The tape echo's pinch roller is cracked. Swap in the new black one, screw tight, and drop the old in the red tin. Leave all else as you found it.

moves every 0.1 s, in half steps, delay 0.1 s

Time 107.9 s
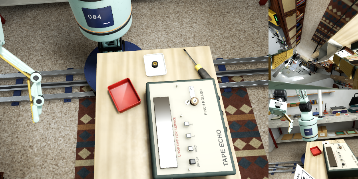C566 R420602276500564423590534528176e435440387

hold
B500497503
B500490510
B500480520
B500469531
B499460540
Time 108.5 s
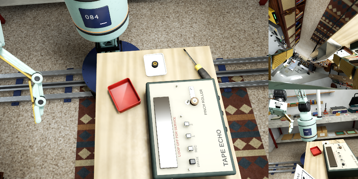C566 R422602275502564423588534531176e433440386

B497452547
B495446553
B493441558
B490437562
B486436564
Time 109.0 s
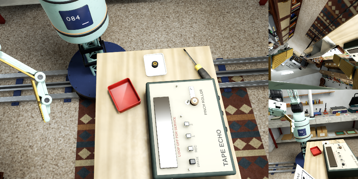C566 R428602272517564425581535548176e418440383

B483438564
B481441561
B479445557
B478450553
B480457547
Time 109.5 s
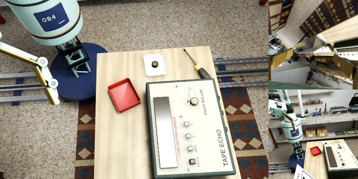C566 R435602278534564431567535565176e400440383

B482466539
B485475530
B490483521
B494492510
hold
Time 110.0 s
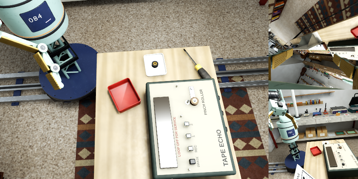C566 R438603284543564436559534573176e389440384

hold
hold
hold
hold
hold
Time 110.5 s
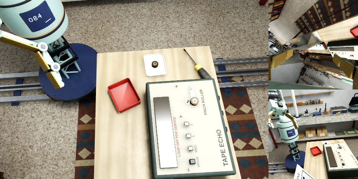C566 R438602285543564436559534573176e388440384

hold
R502500502500500500460
R512504507500494506460
R525510514499486514460
R552520528496474526460
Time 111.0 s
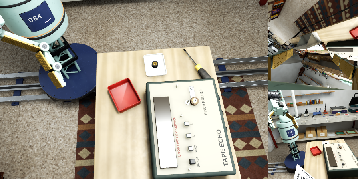C566 R440603286543565437555536575170e389440384

R577528541495462538460
R595532550495454544460
R599534555497450544460
R601538555497448542460
R603536555497446538460
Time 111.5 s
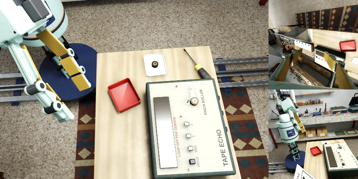C566 R463611298539578450505552585099e401441388

R601536555500446536460
R597536553500448532469
R583532544498458524500
R568528537499466518500
R560526538499470516500
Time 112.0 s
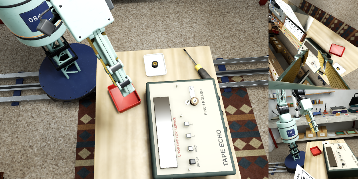C566 R488620311532588465452547574046e418445388

R569532543499464518500
R587538552501456522500
R600540559502450524500
R604538559502448524500
R604536559503448522500
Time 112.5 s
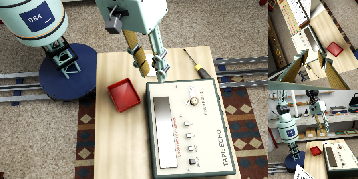C566 R510629323523594476418532547046e435452388

R602536557505448520500
R601538555505450518500
R601536555507450514500
R601536553507450513500
R601538553507450513500
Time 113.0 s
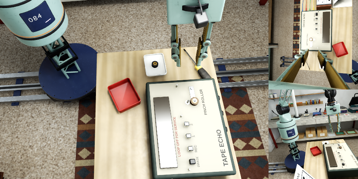C566 R539638339511599487401511502046e459466389

R601542555509450513500
R597550551511452511500
R583560544509460509500
R568572535508470505500
R547568523506482500500
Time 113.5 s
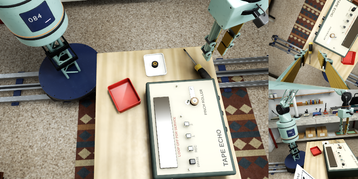C566 R564652353499600498408498461046e483486391

R521550509504492496500
R506526502
hold
R498500498500502496500
R498498498
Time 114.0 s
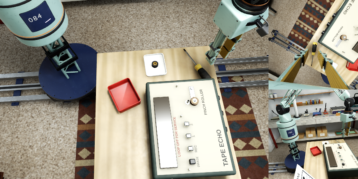C566 R568662355499600500411499455046e491496390

hold
hold
R498512500
R496528500
R494552498
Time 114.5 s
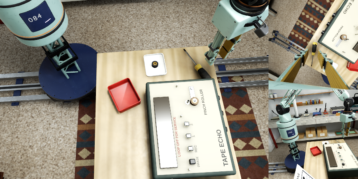C566 R568663355500600500410500455046e491496389

R492570495
R492582497
R496580500
R498558500
R498534500
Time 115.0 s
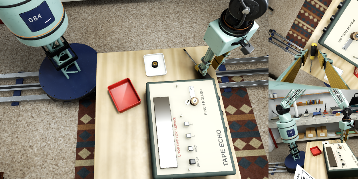C566 R566683354499600500410500455046e497507385

R498512500
R500504500
hold
hold
R500528500
R500554500
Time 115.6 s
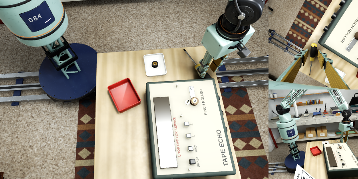C566 R566686354500600500410500456046e499510385

R500558498
R500536500
R498516500
R500506500
hold
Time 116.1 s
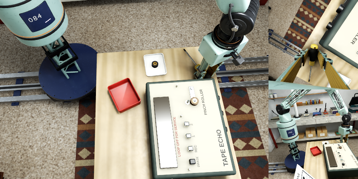C566 R566697354500600500410500455046e502518383

R500500500500502500460
R500500500500502500460
R500500500500500500460
R500500500500500500460
R500500500500500500467
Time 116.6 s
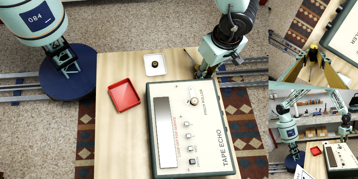C566 R566697354500600500410500456033e502518383

hold
hold
hold
R500486500
R500468500
R500438500
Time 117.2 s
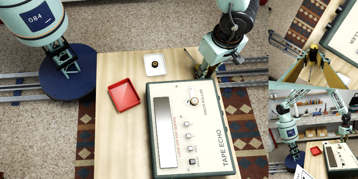C566 R566695354500600500410500456032e502517383

R500414500500500502500
R500396500500502504500
R500390500495506508500
R498388496487512515500
R496386494478518523500
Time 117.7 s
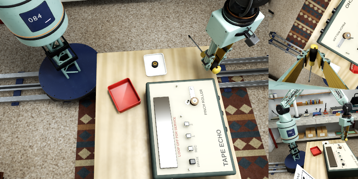C566 R566669354498600497409497459032e494501388

R495388490468526528500
R493388486458530527500
R489396479450532527500
R486404471442532524500
R483416461439532520500
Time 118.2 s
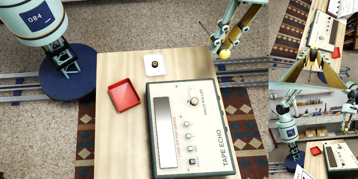C566 R563639350475592469405471490032e493492403

R479428455437532518500
R476450446437532516500
R470470440435530514500
R468486438433526514500
R468496440431522511500
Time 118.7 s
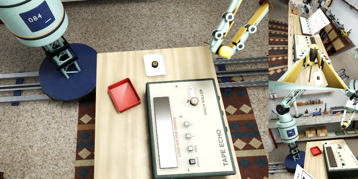C566 R556624336452562438412468536032e502501411

R470502440429518509500
R470504442429514509500
R475520450433508508500
R481536461439504508500
R489536479462500505500
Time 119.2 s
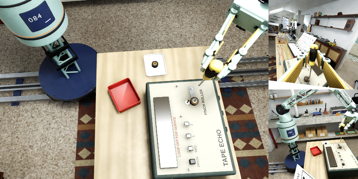C566 R548627321439517423421494561032e516527407

R497526492
R496512500
hold
R500500500500500500500
hold
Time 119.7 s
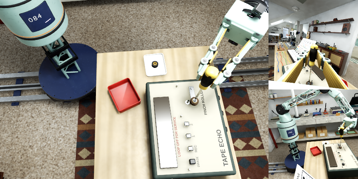C566 R547631319439506421421500561032e520540405

R500502500
R500506500
R502510500
R502512500
R500510500
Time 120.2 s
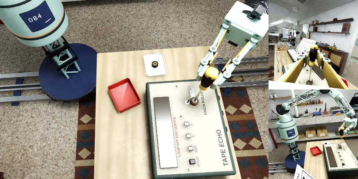C566 R548633319439506421421500561032e520541405

R500508500509500493500
R500504500519500485500
R498504498534500476500
R498502500540500471500
R498502500544502469500
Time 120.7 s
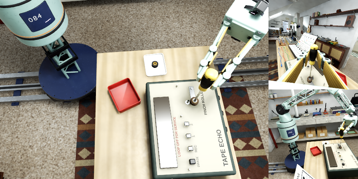C566 R547633318441520422420501561032e517532405

R500502500542502471500
R500502500542502471500
R498502500540500471500
R498502498540500471500
R498502498540500471500
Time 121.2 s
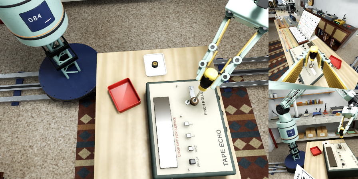C566 R547632318453563438421500561031e500504399

R498504498540500471500
R496504498540500469500
R496504498540500469500
R496504496542502469500
R498504496542500469500
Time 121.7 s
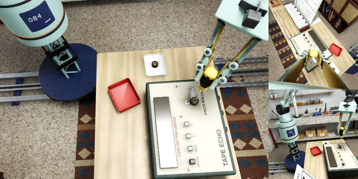C566 R546631317477592470421500561031e482486388

R498504496542500469500
R498504496536500472500
R498504496528500478500
R498504498517500487500
hold
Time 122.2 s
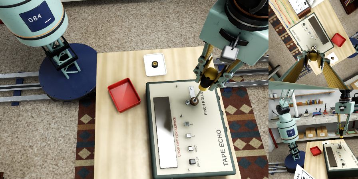C566 R546631316498600498421500561031e468481375

hold
R500502502502500498500
R500502502
R500502502502500498500
R502502502502496498500
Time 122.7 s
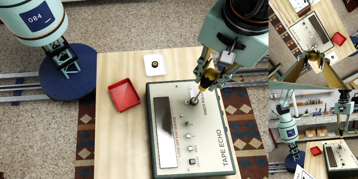C566 R545631316499600500421500561030e467480373

R502504504502476498500
R502504504502454498500
R502504504502438498500
R502504502502428500500
R500504502502422500500
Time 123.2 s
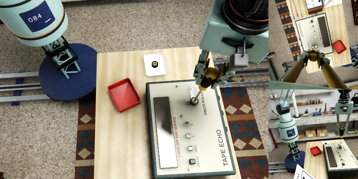C566 R546631316500600499404500527031e467480374

R500504502502420500500
R498504502502422500500
R500502502502422500500
R498502502502422500500
R500502502500420500500
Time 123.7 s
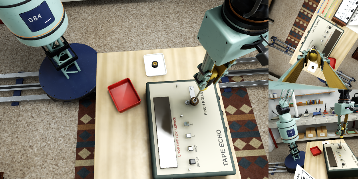C566 R546632316500600499412500453031e467480374

R500502500502422502500
R500502500502424502500
R500502500502422502500
R500502502500422500500
R500502502500424500500
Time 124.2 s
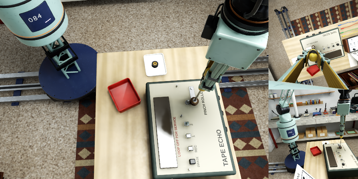C566 R546632316500600500468500405031e467480373

R500502500500422500500
R500502500500422500500
R500502500500422500500
R500502500500422500500
R500502500500424500500
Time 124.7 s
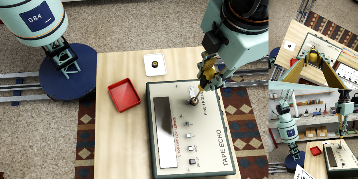C566 R546632317500600500535500406030e467480373

R500502500500424500500
R500502500500422500500
R500502500500422500500
R500502500500424500500
R500502500500424500500
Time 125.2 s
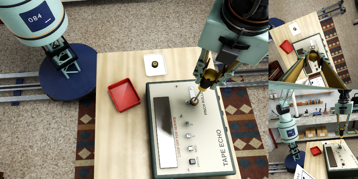C566 R546632316500600500593500463030e467480373

R502502500500422500500
R502502500500422500500
R500502500500422500500
R500502502500422500500
R500502502500430500500
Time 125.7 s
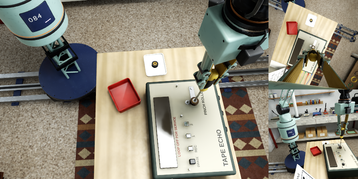C566 R546632316500600500593500537030e467480373

R500502500500442500500
R500502500500464500500
R500502500500486498500
hold
hold
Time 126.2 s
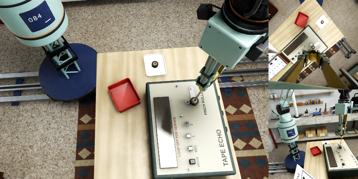C566 R546632317500600500573500568030e467480373

R502494500500524500500
R500488500500550500500
R500488500500566500500
R500494500500574500500
R500500500500576500500
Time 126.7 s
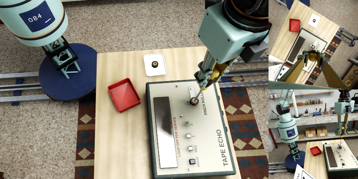C566 R546630317500600500594500534030e466479374

R500500500500578500500
R500498500500578500500
R500500500500578500500
R500500500500578500500
R500500500500578500500
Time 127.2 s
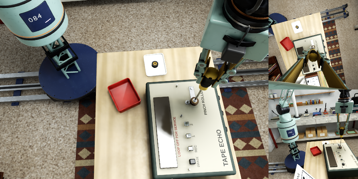C566 R546630317500600500591500460030e466479374

R500498500500576500500
R500498500500576500500
R500500500500578500500
R500500500500578500500
R500500500500578500500
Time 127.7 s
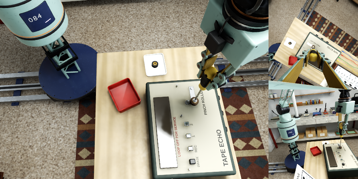C566 R546630316500600500539500408030e466479374

R500500500500580500500
R500500500500578500500
R500500500500578500500
R500498500500578500500
R500500500500578500500
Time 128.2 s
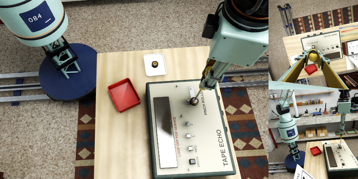C566 R546630316500600500463500407030e466479374

R500500500500578500500
R500500500500578500500
R500498500500578500500
R500500500500578500500
R500500500500578500500
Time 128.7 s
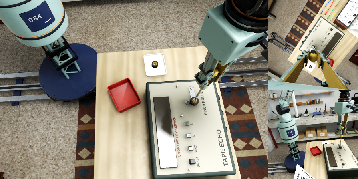C566 R546630316500600500409500458030e466479374

R500500500500578500500
R500498500500578500500
R500500500500578500500
R500500500500578500500
R500500500500578500500
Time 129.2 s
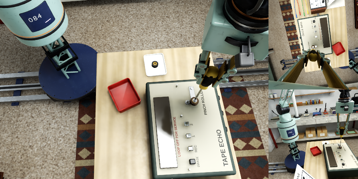C566 R546630316500600500406500533030e466480374

R500498500500580500500
R500500500500572500500
R500500500500560500500
R500500500500540500500
R500498500500516500500
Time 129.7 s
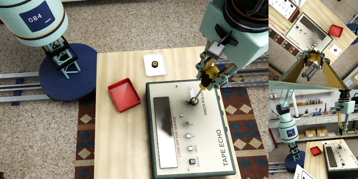C566 R546630316500600500446500584030e466480374

hold
R500500500500500500500
hold
R500502500500498500500
R500502500500492500500
R500506498500486500500
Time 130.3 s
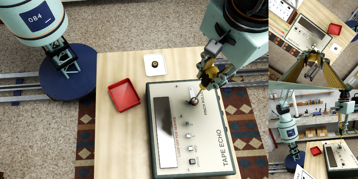C566 R546630316500600500449500586030e466480374

R500512500500480500500
R500510500500466500500
R500504500500446500500
R500502500500432500500
R500502500500426500500
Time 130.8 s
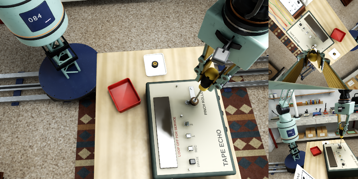C566 R546632316500600500426500567031e467481373

R500502502500424500500
R500502502500422500500
R500502502500422500500
R500502500500424500500
R500502500500424500500
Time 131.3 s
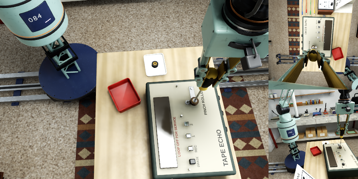C566 R546632316500600500400500499030e467480373

R500502500500422500500
R500502500500422500500
R500502500500422500500
R500502502500424500500
R500502502500424500500
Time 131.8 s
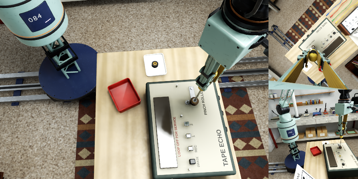C566 R546632316500600500428500431030e467480373

R500502502500422500500
R500502500500422500500
R500502500502422500500
R500502500502424500500
R500502500500424502500
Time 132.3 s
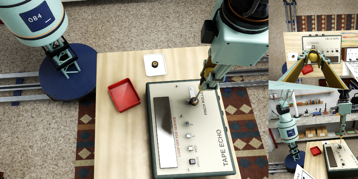C566 R546632316501600500495500400030e467480374

R500502500500422500500
R500502500500424500500
R500502500500424500500
R500502500500424500500
R500502500500424500500
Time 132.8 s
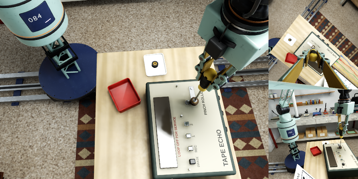C566 R546631316500600500564500424030e467480373

R500502500500424500500
R500502500500422500500
R500502500500422500500
R500502500500424500500
R500502500500424500500
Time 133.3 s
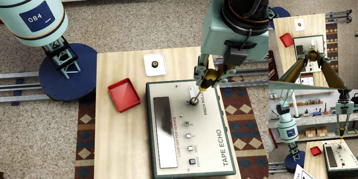C566 R546631316500600500599500488030e467480373

R500502500500422500500
R502502500500424500500
R500502500500434500500
R500502500500450500500
R500494500500492500500
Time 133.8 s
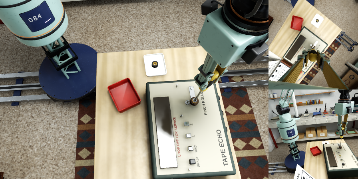C566 R546631316500600500582500557030e467480373

R500486500500536500500
R500486500500562500500
R500494500500574500500
R500502500500578500500
R500500500500578500500
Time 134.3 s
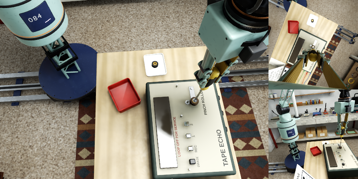C566 R546629316500600500596500527030e466479374

R500500500500578500500
R500500500500578500500
R500500500500578500500
R500498500500578500500
R500500500500576500500
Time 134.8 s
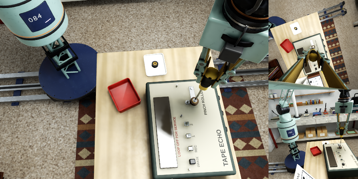C566 R546630316500600500588500453030e466479374

R500500500500578500500
R500500500500578500500
R500500500500578500500
R500500500500578500500
R500500502500578500500
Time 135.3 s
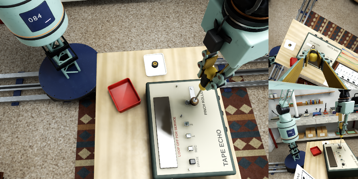C566 R546630316500600500531500405030e466479374

R500498502500578500500
R500498500500578500500
R500500500500578500500
R500500500502578500500
R500500500500578500500
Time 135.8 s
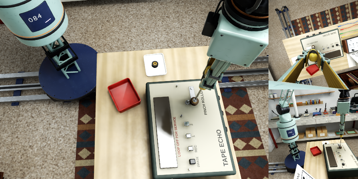C566 R546630316500600500457500410030e466479374

R500500498500580500500
R500500500500578500500
R500498500500578500500
R500498502500578500500
R500500500500578500500
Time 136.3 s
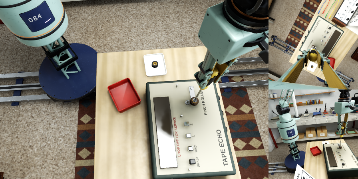C566 R546630316500600500406500466030e466479374

R500500500500578500500
R500500500500578500500
R500500500500578500500
R500500500500578500500
R500500500500578500500
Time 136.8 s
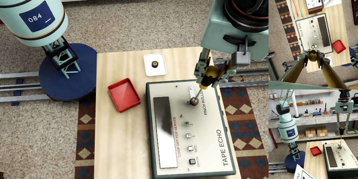C566 R546630317500600500409500540030e466479374

R500498500500570500500
R500498500500560500500
R500500500500540500500
R500500500500518500500
hold
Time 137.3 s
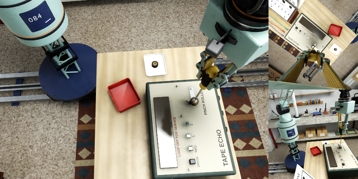C566 R546630317500600500448500585030e466479374

hold
R500502498500494500500
R500506498500488500500
R500510498500484500500
R500510500500476498500
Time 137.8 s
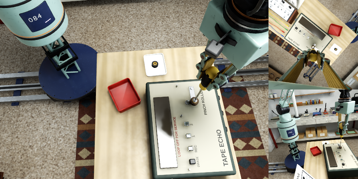C566 R546630316500600500446500584030e467480373

R500506500500458498500
R500502500500440500500
R502502500500430500500
R500502502500424500500
R500502502500422500500
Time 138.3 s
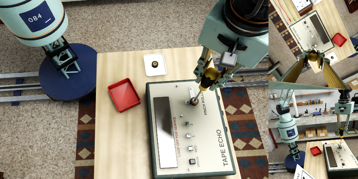C566 R546631316500600500414500551030e467480373

R500502502500424500500
R500502500500424500500
R500502500500424500500
R500502500500424500500
R500502500500422500500
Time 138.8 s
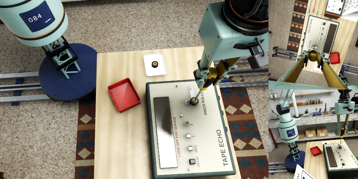C566 R546631316500600500402500478030e467480373

R500502500500422500500
R500502502500424500500
R500502502500424500500
R500502502500422500500
R500502500500422500500
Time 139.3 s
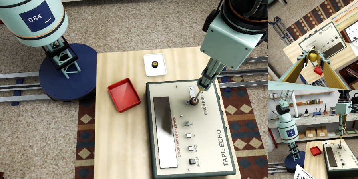C566 R546631316500600500437500422030e467480374

R500502500500422502500
R500502500500424502500
R500502500500424502500
R500502498500424500500
R500502500500422500500
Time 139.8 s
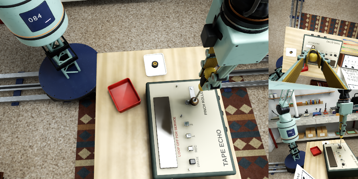C566 R546631317500600499508499400030e467480374

R500502500500422502500
R502502500500424502500
R500502500500424500500
R500502500500422500500
R500502500500424500500
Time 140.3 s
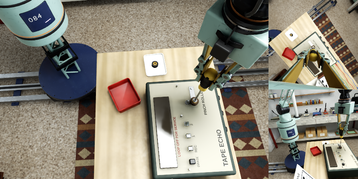C566 R546631316500600500579500439030e467480373

R500502500500424500500
R500502500500422500500
R500502500500422500500
R500502500500424500500
R500502500500424500500
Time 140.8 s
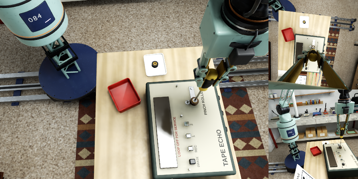C566 R546631317500600500600500509030e467480373

R500502500500428500500
R500502500500436500500
R500498500500464500500
R500490500500510500500
R502486500500548500500
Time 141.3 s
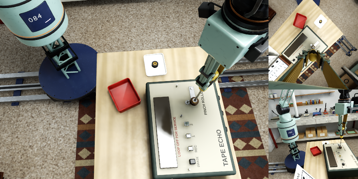C566 R546631317500600500577500564030e467480374

R500490500500568500500
R500498500500578500500
R500500500500578500500
R500500500500576500500
R500500500500576500500
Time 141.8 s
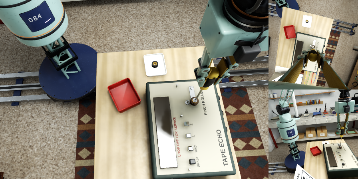C566 R546629316500600500599500513030e466479374

R500500500500578500500
R500500500500578500500
R500500500500578500500
R500500500500578500500
R500500500500578500500
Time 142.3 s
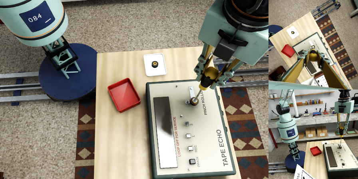C566 R546629316500600500576500436030e466479374

R500498500500578500500
R500498500500578500500
R500500500500578500500
R500500500500578500500
R500500500500578500500
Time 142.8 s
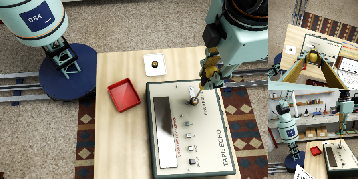C566 R546629316500600500510500401030e466479374

R500500500500578500500
R500500500500578500500
R500500500500578500500
R500498500500578500500
R500498500500578500500
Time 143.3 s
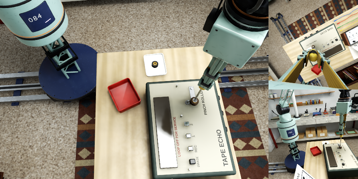C566 R546630316500600500439500421030e466479374

R500500500500578500500
R500500500500578500500
R500500500500578500500
R500498500500580500500
R500500500500580500500
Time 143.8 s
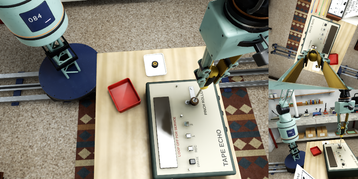C566 R546629316499600500401499486030e466479374

R500500500500578500500
R500500500500578500500
R500498500500578500500
R500500500500576500500
R500500500500568500500
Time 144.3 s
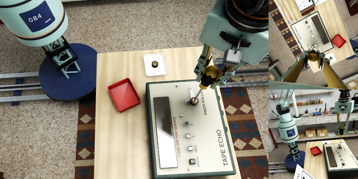C566 R546629316500600500419499559030e466480374

R500500500500554500500
R500498500500530500500
hold
hold
R500500500500500500500
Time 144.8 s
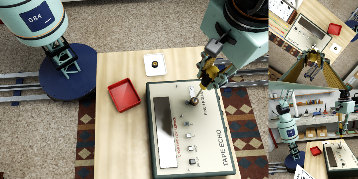C566 R546629316500600501449499586030e466480374

hold
hold
R500502500500496500500
R500504498500490500500
R500510498500484500500
R500512500500476500500
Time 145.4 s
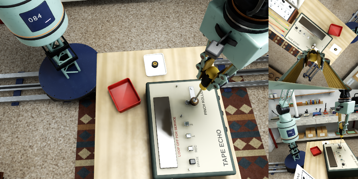C566 R546630316500600501445499583030e466480373

R500508500498458498500
R500502500500440500500
R500502500500428500500
R500502500500424500500
R500502502498424500500
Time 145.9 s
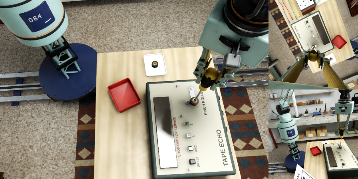C566 R546631316500600500410500544030e467480373

R500502500500422500500
R500502500500422500500
R500502500500424500500
R500502502500424500500
R500502500500422500500
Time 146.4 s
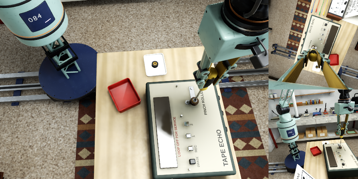C566 R546631316500600500404500471030e467480373

R500502502500424500500
R500502502500424500500
R500502500500422502500
R500502500500422502500
R500502500500424500500
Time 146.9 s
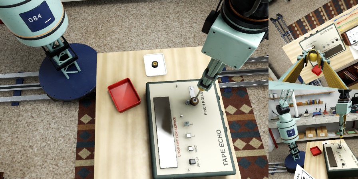C566 R546631316500600500450500413030e467480374

R500502500500424500500
R500502500500424502500
R502502500500422502500
R500502500500422500500
R498502500500424500500
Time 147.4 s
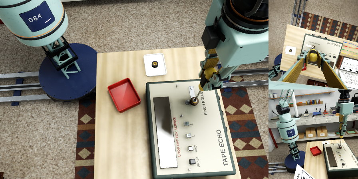C566 R546631316500600500523500403030e467480374

R500502500500424500500
R500502500500424500500
R500502500500422502500
R500502500500422500500
R500502500500424500500
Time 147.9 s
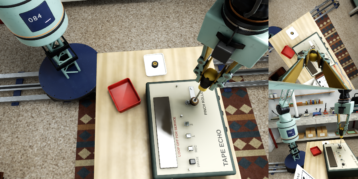C566 R546631316500600500584500445030e467480373

R500502500500424500500
R500502500500422500500
R500502500500424500500
R500502500500424500500
R500502500500422500500
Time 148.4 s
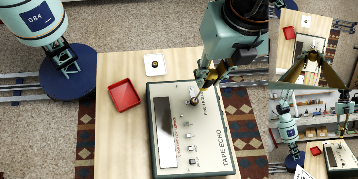C566 R546631316500600500599500517030e467480373

R500502500500428500500
R500502500500436500500
R500498500500464500500
R500490502500510500500
R500486500500550500500
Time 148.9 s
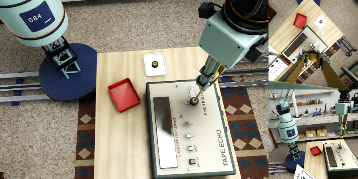C566 R546631316500600500578500562030e467480373

R500490500500570500500
R500498500500576500500
R500500500500576500500
R500498500500576500500
R500500500500578500500
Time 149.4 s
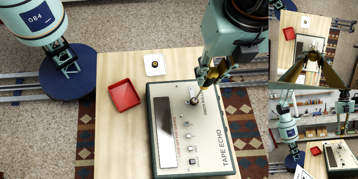C566 R546629316500600500600500499030e466479374

R500500500500578500500
R500500500500578500500
R500500500500578500500
R500500500500578500500
R500500500500578500500
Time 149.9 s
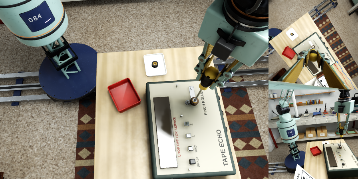C566 R546629316500600500571500430030e466479374

R500500500500578500500
R500500500500578500500
R500498500500578500500
R500498500500578500500
R500500500500578500500
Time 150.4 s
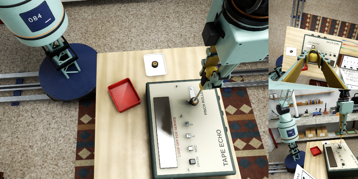C566 R546629316500600500503500400030e466479374

R500500500500578500500
R500500500500578500500
R500500500500578500500
R500500500502578500500
R500500500502578500500
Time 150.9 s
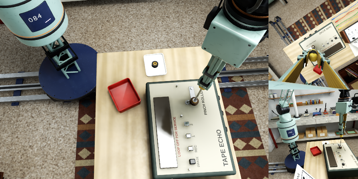C566 R546629316500600500433500426030e466479374

R500498500500578500500
R500498500500578500500
R500500500500578500500
R500500500500578500500
R500500500500578500500
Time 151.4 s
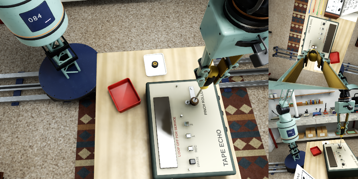C566 R546629316500600500400500494030e466479374

R500498500500580500500
R500500500500578500500
R500500500500578500500
R500500500500576500500
R500500500500568500500
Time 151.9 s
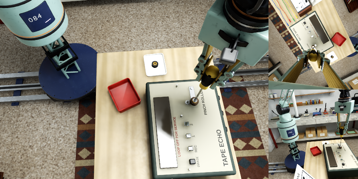C566 R546629316500600500424500565030e466479374

R500500500500554500500
R500498500500530500500
R500498500500510500500
hold
hold
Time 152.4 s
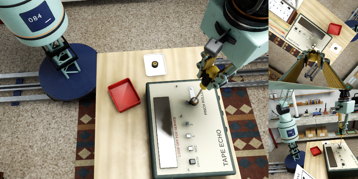C566 R546629316500600500450500586030e466479374

R500502500500494500500
R500506500500488500500
R498510500500484500500
R498512500500476500500
R500506500500458500500
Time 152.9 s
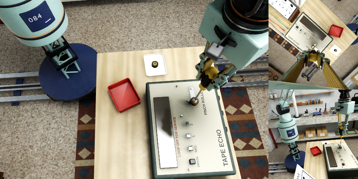C566 R546631316500600500441500581031e466480373

R500502500500440500500
R500502500500430500500
R500502500500426500500
R500502502500424500500
R500502502500422500500
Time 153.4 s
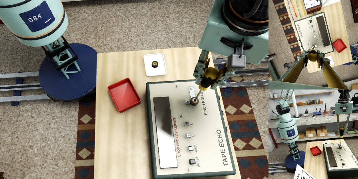C566 R546631316500600500405500531030e467480373

R500502502500422500500
R502502500500424502500
R502502500502424502500
R500502500502422500500
R498502500500422500500
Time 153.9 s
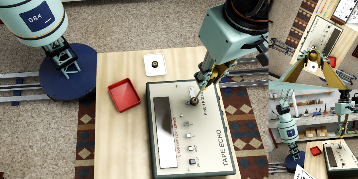C566 R546631316499600500410500457030e467480373

R500502502500424500500
R502502500500424502500
R500502500500424500500
R500502500500422500500
R500502500500422500500
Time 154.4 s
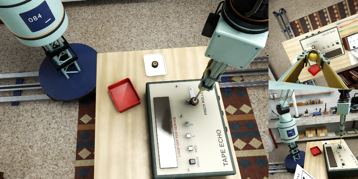C566 R546631316500600500463500407030e467480374

R502502500500424502500
R500502500500424500500
R498502500500422500500
R500502500500422500500
R500502500500424500500
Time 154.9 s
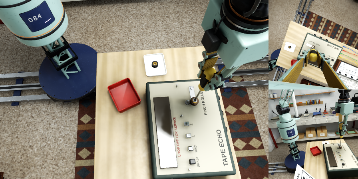C566 R546631316501600500538500407030e466480374

R500502500500424500500
R500502500500422500500
R502502500500422502500
R502502500500424502500
R500502500500424500500
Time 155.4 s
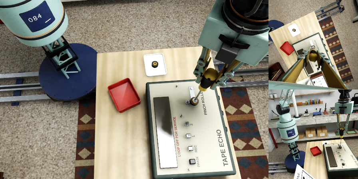C566 R546631316500600500591500458030e467480373

R498502500500422498500
R500502500500422500500
R502502500500424500500
R500502500500424500500
R500502500500426500500
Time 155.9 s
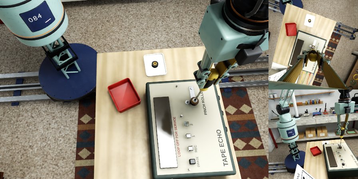C566 R546631316500600500595500531030e467480373

R500502500500436500500
R500498500500464500500
R500490500500512500500
R500486500500548500500
R500490500500568500500
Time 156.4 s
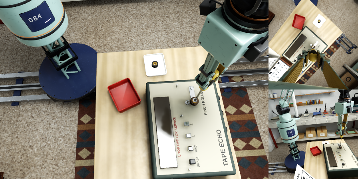C566 R546630316500600500584500554030e466480374

R500498500500576500500
R500500500500578500500
R500500500500578500500
R500500500500578500500
R500500500500578500500
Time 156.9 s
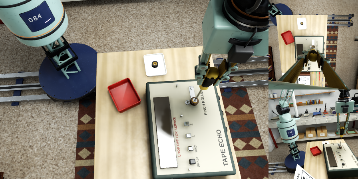C566 R546629316500600500599500483030e466479374

R500500500500576500500
R500500500500576500500
R500498500500578500500
R500498500500580500500
R500500500500578500500
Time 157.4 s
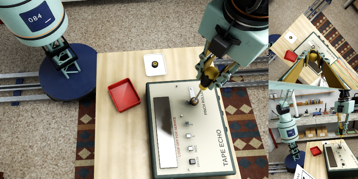C566 R546629316500600500560500420030e466479374

R500500500500578500500
R500500500500578500500
R500500502500578500500
R500500500500578500500
R500500500500578500500
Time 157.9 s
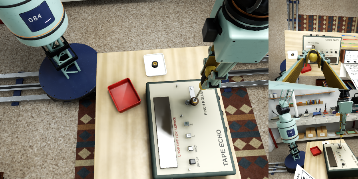C566 R546629317500600499487499401030e466479374

R500498500502578500500
R500500500500578500500
R500500500500578500500
R502500500500578500500
R500498500500578500500
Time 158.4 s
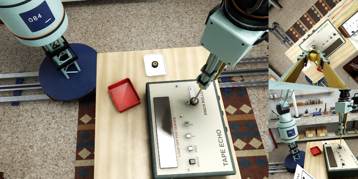C566 R546629317500600500422500437030e466479374

R500500500500578500500
R500500500500578500500
R500500500500578500500
R500498500500578500500
R500498500500578500500
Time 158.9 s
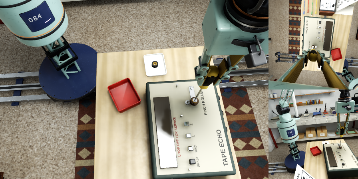C566 R546629316500600500400500509030e466479374

R500500500500578500500
R500500500500578500500
R500500500500578500500
R500500500500568500500
R500500500500554500500
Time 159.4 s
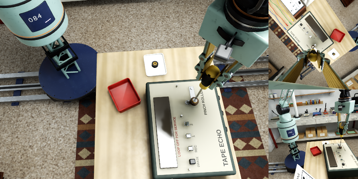C566 R546629316500600500434499575030e466479374

R500498500500530500500
R500498500500510500500
hold
hold
R500502500500494500500
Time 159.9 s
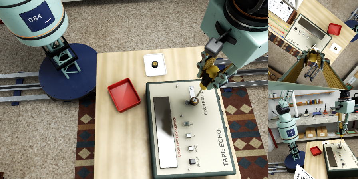C566 R546629316500600500450499586030e466479374

R500506498500488500500
R500510498500484500500
R500512498500476500500
R500506500498460498500
R500502502500442500500
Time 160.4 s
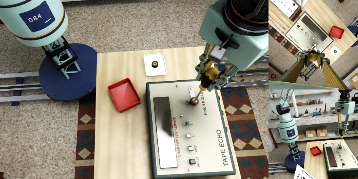C566 R546631316500600500435499576031e467480373

R500502500500430500500
R500502500500424500500
R500502502500422500500
R500502502500422500500
R500502500500422500500
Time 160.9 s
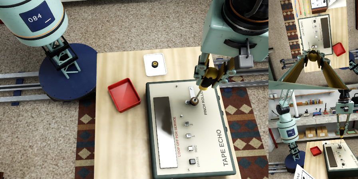C566 R546631316500600500401500516030e467480373

R500502500500422500500
R500502500500422500500
R500502500500422500500
R500502502500422500500
R500502502500422500500
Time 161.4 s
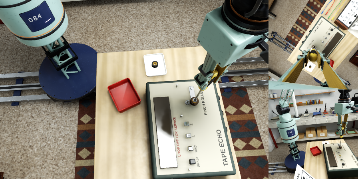C566 R546631316500600500413500450030e467480373

R500502502500422502500
R500502500500422500500
R500502500500422500500
R500502500500422500500
R500502500500422502500
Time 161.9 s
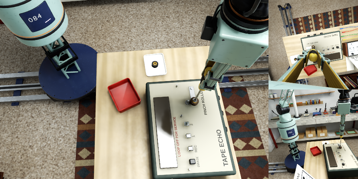C566 R546631316501600500480500402030e466480374

R500502500500422502500
R500502500500422500500
R500502500500422500500
R500502500500426500500
R500502500500434500500
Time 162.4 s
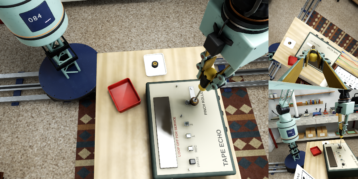C566 R546631316500600500553500415030e467480374

R500502500500448500500
R500502500500472500500
hold
hold
R500500500
R500492500
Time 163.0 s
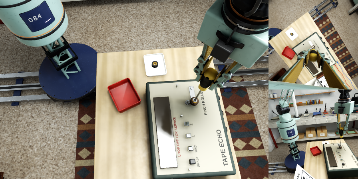C566 R546631317500600500577500436030e467480373

R500482504500504500500
R503466522504526500500
R505462542508548503500
R508476559513558509500
R511494569515564511500
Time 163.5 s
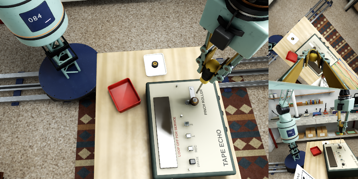C566 R546625321500600502563502422030e465477376

R513504573517564515500
R513502577517564517500
R517506575517564519500
R517510577517564519500
R517516577517562523500
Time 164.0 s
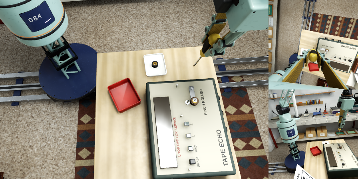C566 R550624342492598517504517402030e471480380

R517522577514562527500
R521542574514560529500
R521558570514560533500
R521578553514558535500
R519594539512556537500
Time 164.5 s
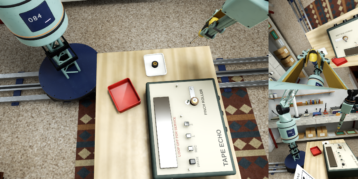C566 R555633362482592534444519419030e483491381

R517610523510556537500
R513614509508552535500
R508602503505534520500
R502584502504514506500
R500554502
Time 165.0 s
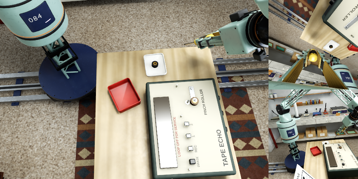C566 R559661368473582551411499454030e499521372

R500532496496502496500
R505520488490502495500
R511522479484500493500
R518540463471500486500
R521560455459500479500
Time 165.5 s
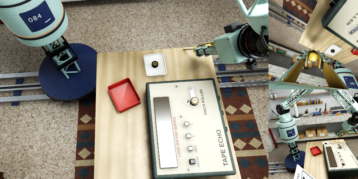C566 R560670366476584548410500456031e500525370

R521574457451500477500
R518578463449500477500
R514572473451498477500
R509564483457498479500
R507546492469498486500
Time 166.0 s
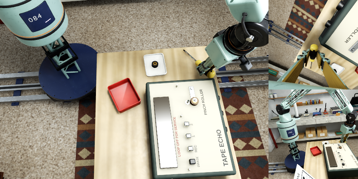C566 R565690355493599516410500456031e501519378

R504526498478498493500
R502510500
R500504502
R500502500498500498500
hold
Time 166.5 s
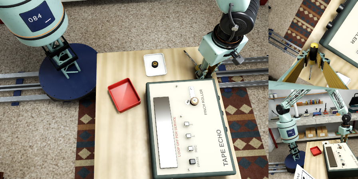C566 R566697354499600500411499455031e502517383

hold
R500502500498500500516
hold
hold
hold
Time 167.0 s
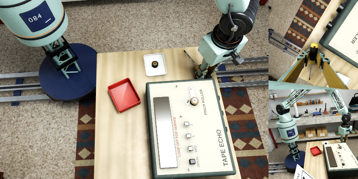C566 R566697355499600501411500455030e502517383

hold
hold
hold
hold
hold
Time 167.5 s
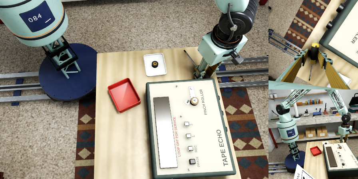C566 R566697355500600500411500455047e502517383

hold
R500486500500500500496
R500468500
R498438500
R498418498502504500500
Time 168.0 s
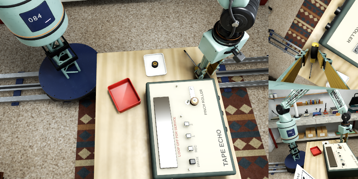C566 R566692355500600500411500455043e501515384

R496408494510518495500
R493416487521532489500
R487430479531546486500
R486442473537556482500
R484454465537562480500
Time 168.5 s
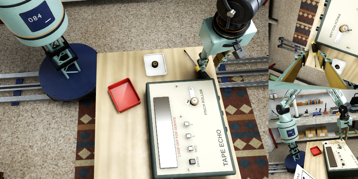C566 R564670351511599513402513483043e488499380

R479464460539562481500
R479472458539562481500
R477482454537562480500
R477488456535562482500
R475494456535562484500
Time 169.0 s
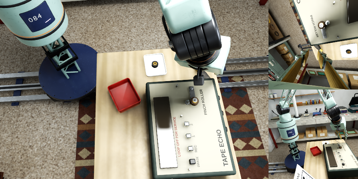C566 R558662341540587528415524547043e472493362

R477498456533560484500
R477500456529560486500
R477500458525560488500
R477502460521558489500
R479502460519556491500
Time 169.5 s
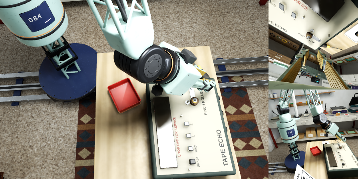C566 R552661329565573519459513590043e461493351

R479502460516556493500
R479504460512556495500
R478504462508552497500
R484508471506538498500
R489508481502522500500
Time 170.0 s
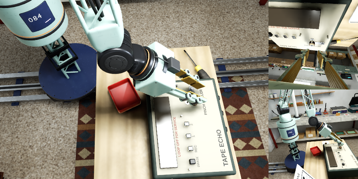C566 R545662319573568494508500600043e459492349

R495506490500510502500
hold
hold
hold
R500518500
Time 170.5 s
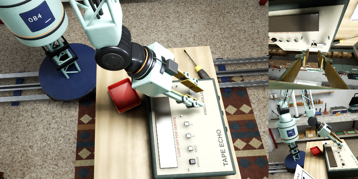C566 R544663317572569490515499599043e460492350

R502534498
R502536498
R500526500
hold
R500504500
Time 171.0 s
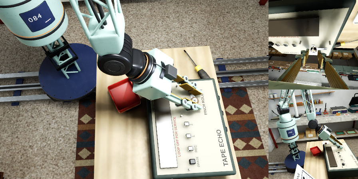C566 R545669317572569490515500599043e463497347

hold
R500500502500502500460
R500500500500500500460
R500500500500500500460
R500500498500500500460
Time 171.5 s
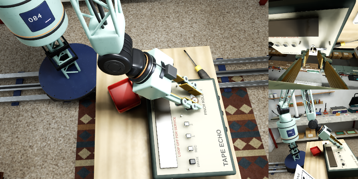C566 R545670317572569489515500599035e463498347

hold
R500500500
hold
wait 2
R500494500
R500486500
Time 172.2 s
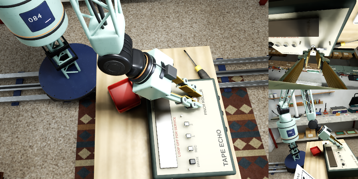C566 R545670317572569489515500599028e463498347

R500478500
R506472500
R524476502
R544486503
R556502504
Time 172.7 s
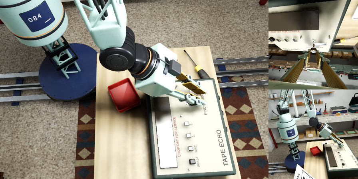C566 R548664317572569490515500599028e462493350

R552514503
R532522502
R514524501
R502514502
hold
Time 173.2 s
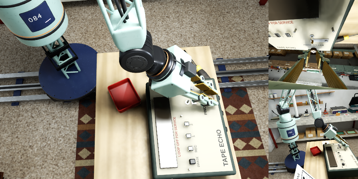C566 R557668317572569489515500599028e468498352

hold
hold
R500510500
R500518500
hold
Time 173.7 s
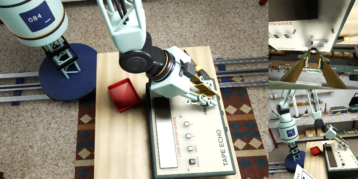C566 R557670318572569489515500599028e469499352

hold
hold
hold
R500502500498500500514
hold
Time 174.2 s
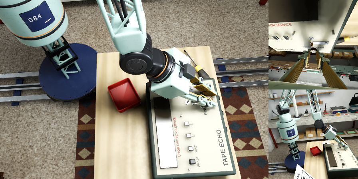C566 R557671318572569489515500599028e470500351

hold
hold
hold
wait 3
R498488502
R491476509
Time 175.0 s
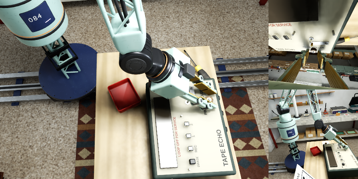C566 R557671318572569489515500599042e470501351

R474470532500498500500
R456472555500494502500
R441478572498490502500
R435488580498486502500
R432496582500484502500
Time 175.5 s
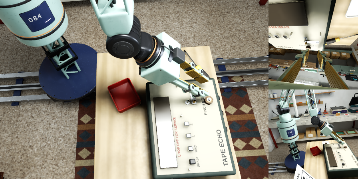C566 R548664329572569491511502599042e465491356

R430502584502482502500
R432502584502482502500
R432504584502482502500
R432514584504482502500
R437528580506482502500
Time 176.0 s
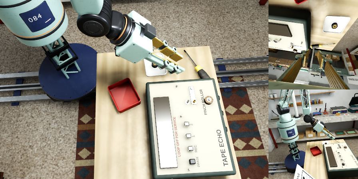C566 R529663351571570499498504600042e462487358

R443552572506484504500
R452570561506486504500
R467584540508488503500
R480584523506492502500
R491562509
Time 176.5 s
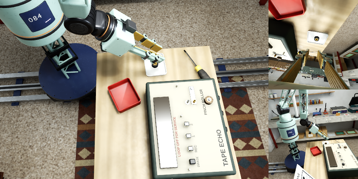C566 R515678369569572509486502599042e468501350

R498538504
R498516500
hold
hold
R500502500
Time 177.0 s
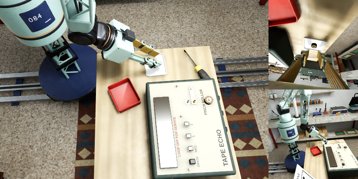C566 R514688370569572511484500599042e472511344

hold
hold
R502516500
R502534500
R502536500
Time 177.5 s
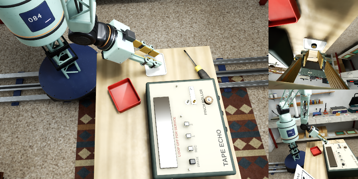C566 R514689370568572511484500599042e473512344

R500522500
R498512500
hold
hold
R500498500500500500460
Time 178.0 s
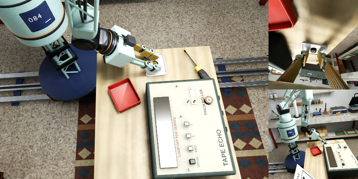C566 R514695370569572511484500599042e475519342

R500500500500500500460
R500500500500500500460
R500500500500500500467
hold
hold
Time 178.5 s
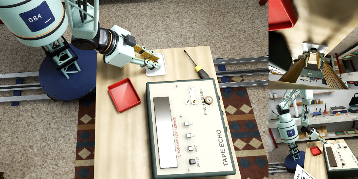C566 R514695370569572511484500599028e475519342

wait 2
R500486500
R500466500
R502434498
R507408492
R516394477498502500500
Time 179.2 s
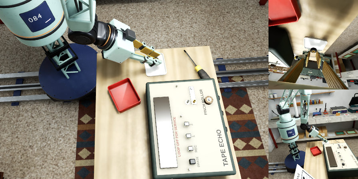C566 R514684369569572510485500599028e472511345

R525398456496508498500
R541422429496512496500
R552448409496516496500
R559472398498518498500
R561488398498520500500
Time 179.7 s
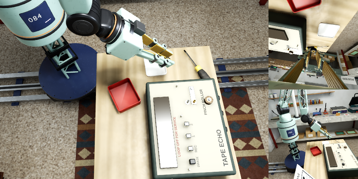C566 R524663352570571503494502600028e459486356

R563498394498524500500
R563502396500524500500
R559506400500524500500
R552508409500524500500
R536512438498518500500
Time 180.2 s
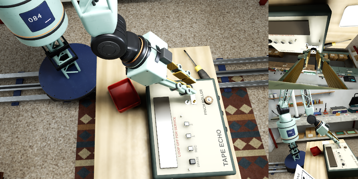C566 R541663323569572492512499599028e459488354

R520512467
R509510487
hold
R500502502500502500500
hold
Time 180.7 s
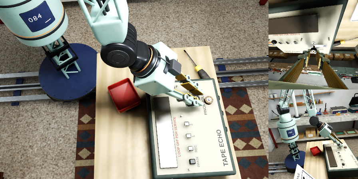C566 R545665317568572487518500598028e462492352

hold
R502506500
R502512498
R502516498
R500514500
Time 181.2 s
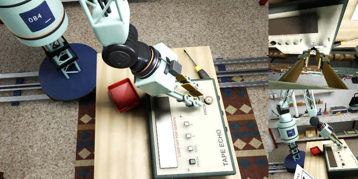C566 R545667316568572487518500598028e462493352

R500516500
R500516500
hold
hold
hold
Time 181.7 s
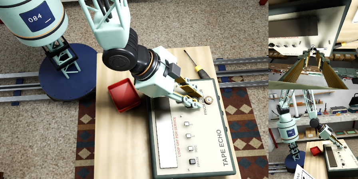C566 R545670316568572487519500598028e464496350

R500502500500500500514
hold
R500500500
hold
hold
hold
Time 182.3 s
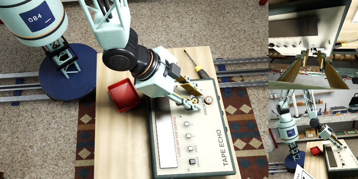C566 R545670316568572487519500598042e464496350

R500490500
R500480500498498500500
R504474502492484499500
R508474501484466501482
R510478499476446500500
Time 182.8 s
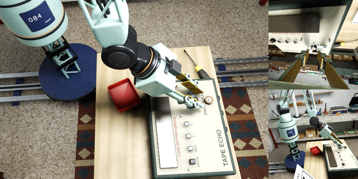C566 R546666317569571490510505599042e462493351

R512484501468432500500
R514492501464426500500
R516494503464426498500
R514496501464426498500
R512500499464426498500
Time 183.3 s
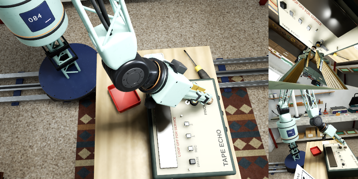C566 R549662317568572511450536579024e458494346

R512502501464428500500
R514500501462430499500
R514498501460430499500
R512500501462430501500
R512500503462430503500
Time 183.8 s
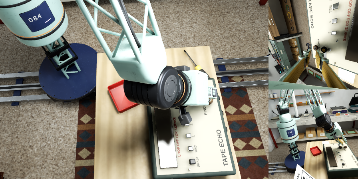C566 R553662317555579527416554512024e460498344

R512500501462430505500
R512500501462430505500
R512502501461430507500
R512500503463430510500
R512500501463428512500
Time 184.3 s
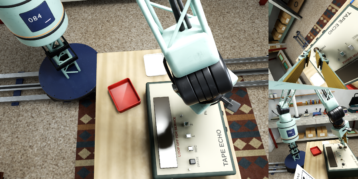C566 R556662318532591527433541438024e468500350

R512502501463428514500
R512504503463430516500
R510506503463430518500
R506510500467432520500
R506510502475454514500
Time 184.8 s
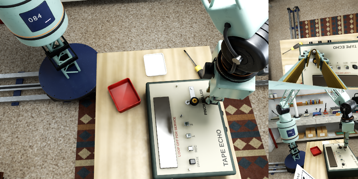C566 R558663317509599511483512402024e479502362

R504510502485478509500
R500508502494492506500
R500504502498498502500
hold
R500498502
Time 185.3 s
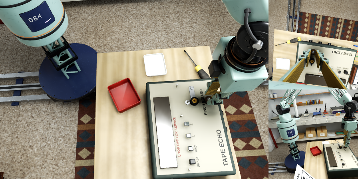C566 R559665317500600500506500400024e484504367

R502502500500500500488
R500508500
R500512502
R500514500
R500512500
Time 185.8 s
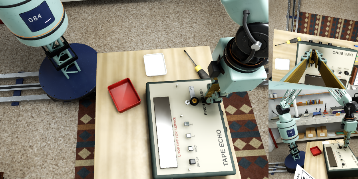C566 R559667318500600500506500400012e485504367

R500512500
R500512500
hold
hold
R500502500500500500488
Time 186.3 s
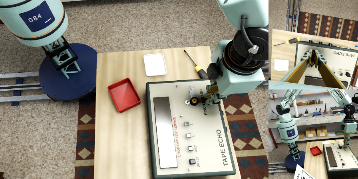C566 R559669317500600500506500400012e486506366

hold
hold
hold
hold
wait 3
R500496500
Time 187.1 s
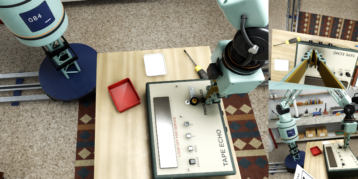C566 R559669317500600500506500400007e486506366

R498490500
R494478500
R488472499
R470478498
R452492497
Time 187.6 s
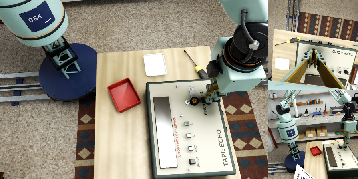C566 R557665317500600500506500400007e484502367

R448500497
R456502495
R474508496
R490510499
R498506500
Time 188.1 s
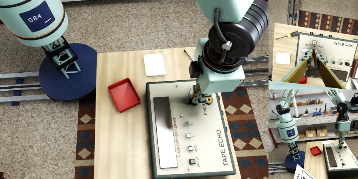C566 R546665316501600500506500400007e478497365

R500502500
hold
hold
R502504500
R502508500
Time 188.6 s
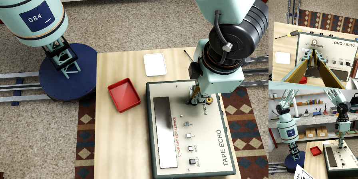C566 R546666316500600500506500400007e478497365

R500510500
R500508500
hold
hold
R498502500500522500500
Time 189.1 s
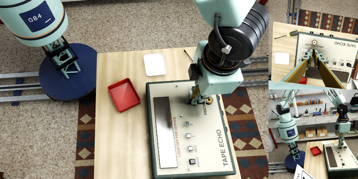C566 R546667316500600500506500400007e479499365

R498500500500546500500
R498500500500562500500
R498500502500570500500
R498500502500576500500
R498500502500578500500
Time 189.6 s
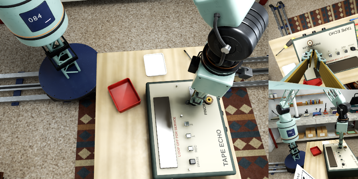C566 R546667316500600499456500410007e479498365

R498500502502576500500
R498500502502576500500
R498500502500576500500
R498500502500574500500
R500500502502566500500
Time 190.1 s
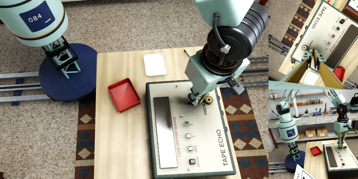C566 R546667316500600499407500463007e479498365

R500500502502552500500
R500500502500530500500
hold
hold
R500500502502500500511
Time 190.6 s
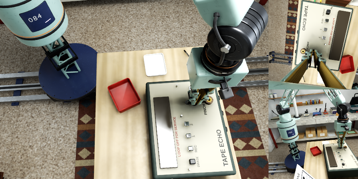C566 R546667316500600499400500494007e479498365

hold
hold
hold
hold
hold
R503490508500500500528
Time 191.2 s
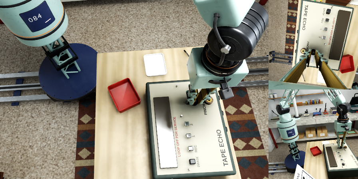C566 R546667316500600500400500494019e479498365

R511480521500498500500
R529476552500488500500
R545482581498478500500
R554492600498470498500
R555504604498466498500
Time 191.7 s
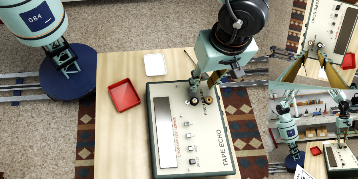C566 R553663330501600499402501483047e481495372

R554530598500466500500
R548556589502470502500
R534582562504478502500
R520590535504486500500
R511572515
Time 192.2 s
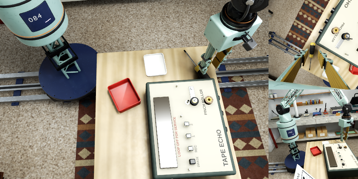C566 R565677353499600499410498457047e494502386

R504544506
R498518500
hold
hold
R500500500
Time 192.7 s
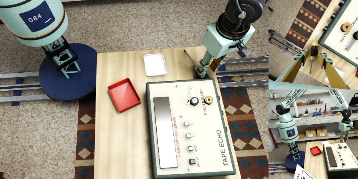C566 R566685354500600500410500456047e498509385

R500506500
R500530494500502500500
R499552490
R499556492500502500500
R500538496
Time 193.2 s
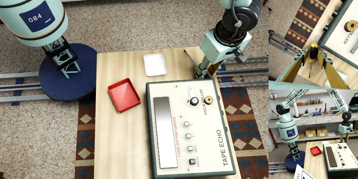C566 R566693353499600500410499457047e500514383

R500516500
hold
hold
R502500500500500500460
R502502500500500500460
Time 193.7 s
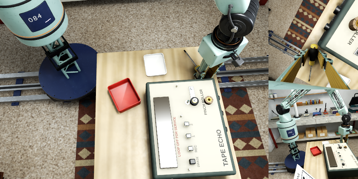C566 R566696353500600500410500457047e502517382

R500500500500500500460
hold
R500500500500500500465
hold
hold
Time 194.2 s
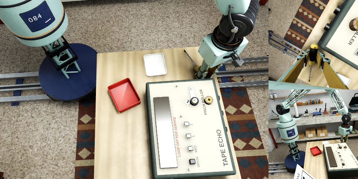C566 R566697353500600500410500457032e502517382

hold
R500486500
R500466500
R500432500
R500406500
R498386500498502506500
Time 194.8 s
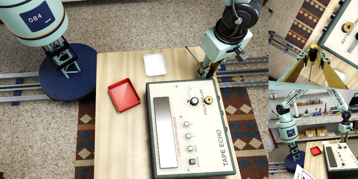C566 R566686352501600499410500457032e499511384

R498380498491506509500
R498384496481512515500
R496386494469518520500
R495392490458522521500
R493394484449526521500
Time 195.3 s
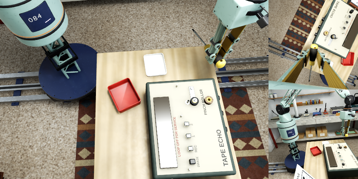C566 R565654352491598484406486468032e491493395

R489400477441526516500
R486406473435526514500
R480416463431526509500
R475428452427526505500
R468452440426522501500
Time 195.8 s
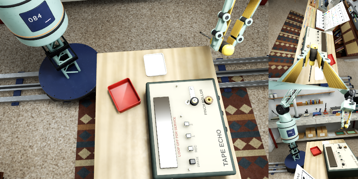C566 R560629344474577442404471505032e493488413

R462472431424518499500
R459488429422510497500
R460498431422504495500
R464514437428494493500
R472534446436488494500
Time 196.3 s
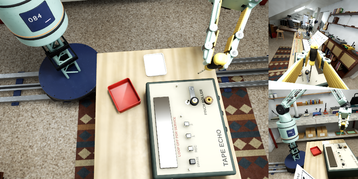C566 R550623325469528409405491529032e504503416

R482536469458490495500
R495530490
R498516500
hold
R500502500500500500500
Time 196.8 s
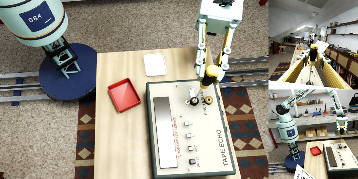C566 R547630319475506403403500525032e514521413

hold
hold
R498506498
R500512498
R502514500
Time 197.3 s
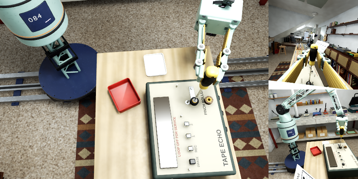C566 R546631319475506403403500525032e514521412

R500512500
R500506500508500497500
R500504498520500495500
R500504500535500490500
R498502502543500489500
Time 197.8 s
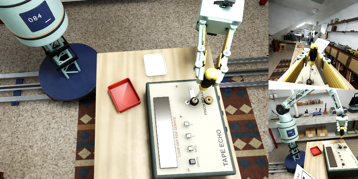C566 R547632319475515404403500526032e513519412

R498502500547500489500
R498502498547498491500
R498502500547500491500
R498502500543500489500
R500504498543498489500
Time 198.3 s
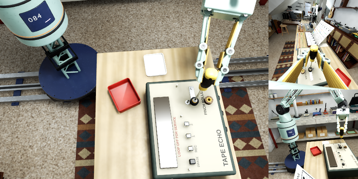C566 R546631319478556420403500526031e496494408

R498504498543498489500
R498504498543498489500
R498506496543498489500
R498506496543498489500
R498506496543500489500
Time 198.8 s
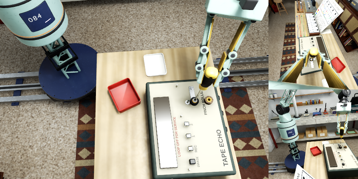C566 R546630318486584448403499526031e480480397

R496506496541500487500
R496506496541498487500
R496506496543498487500
R498506496543500489500
R500506498539500489500
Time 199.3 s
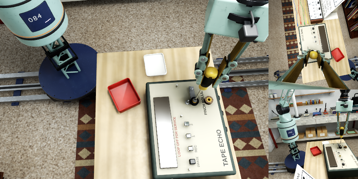C566 R546630317495598481403499525031e470477384

R500506500533500490500
R500504500520500493500
hold
hold
R498504502502524500500
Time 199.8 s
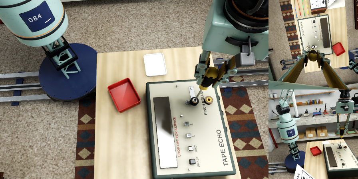C566 R546630316500600499403500525031e467480374

R498504502502548500500
R498504502502566498500
R500504502502576498500
R500504500502580500500
R500504500502580500500
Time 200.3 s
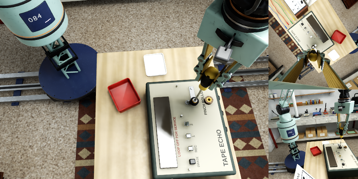C566 R546630316500600500431500572031e466479374

R500502502500580500500
R500502502500580498500
R500502502502580500500
R500502500502580498500
R500502500502574498500
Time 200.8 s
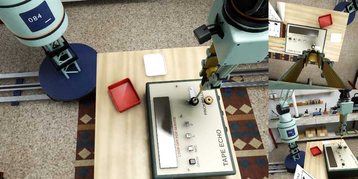C566 R546630316500600500502500600031e467480374

R500502500500562500500
R500502500500540500500
R500502502500516500500
hold
hold
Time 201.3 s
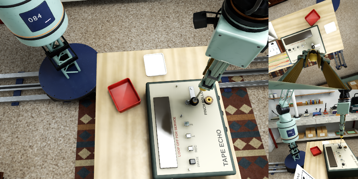C566 R546630317500600500541500591031e467480374

R500494500502476500500
R500486500502452500500
R500488500502436498500
R500496500500426498500
R500500498500422500500
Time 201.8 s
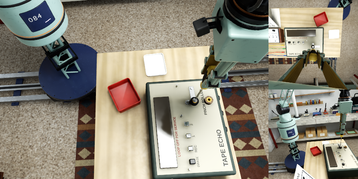C566 R546628317500600500510500599031e466479374

R500498500500424500500
R500500500500424500500
R500500500500422500500
R500500500500422500500
R500500500500422500500
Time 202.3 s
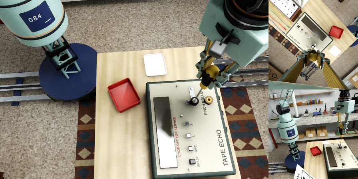C566 R546628317500600500433500574031e466479374

R500500500500422500500
R500500500500422500500
R500500500500422500500
R500500500500422500500
R500498500500422500500
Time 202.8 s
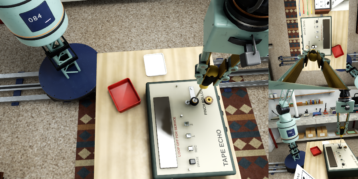C566 R546629317500600500400500507031e466479374

R500498500500422500500
R500500500500422500500
R500500500500422500500
R500500500500422500500
R500498500500422500500
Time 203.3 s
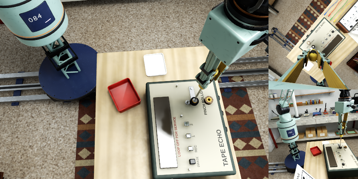C566 R546629317500600500423500436031e466479374

R500500500500422500500
R500500500500422500500
R500500500500422500500
R500500500500422500500
R500500500500422500500
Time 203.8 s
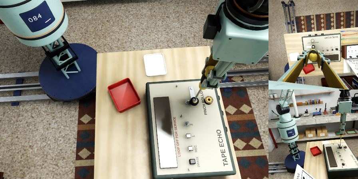C566 R546629316500600500489500401031e466479374

R500500500500422500500
R500498500500422500500
R500498500500422500500
R500500500500422500500
R500500500500422498500
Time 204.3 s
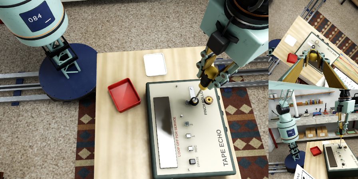C566 R546628316500600500561500421031e466479374

R500500500500422500500
R500498500500428500500
R500500500500438500500
R500500500500460500500
R500500500500484500500
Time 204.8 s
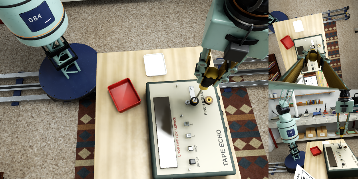C566 R546629316500600500597500476031e466479374

hold
R500500500500500500500
hold
R500500500500502500500
R500502502500508500500
R500508502500514500500
R500512500500520500500
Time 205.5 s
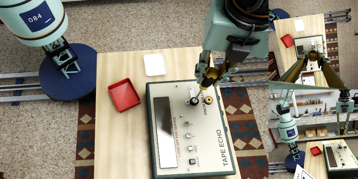C566 R546629317500600500597500477031e466479374

R500510500500534500500
R500504500500554500500
R500504500500568500500
R500502500500574500500
R500502500500576500500
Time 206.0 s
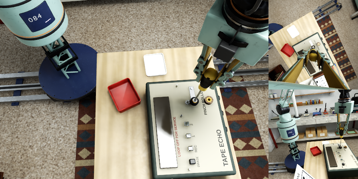C566 R546630317500600500579500439031e466480374

R500502500500578500500
R500502500500578500500
R498502500500576500500
R498502500500576500500
R500502500500578500500
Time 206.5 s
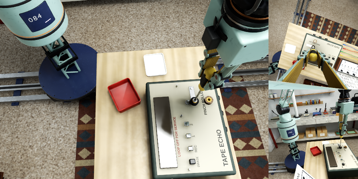C566 R546630317500600499516499401031e466479374

R500502500502578502500
R500502500502576502500
R500502500502576500500
R498502500500576500500
R500502500500578500500
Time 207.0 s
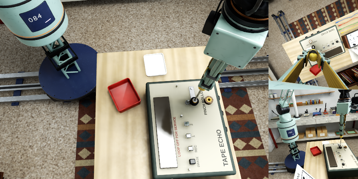C566 R546630316500600500444500417031e466480374

R500502500502578500500
R500502500502576500500
R500502500500576500500
R500502502500578500500
R500502500500578500500
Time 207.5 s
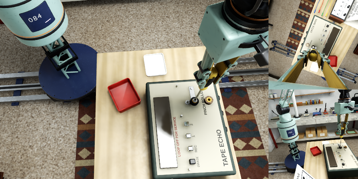C566 R546631316500600500403500477031e466480374

R498502500502576500500
R498502500502576500500
R500502500502578500500
R500502502500578500500
R500502500500576500500
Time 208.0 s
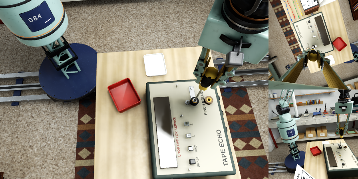C566 R546631316500600500414500550031e466480374

R500502500502576500500
R500502500502578500500
R500502500502578500500
R500502502500576498500
R500502500500576500500
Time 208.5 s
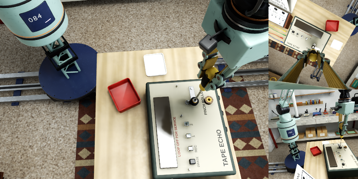C566 R546631316500600500471500596031e467480374

R500502500502576500500
R500502500502568500500
R500502500500550498500
R500494502500508500500
R500486500500464500500
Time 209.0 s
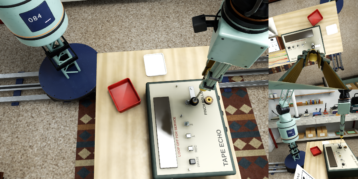C566 R546631316500600500536500593031e466480374

R500486500502438500500
R500494500502426500500
R502502498500422500500
R500502500500424500500
R500500500500424500500
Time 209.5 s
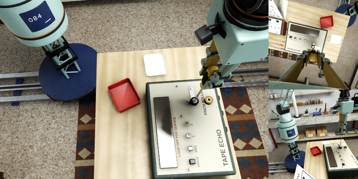C566 R546629316500600500480500598031e466479374

R500498500500422500500
R500498500500422500500
R500500500500422500500
R500500500500422500500
R500500500500422500500
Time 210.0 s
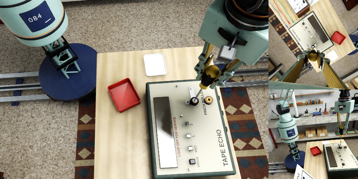C566 R546629316500600500418500557031e466479374

R500498500500422500500
R500500500500422500500
R500500500500422500500
R500500500500422500500
R500500500500422500500
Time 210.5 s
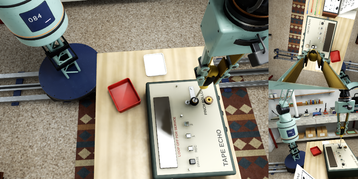C566 R546629316500600500401500484031e466479374

R500500500500422500500
R500500500500422500500
R500498500500422500500
R500498500500422500500
R500500500500420500500
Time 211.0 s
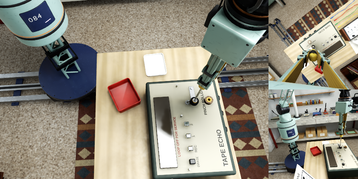C566 R546629316500600500440500420031e466479374

R500500500500422500500
R500500500500424500500
R500500500500422500500
R500500500500422500500
R500500500500422500500
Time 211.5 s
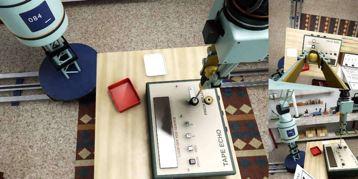C566 R546629316500600500512500401031e466479374

R500498500500422500500
R500498500500420500500
R500500500500422500500
R500500500500422500500
R500500500500428500500
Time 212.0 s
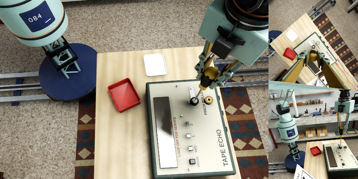C566 R546629316500600500578500437031e466479374

R500500500500440500500
R500500500500460500500
R500500500500484500500
hold
hold
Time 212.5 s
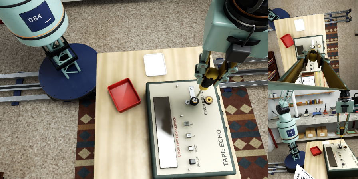C566 R546629316500600500598500479031e466479374

R500502500500504500500
R500504502500510500500
R502508500500518500500
R500510500500524500500
R500508500500542500500
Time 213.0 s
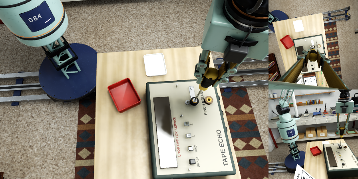C566 R546630317500600500596500471031e466480374

R500502500500560500500
R500502500500570500500
R500502500500576500500
R500502500500576500500
R500502500500576500500
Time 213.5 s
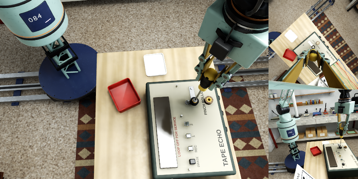C566 R546631316500600500565500424031e467480374

R500502500500576500500
R498502500500578500500
R500502500500578500500
R500502500500576500500
R500502500500576500500
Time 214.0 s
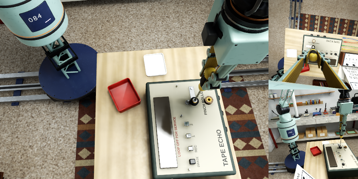C566 R546631316500600500495500400031e467480374

R498502500500578500500
R498502500500578500500
R500502500500578500500
R500502500502576500500
R500502500502576500500
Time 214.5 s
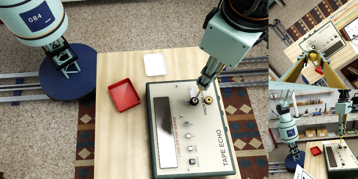C566 R546631317500600499428500431031e466479374

R500502500500576500500
R500502502500576500500
R500502500502578500500
R500502500502578500500
R500502500502578500500
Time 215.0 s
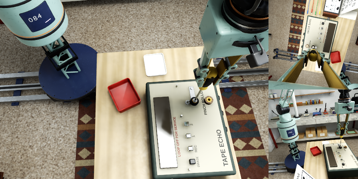C566 R546631317500600499400500498031e466479374

R500502502500576500500
R500502500500576500500
R500502500502576500500
R500502500502578500500
R500502500502578500500
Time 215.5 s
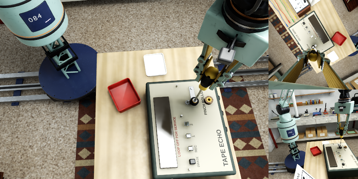C566 R546631316500600500426500567031e467480374

R500502502500576500500
R500502500500576500500
R500502500500578500500
R500502500502578500500
R500502500502572500500
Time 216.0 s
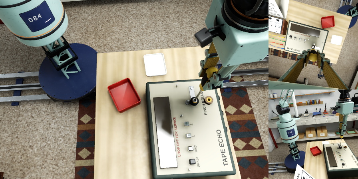C566 R546631317500600500492500600031e467480374

R498502502500562500500
R500498502500536500500
R500490500500490500500
R500486500502452500500
R500490500502432500500
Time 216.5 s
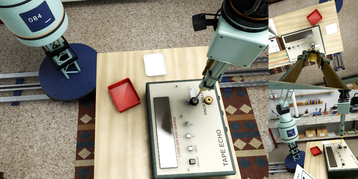C566 R546630317500600500530500595031e466479374

R502498498500422500500
R500500500500422500500
R500500500500422500500
R500500500500422500500
R500500500500422500500
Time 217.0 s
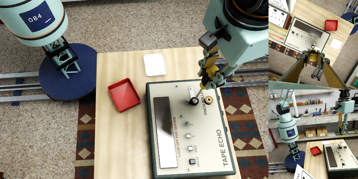C566 R546629317500600500460500591031e466479374

R500498500500422500500
R500498500500422500500
R500500500500422500500
R500500500500422500500
R500500500500424500500
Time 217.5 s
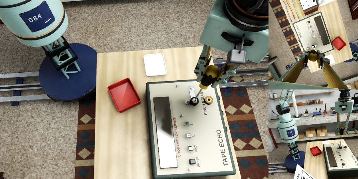C566 R546629317500600500411500545031e466479374

R500500500500422500500
R500500500500422500500
R500500500500422500500
R500500500500422500500
R500500500500422500500
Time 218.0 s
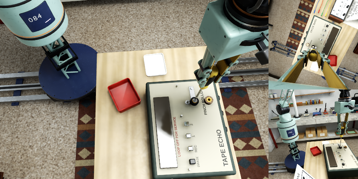C566 R546629316500600500407500464031e466479374

R500498500500422500500
R500498500500422500500
R500500500500420500500
R500500500500420500500
R500500500500422500500
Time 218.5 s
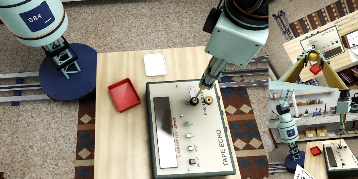C566 R546629316500600500459500409031e466479374

R500498500500422500500
R500500500500422500500
R500500500500422500500
R500500500500422500500
R500500500500422500500
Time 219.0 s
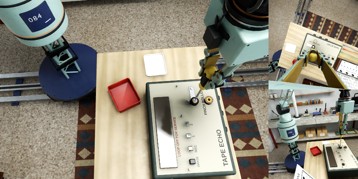C566 R546629316500600500533500406031e466479374

R500500500500422500500
R500500500500422500500
R500498500500424500500
R500498500500434500500
R500500500500446500500
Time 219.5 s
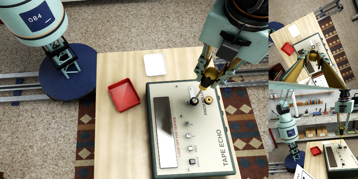C566 R546629316500600500589500455031e466479374

R500500500500470500500
R500500500500490500500
hold
hold
R500502500500506500500
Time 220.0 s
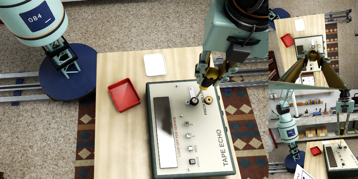C566 R546629316500600500598500480031e466479374

R500504500500512500500
R500510500500516500500
R500512500500524500500
R500508500500542500500
R500502500500560500500
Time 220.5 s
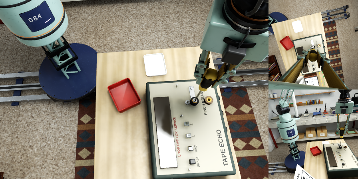C566 R546631316500600500594500466031e467480374

R500502500500570500500
R500502500500574500500
R500502500500576500500
R500502500500578500500
R500502500500578500500
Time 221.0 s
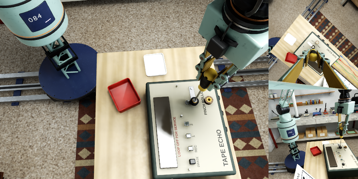C566 R546631316500600500553500415031e467480373

R500502502500578500500
R500502502500578500500
R500502500500576500500
R498502500500576500500
R498502500500576500500
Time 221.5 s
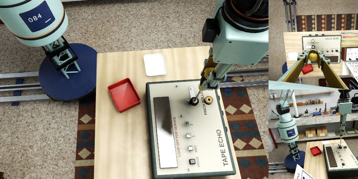C566 R546631317500600499480499402031e467480374

R498502500500578500500
R500502500502578500500
R500502500502576500500
R500502500500576500500
R500502502500576500500
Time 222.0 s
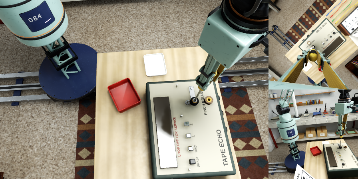C566 R546631316500600500418500442031e466480374

R500502500502576500500
R500502500502578500500
R500502500502576500500
R500502500500576500500
R500502500502576500500
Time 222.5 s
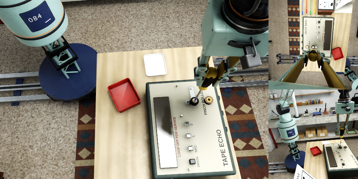C566 R546631316500600500401500514031e466480374

R500502500502576500500
R500502500502578500500
R500502502500578500500
R500502502500578500500
R500502500502576500500
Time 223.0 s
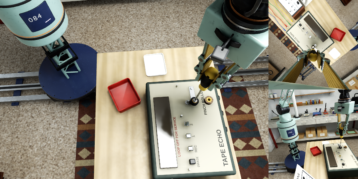C566 R546631316500600500437500578031e467480374

R500502500502576500500
R500502500502578500500
R500502502500576500500
R500502500500572500500
R500502500502564500500
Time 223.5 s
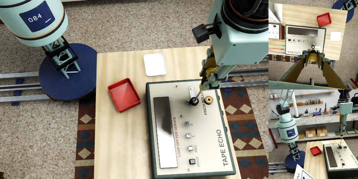C566 R546631317500600500507500600031e467480374

R500498500502536500500
R500490500500490500500
R500486500500452500500
R500490500500430500500
R500498500502424500500
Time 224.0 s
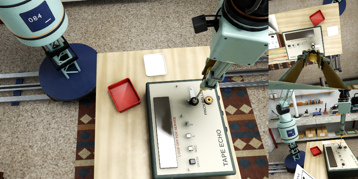C566 R546629317500600500519500598031e466479374

R500500500500424500500
R500500500500424500500
R500500500500422500500
R500500500500422500500
R500498500500422500500
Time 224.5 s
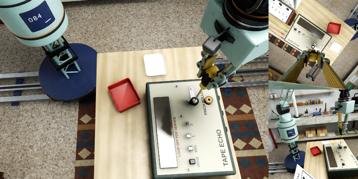C566 R546629317500600500446500584031e466479374

R500500500500422500500
R500500500500424500500
R500500500500422500500
R500498500500422500500
R500500500500422500500
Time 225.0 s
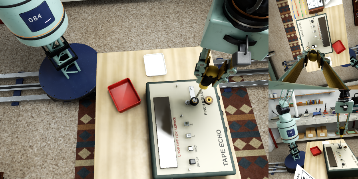C566 R546629317500600500403500524031e466479374

R500500500500420500500
R500500500500422500500
R500500500500422500500
R500500500500422500500
R500500500500422500500
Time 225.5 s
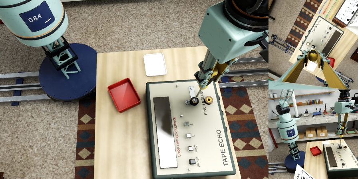C566 R546629317500600500413500450031e466479374

R500498500500422500500
R500498500500422500500
R500500500500422500500
R500500500500422500500
R500500500500422500500
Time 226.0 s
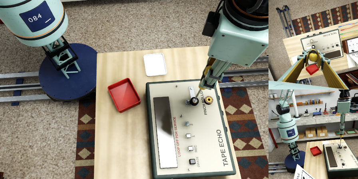C566 R546629317500600500473500404031e466479374

R500498500500422500500
R500500500500422500500
R500500500500422500500
R500500500500422500500
R500498500500420500500
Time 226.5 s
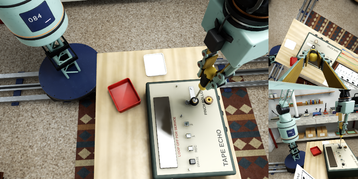C566 R546629317500600500547500412031e466479374

R500500500500420500500
R500500500500424500500
R500500500500434498500
R500498500500446498500
R500498500500470500500
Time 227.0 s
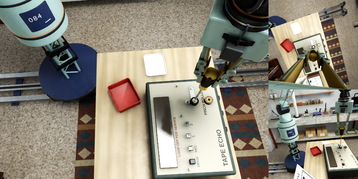C566 R546629317500600500594500466031e466479374

R500500500500490500500
hold
hold
R500502500500506500500
R500504500500512500500
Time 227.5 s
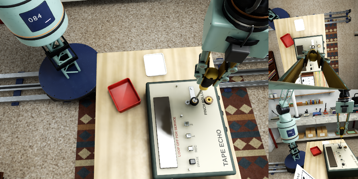C566 R546629316501600500598499479031e466479374

R500510500500516500500
R500512500500524500500
R500508500500542500500
R500502500500560500500
R500502500500570500500
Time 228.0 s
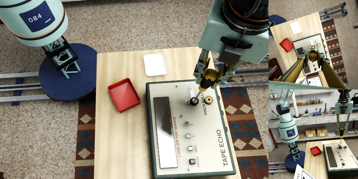C566 R546631316500600500590500457031e466480374

R500502500500574500500
R500502500500578500500
R500502500500578500500
R500502500502576502500
R500502500502576500500
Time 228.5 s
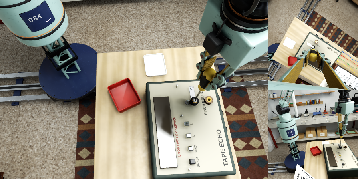C566 R546631317501600499539499408031e466479374

R500502500500576500500
R500502502500578500500
R500502500502578502500
R500502500502576500500
R500502500502576500500
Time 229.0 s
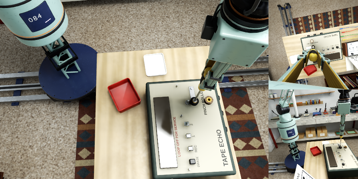C566 R546631317500600499465499406031e467480374

R500502502500578500500
R500502500502576500500
R500502500502576500500
R500502500502576500500
R500502502500576500500
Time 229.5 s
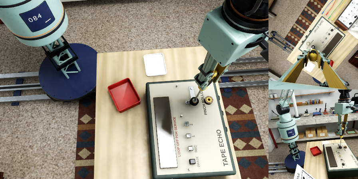C566 R546631316500600500411500455031e467480374

R498502502500578500500
R500502500502578498500
R500502498502576500500
R500502500502576500500
R500502502500576500500
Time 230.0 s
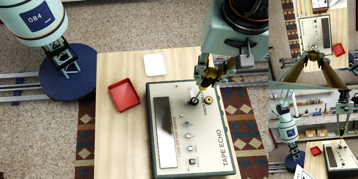C566 R546631316500600500404500528031e467480373

R500502502500578500500
R500502500502578500500
R500502498502576500500
R500502500500576498500
R500502500500578500500
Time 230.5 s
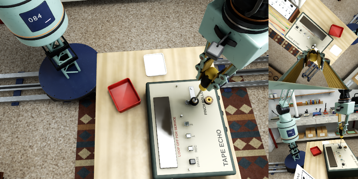C566 R546631316500600500449500586031e467480373

R500502500500576500500
R500502500500576500500
R500502500500574500500
R500502500500564500500
R500498500500534500500
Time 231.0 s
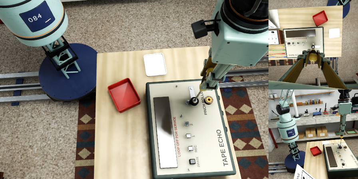C566 R546631317500600500521500598031e467480374

R500490500500488500500
R500486500500452500500
R500490500500432500500
R500498500500424500500
R500500500500422500500
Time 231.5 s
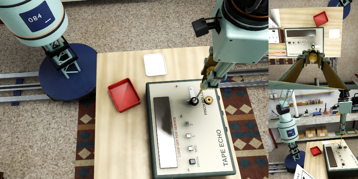C566 R546629317500600500504500600031e466479374

R500500500500422502500
R500500500500424502500
R500500500500424500500
R500500500502422500500
R500498500500422500500
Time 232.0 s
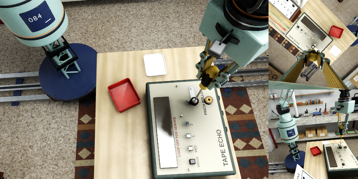C566 R546629317500600500434500575031e466479374

R502500500500422500500
R500498500500422500500
R500500498500422500500
R500500500500422500500
R500500500500422500500
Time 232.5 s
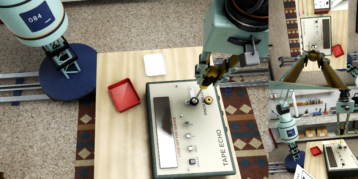C566 R546629316500600500400500508031e466479374

R500500500500422500500
R500500500500422500500
R500500500500422500500
R500498500500422500500
R500498500500422500500
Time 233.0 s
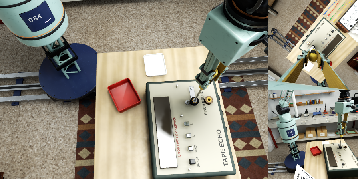C566 R546629316500600500422500437031e466479374

R500500500500422500500
R500500500500422500500
R500500500500422500500
R500498500500420500500
R500500500500422500500
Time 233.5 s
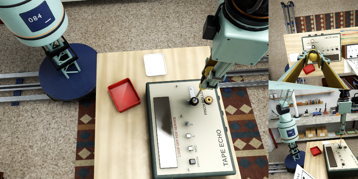C566 R546629316500600500488500401031e466479374

R500500500500422500500
R500500500500422500500
R500500500500422500500
R500500500500422500500
R500498500500422500500
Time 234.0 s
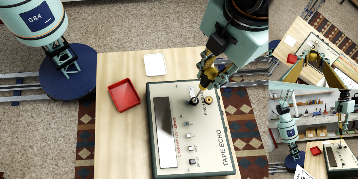C566 R546629316500600500560500420031e466479374

R500498500500424500500
R500500500500432500500
R500500500500446500500
R500500500500470500500
hold
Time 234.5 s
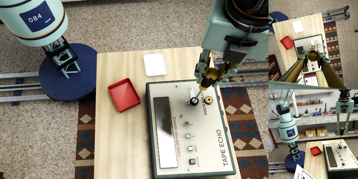C566 R546629316500600500597500475031e466479374

R500500500500498500500
hold
hold
R500502500500506500500
R500504500500512500500
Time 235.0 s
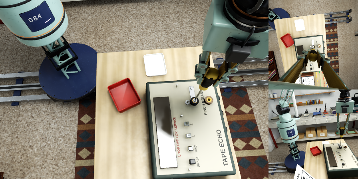C566 R546629316500600500598500480031e466479374

R502510500500516500500
R502512500500524500500
R500508500500542500500
R498502500500558500500
R498502500500570500500
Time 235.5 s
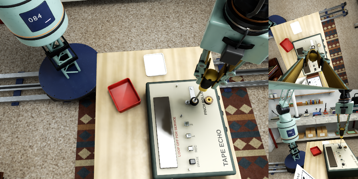C566 R546631316500600500590500457031e467480373

R500502500500578500500
R500502502500580500500
R500502502500578500500
R500502500500578500500
R500502500502578500500
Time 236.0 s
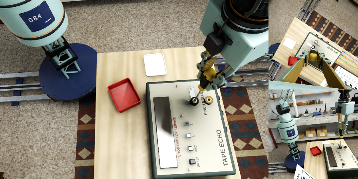C566 R546631317500600499538499408031e467480374

R500502500502578500500
R498502500500580500500
R498502502500580500500
R500502500500578500500
R500502500502578500500
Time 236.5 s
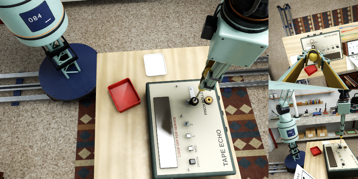C566 R546631317500600499463499407031e466479374

R500502500502580500500
R500502500502580500500
R500502500502578500500
R500502500502578500500
R500502502500578500500
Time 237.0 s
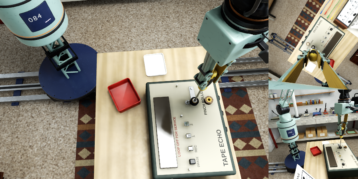C566 R546631316500600500409500459031e467480374

R500502502500580500500
R500502500502580500500
R500502498502578500500
R500502500502578498500
R500502502500578500500
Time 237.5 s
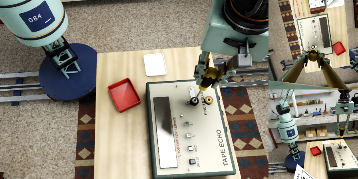C566 R546631316500600500406500535031e467480374

R500502500500580500500
R500502500502578500500
R498502500502570498500
R500502500500562498500
R500502500500542500500
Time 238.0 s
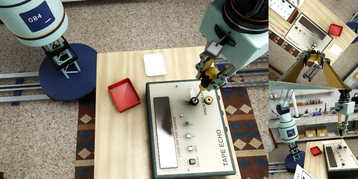C566 R546631317500600500451500587033e467480374

hold
hold
R500500500500498500500
R500496500500490500500
R500488500
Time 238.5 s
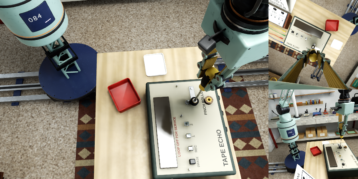C566 R546631317500600500465500594033e467480374

R500478506502492500500
R502468528506476500500
R507466551512456501500
R511478571516444503500
R515496581522438503500
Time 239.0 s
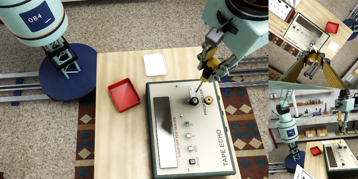C566 R546625323500600504446497584033e465477376

R516506585526434502500
R518506587528434500500
R518510587528436498500
R520518588530438496500
R522532586532438494500
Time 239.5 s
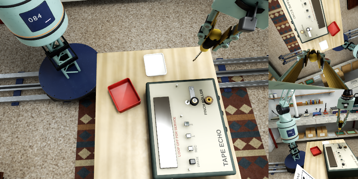C566 R551625346491597521408484535033e472481380

R523552582535438492500
R524576568537442492500
R523596552539446493500
R520610529537456490500
R513612515533466490500
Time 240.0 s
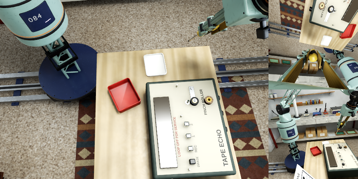C566 R557641366478589541404488474033e489501378

R508602507523478491500
R504588502511492493500
R500562502
R498536498498500496500
R505522490492500495500
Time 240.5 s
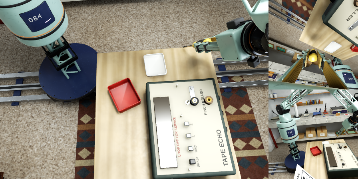C566 R559666369473581552410499455033e500525370

R509520481486500493500
R516536467473500486500
R521556455461500481500
R521570457453500477500
R521578461449500477500
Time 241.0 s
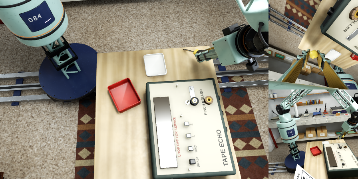C566 R562676362481590539410500456033e500523372

R516574473449500477500
R509570481455500479500
R505550490465500484500
R504528498479498491500
R502512502488498495500
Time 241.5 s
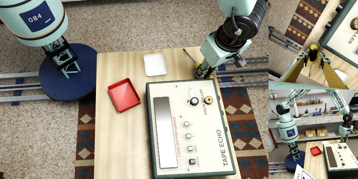C566 R565695355498600505410501456032e501517381

hold
hold
R500502500500502500515
hold
hold
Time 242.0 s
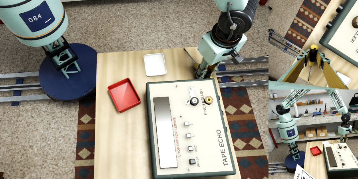C566 R566696355500600500410500456032e502517383

hold
hold
hold
R500486500500500500496
R500470500
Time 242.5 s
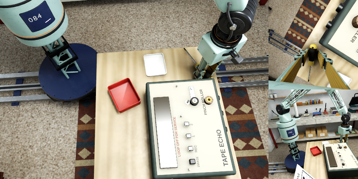C566 R566696355500600500410500456047e502517383

R498440500
R500418496502502500500
R499410492508516497500
R497422488519532491500
R495438482529546486500
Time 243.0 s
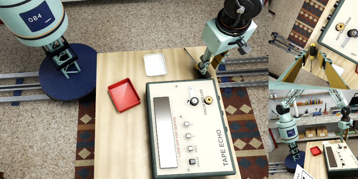C566 R565677354503600503407504464043e495504385

R494446476535556480500
R494456468538560478500
R492464463537560480500
R493472459537560480500
R491480457537560480500
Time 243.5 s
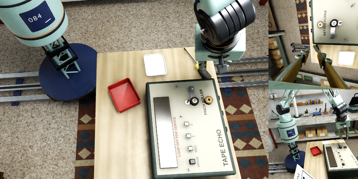C566 R564665346527593524405523520043e480495370

R491488453535560480500
R491494455533560482500
R489498457531562484500
R489500455529560486500
R491502457527558486500
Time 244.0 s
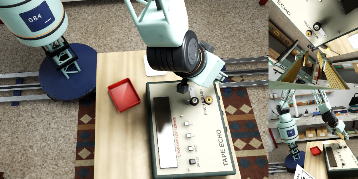C566 R561662335556579526437520575043e468495356

R491502459523558487500
R491502461521556489500
R491502461517556491500
R491504459514554493500
R492504463512550495500
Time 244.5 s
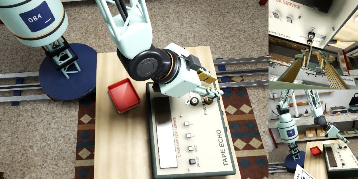C566 R559662324572569506487505599043e464495351

R494508470506538496500
R495510482502524498500
R497506490
hold
hold
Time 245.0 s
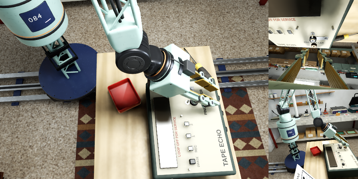C566 R557664317574567492511499599043e466496352

hold
R502516500
R502534500
R502536500500502500500
R500524500
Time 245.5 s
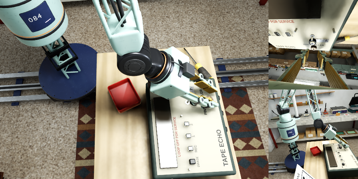C566 R557669318573567492511500599043e467499351

R500510502
R500504500
hold
R500500500500500500460
R500500500500500500460
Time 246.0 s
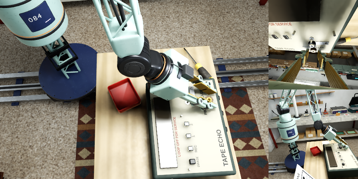C566 R557671318574567491512500599043e469501350

R500500500500500500460
R500500500500500500460
hold
hold
hold
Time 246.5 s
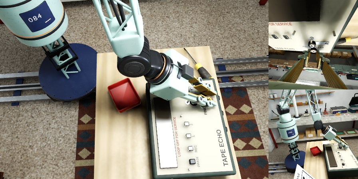C566 R557671318574567491512500599028e469501350

hold
R494488502
R484476503
R453468509500498502500
R421470515498496502500
R397478519498494502500
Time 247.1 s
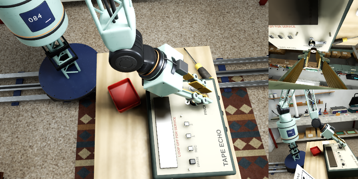C566 R550666319573568491512501599028e465497351

R388490521500494504500
R386498521502492504500
R386502523502492506500
R386502523
R386502523502496504500
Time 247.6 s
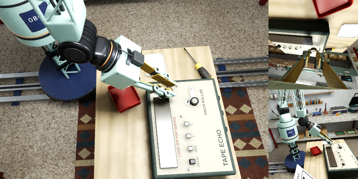C566 R519663325572569492507504600028e450488345

R384506522502496504500
R386512523
R392528521506498504500
R400548519508500505500
R425572515508498505500
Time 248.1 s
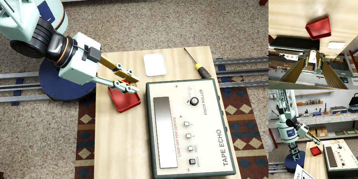C566 R488667331570571493507503600028e433488334

R451584509
R476570504
R490542501
R498518502
hold
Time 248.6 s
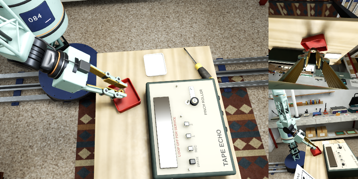C566 R479683332570572496505500600028e428506317

hold
hold
R500524500
R500546500
R500550498
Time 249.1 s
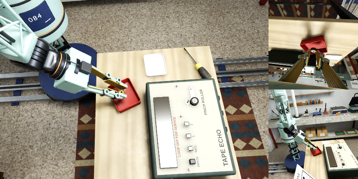C566 R479687333569572496505500600028e430508316

R498538500
R498520500
R500508500
hold
hold
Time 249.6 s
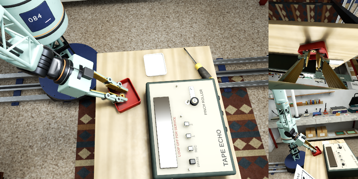C566 R479694333569572496505500600028e432518311

R500500500500500500512
hold
hold
hold
hold
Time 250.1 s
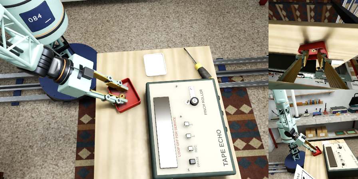C566 R479694332569572496506500600040e432518311

hold
R500488500
R500472500500500500540
R500444500
R500422500
R500404500
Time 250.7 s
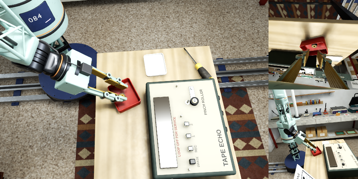C566 R479685332569572496506501600045e430511315

R500400500
R502404500
R502412502
R502438500
R500464498
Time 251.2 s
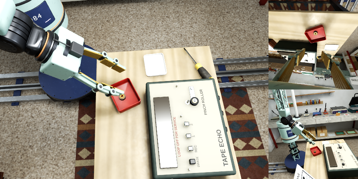C566 R479659333569573495506501600080e422482334

R502486498
hold
hold
hold
hold
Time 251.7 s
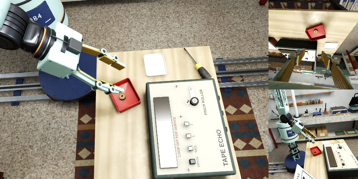C566 R479657332569572496506500600080e420477338

hold
hold
hold
hold
hold
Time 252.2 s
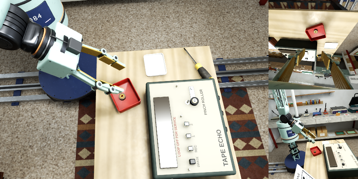C566 R479657332569572496505500600080e420478337

hold
hold
hold
hold
hold
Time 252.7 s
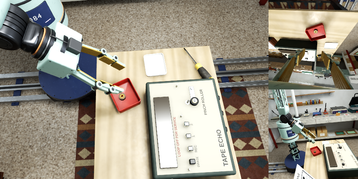C566 R479657332569572496505500600080e420478337

done
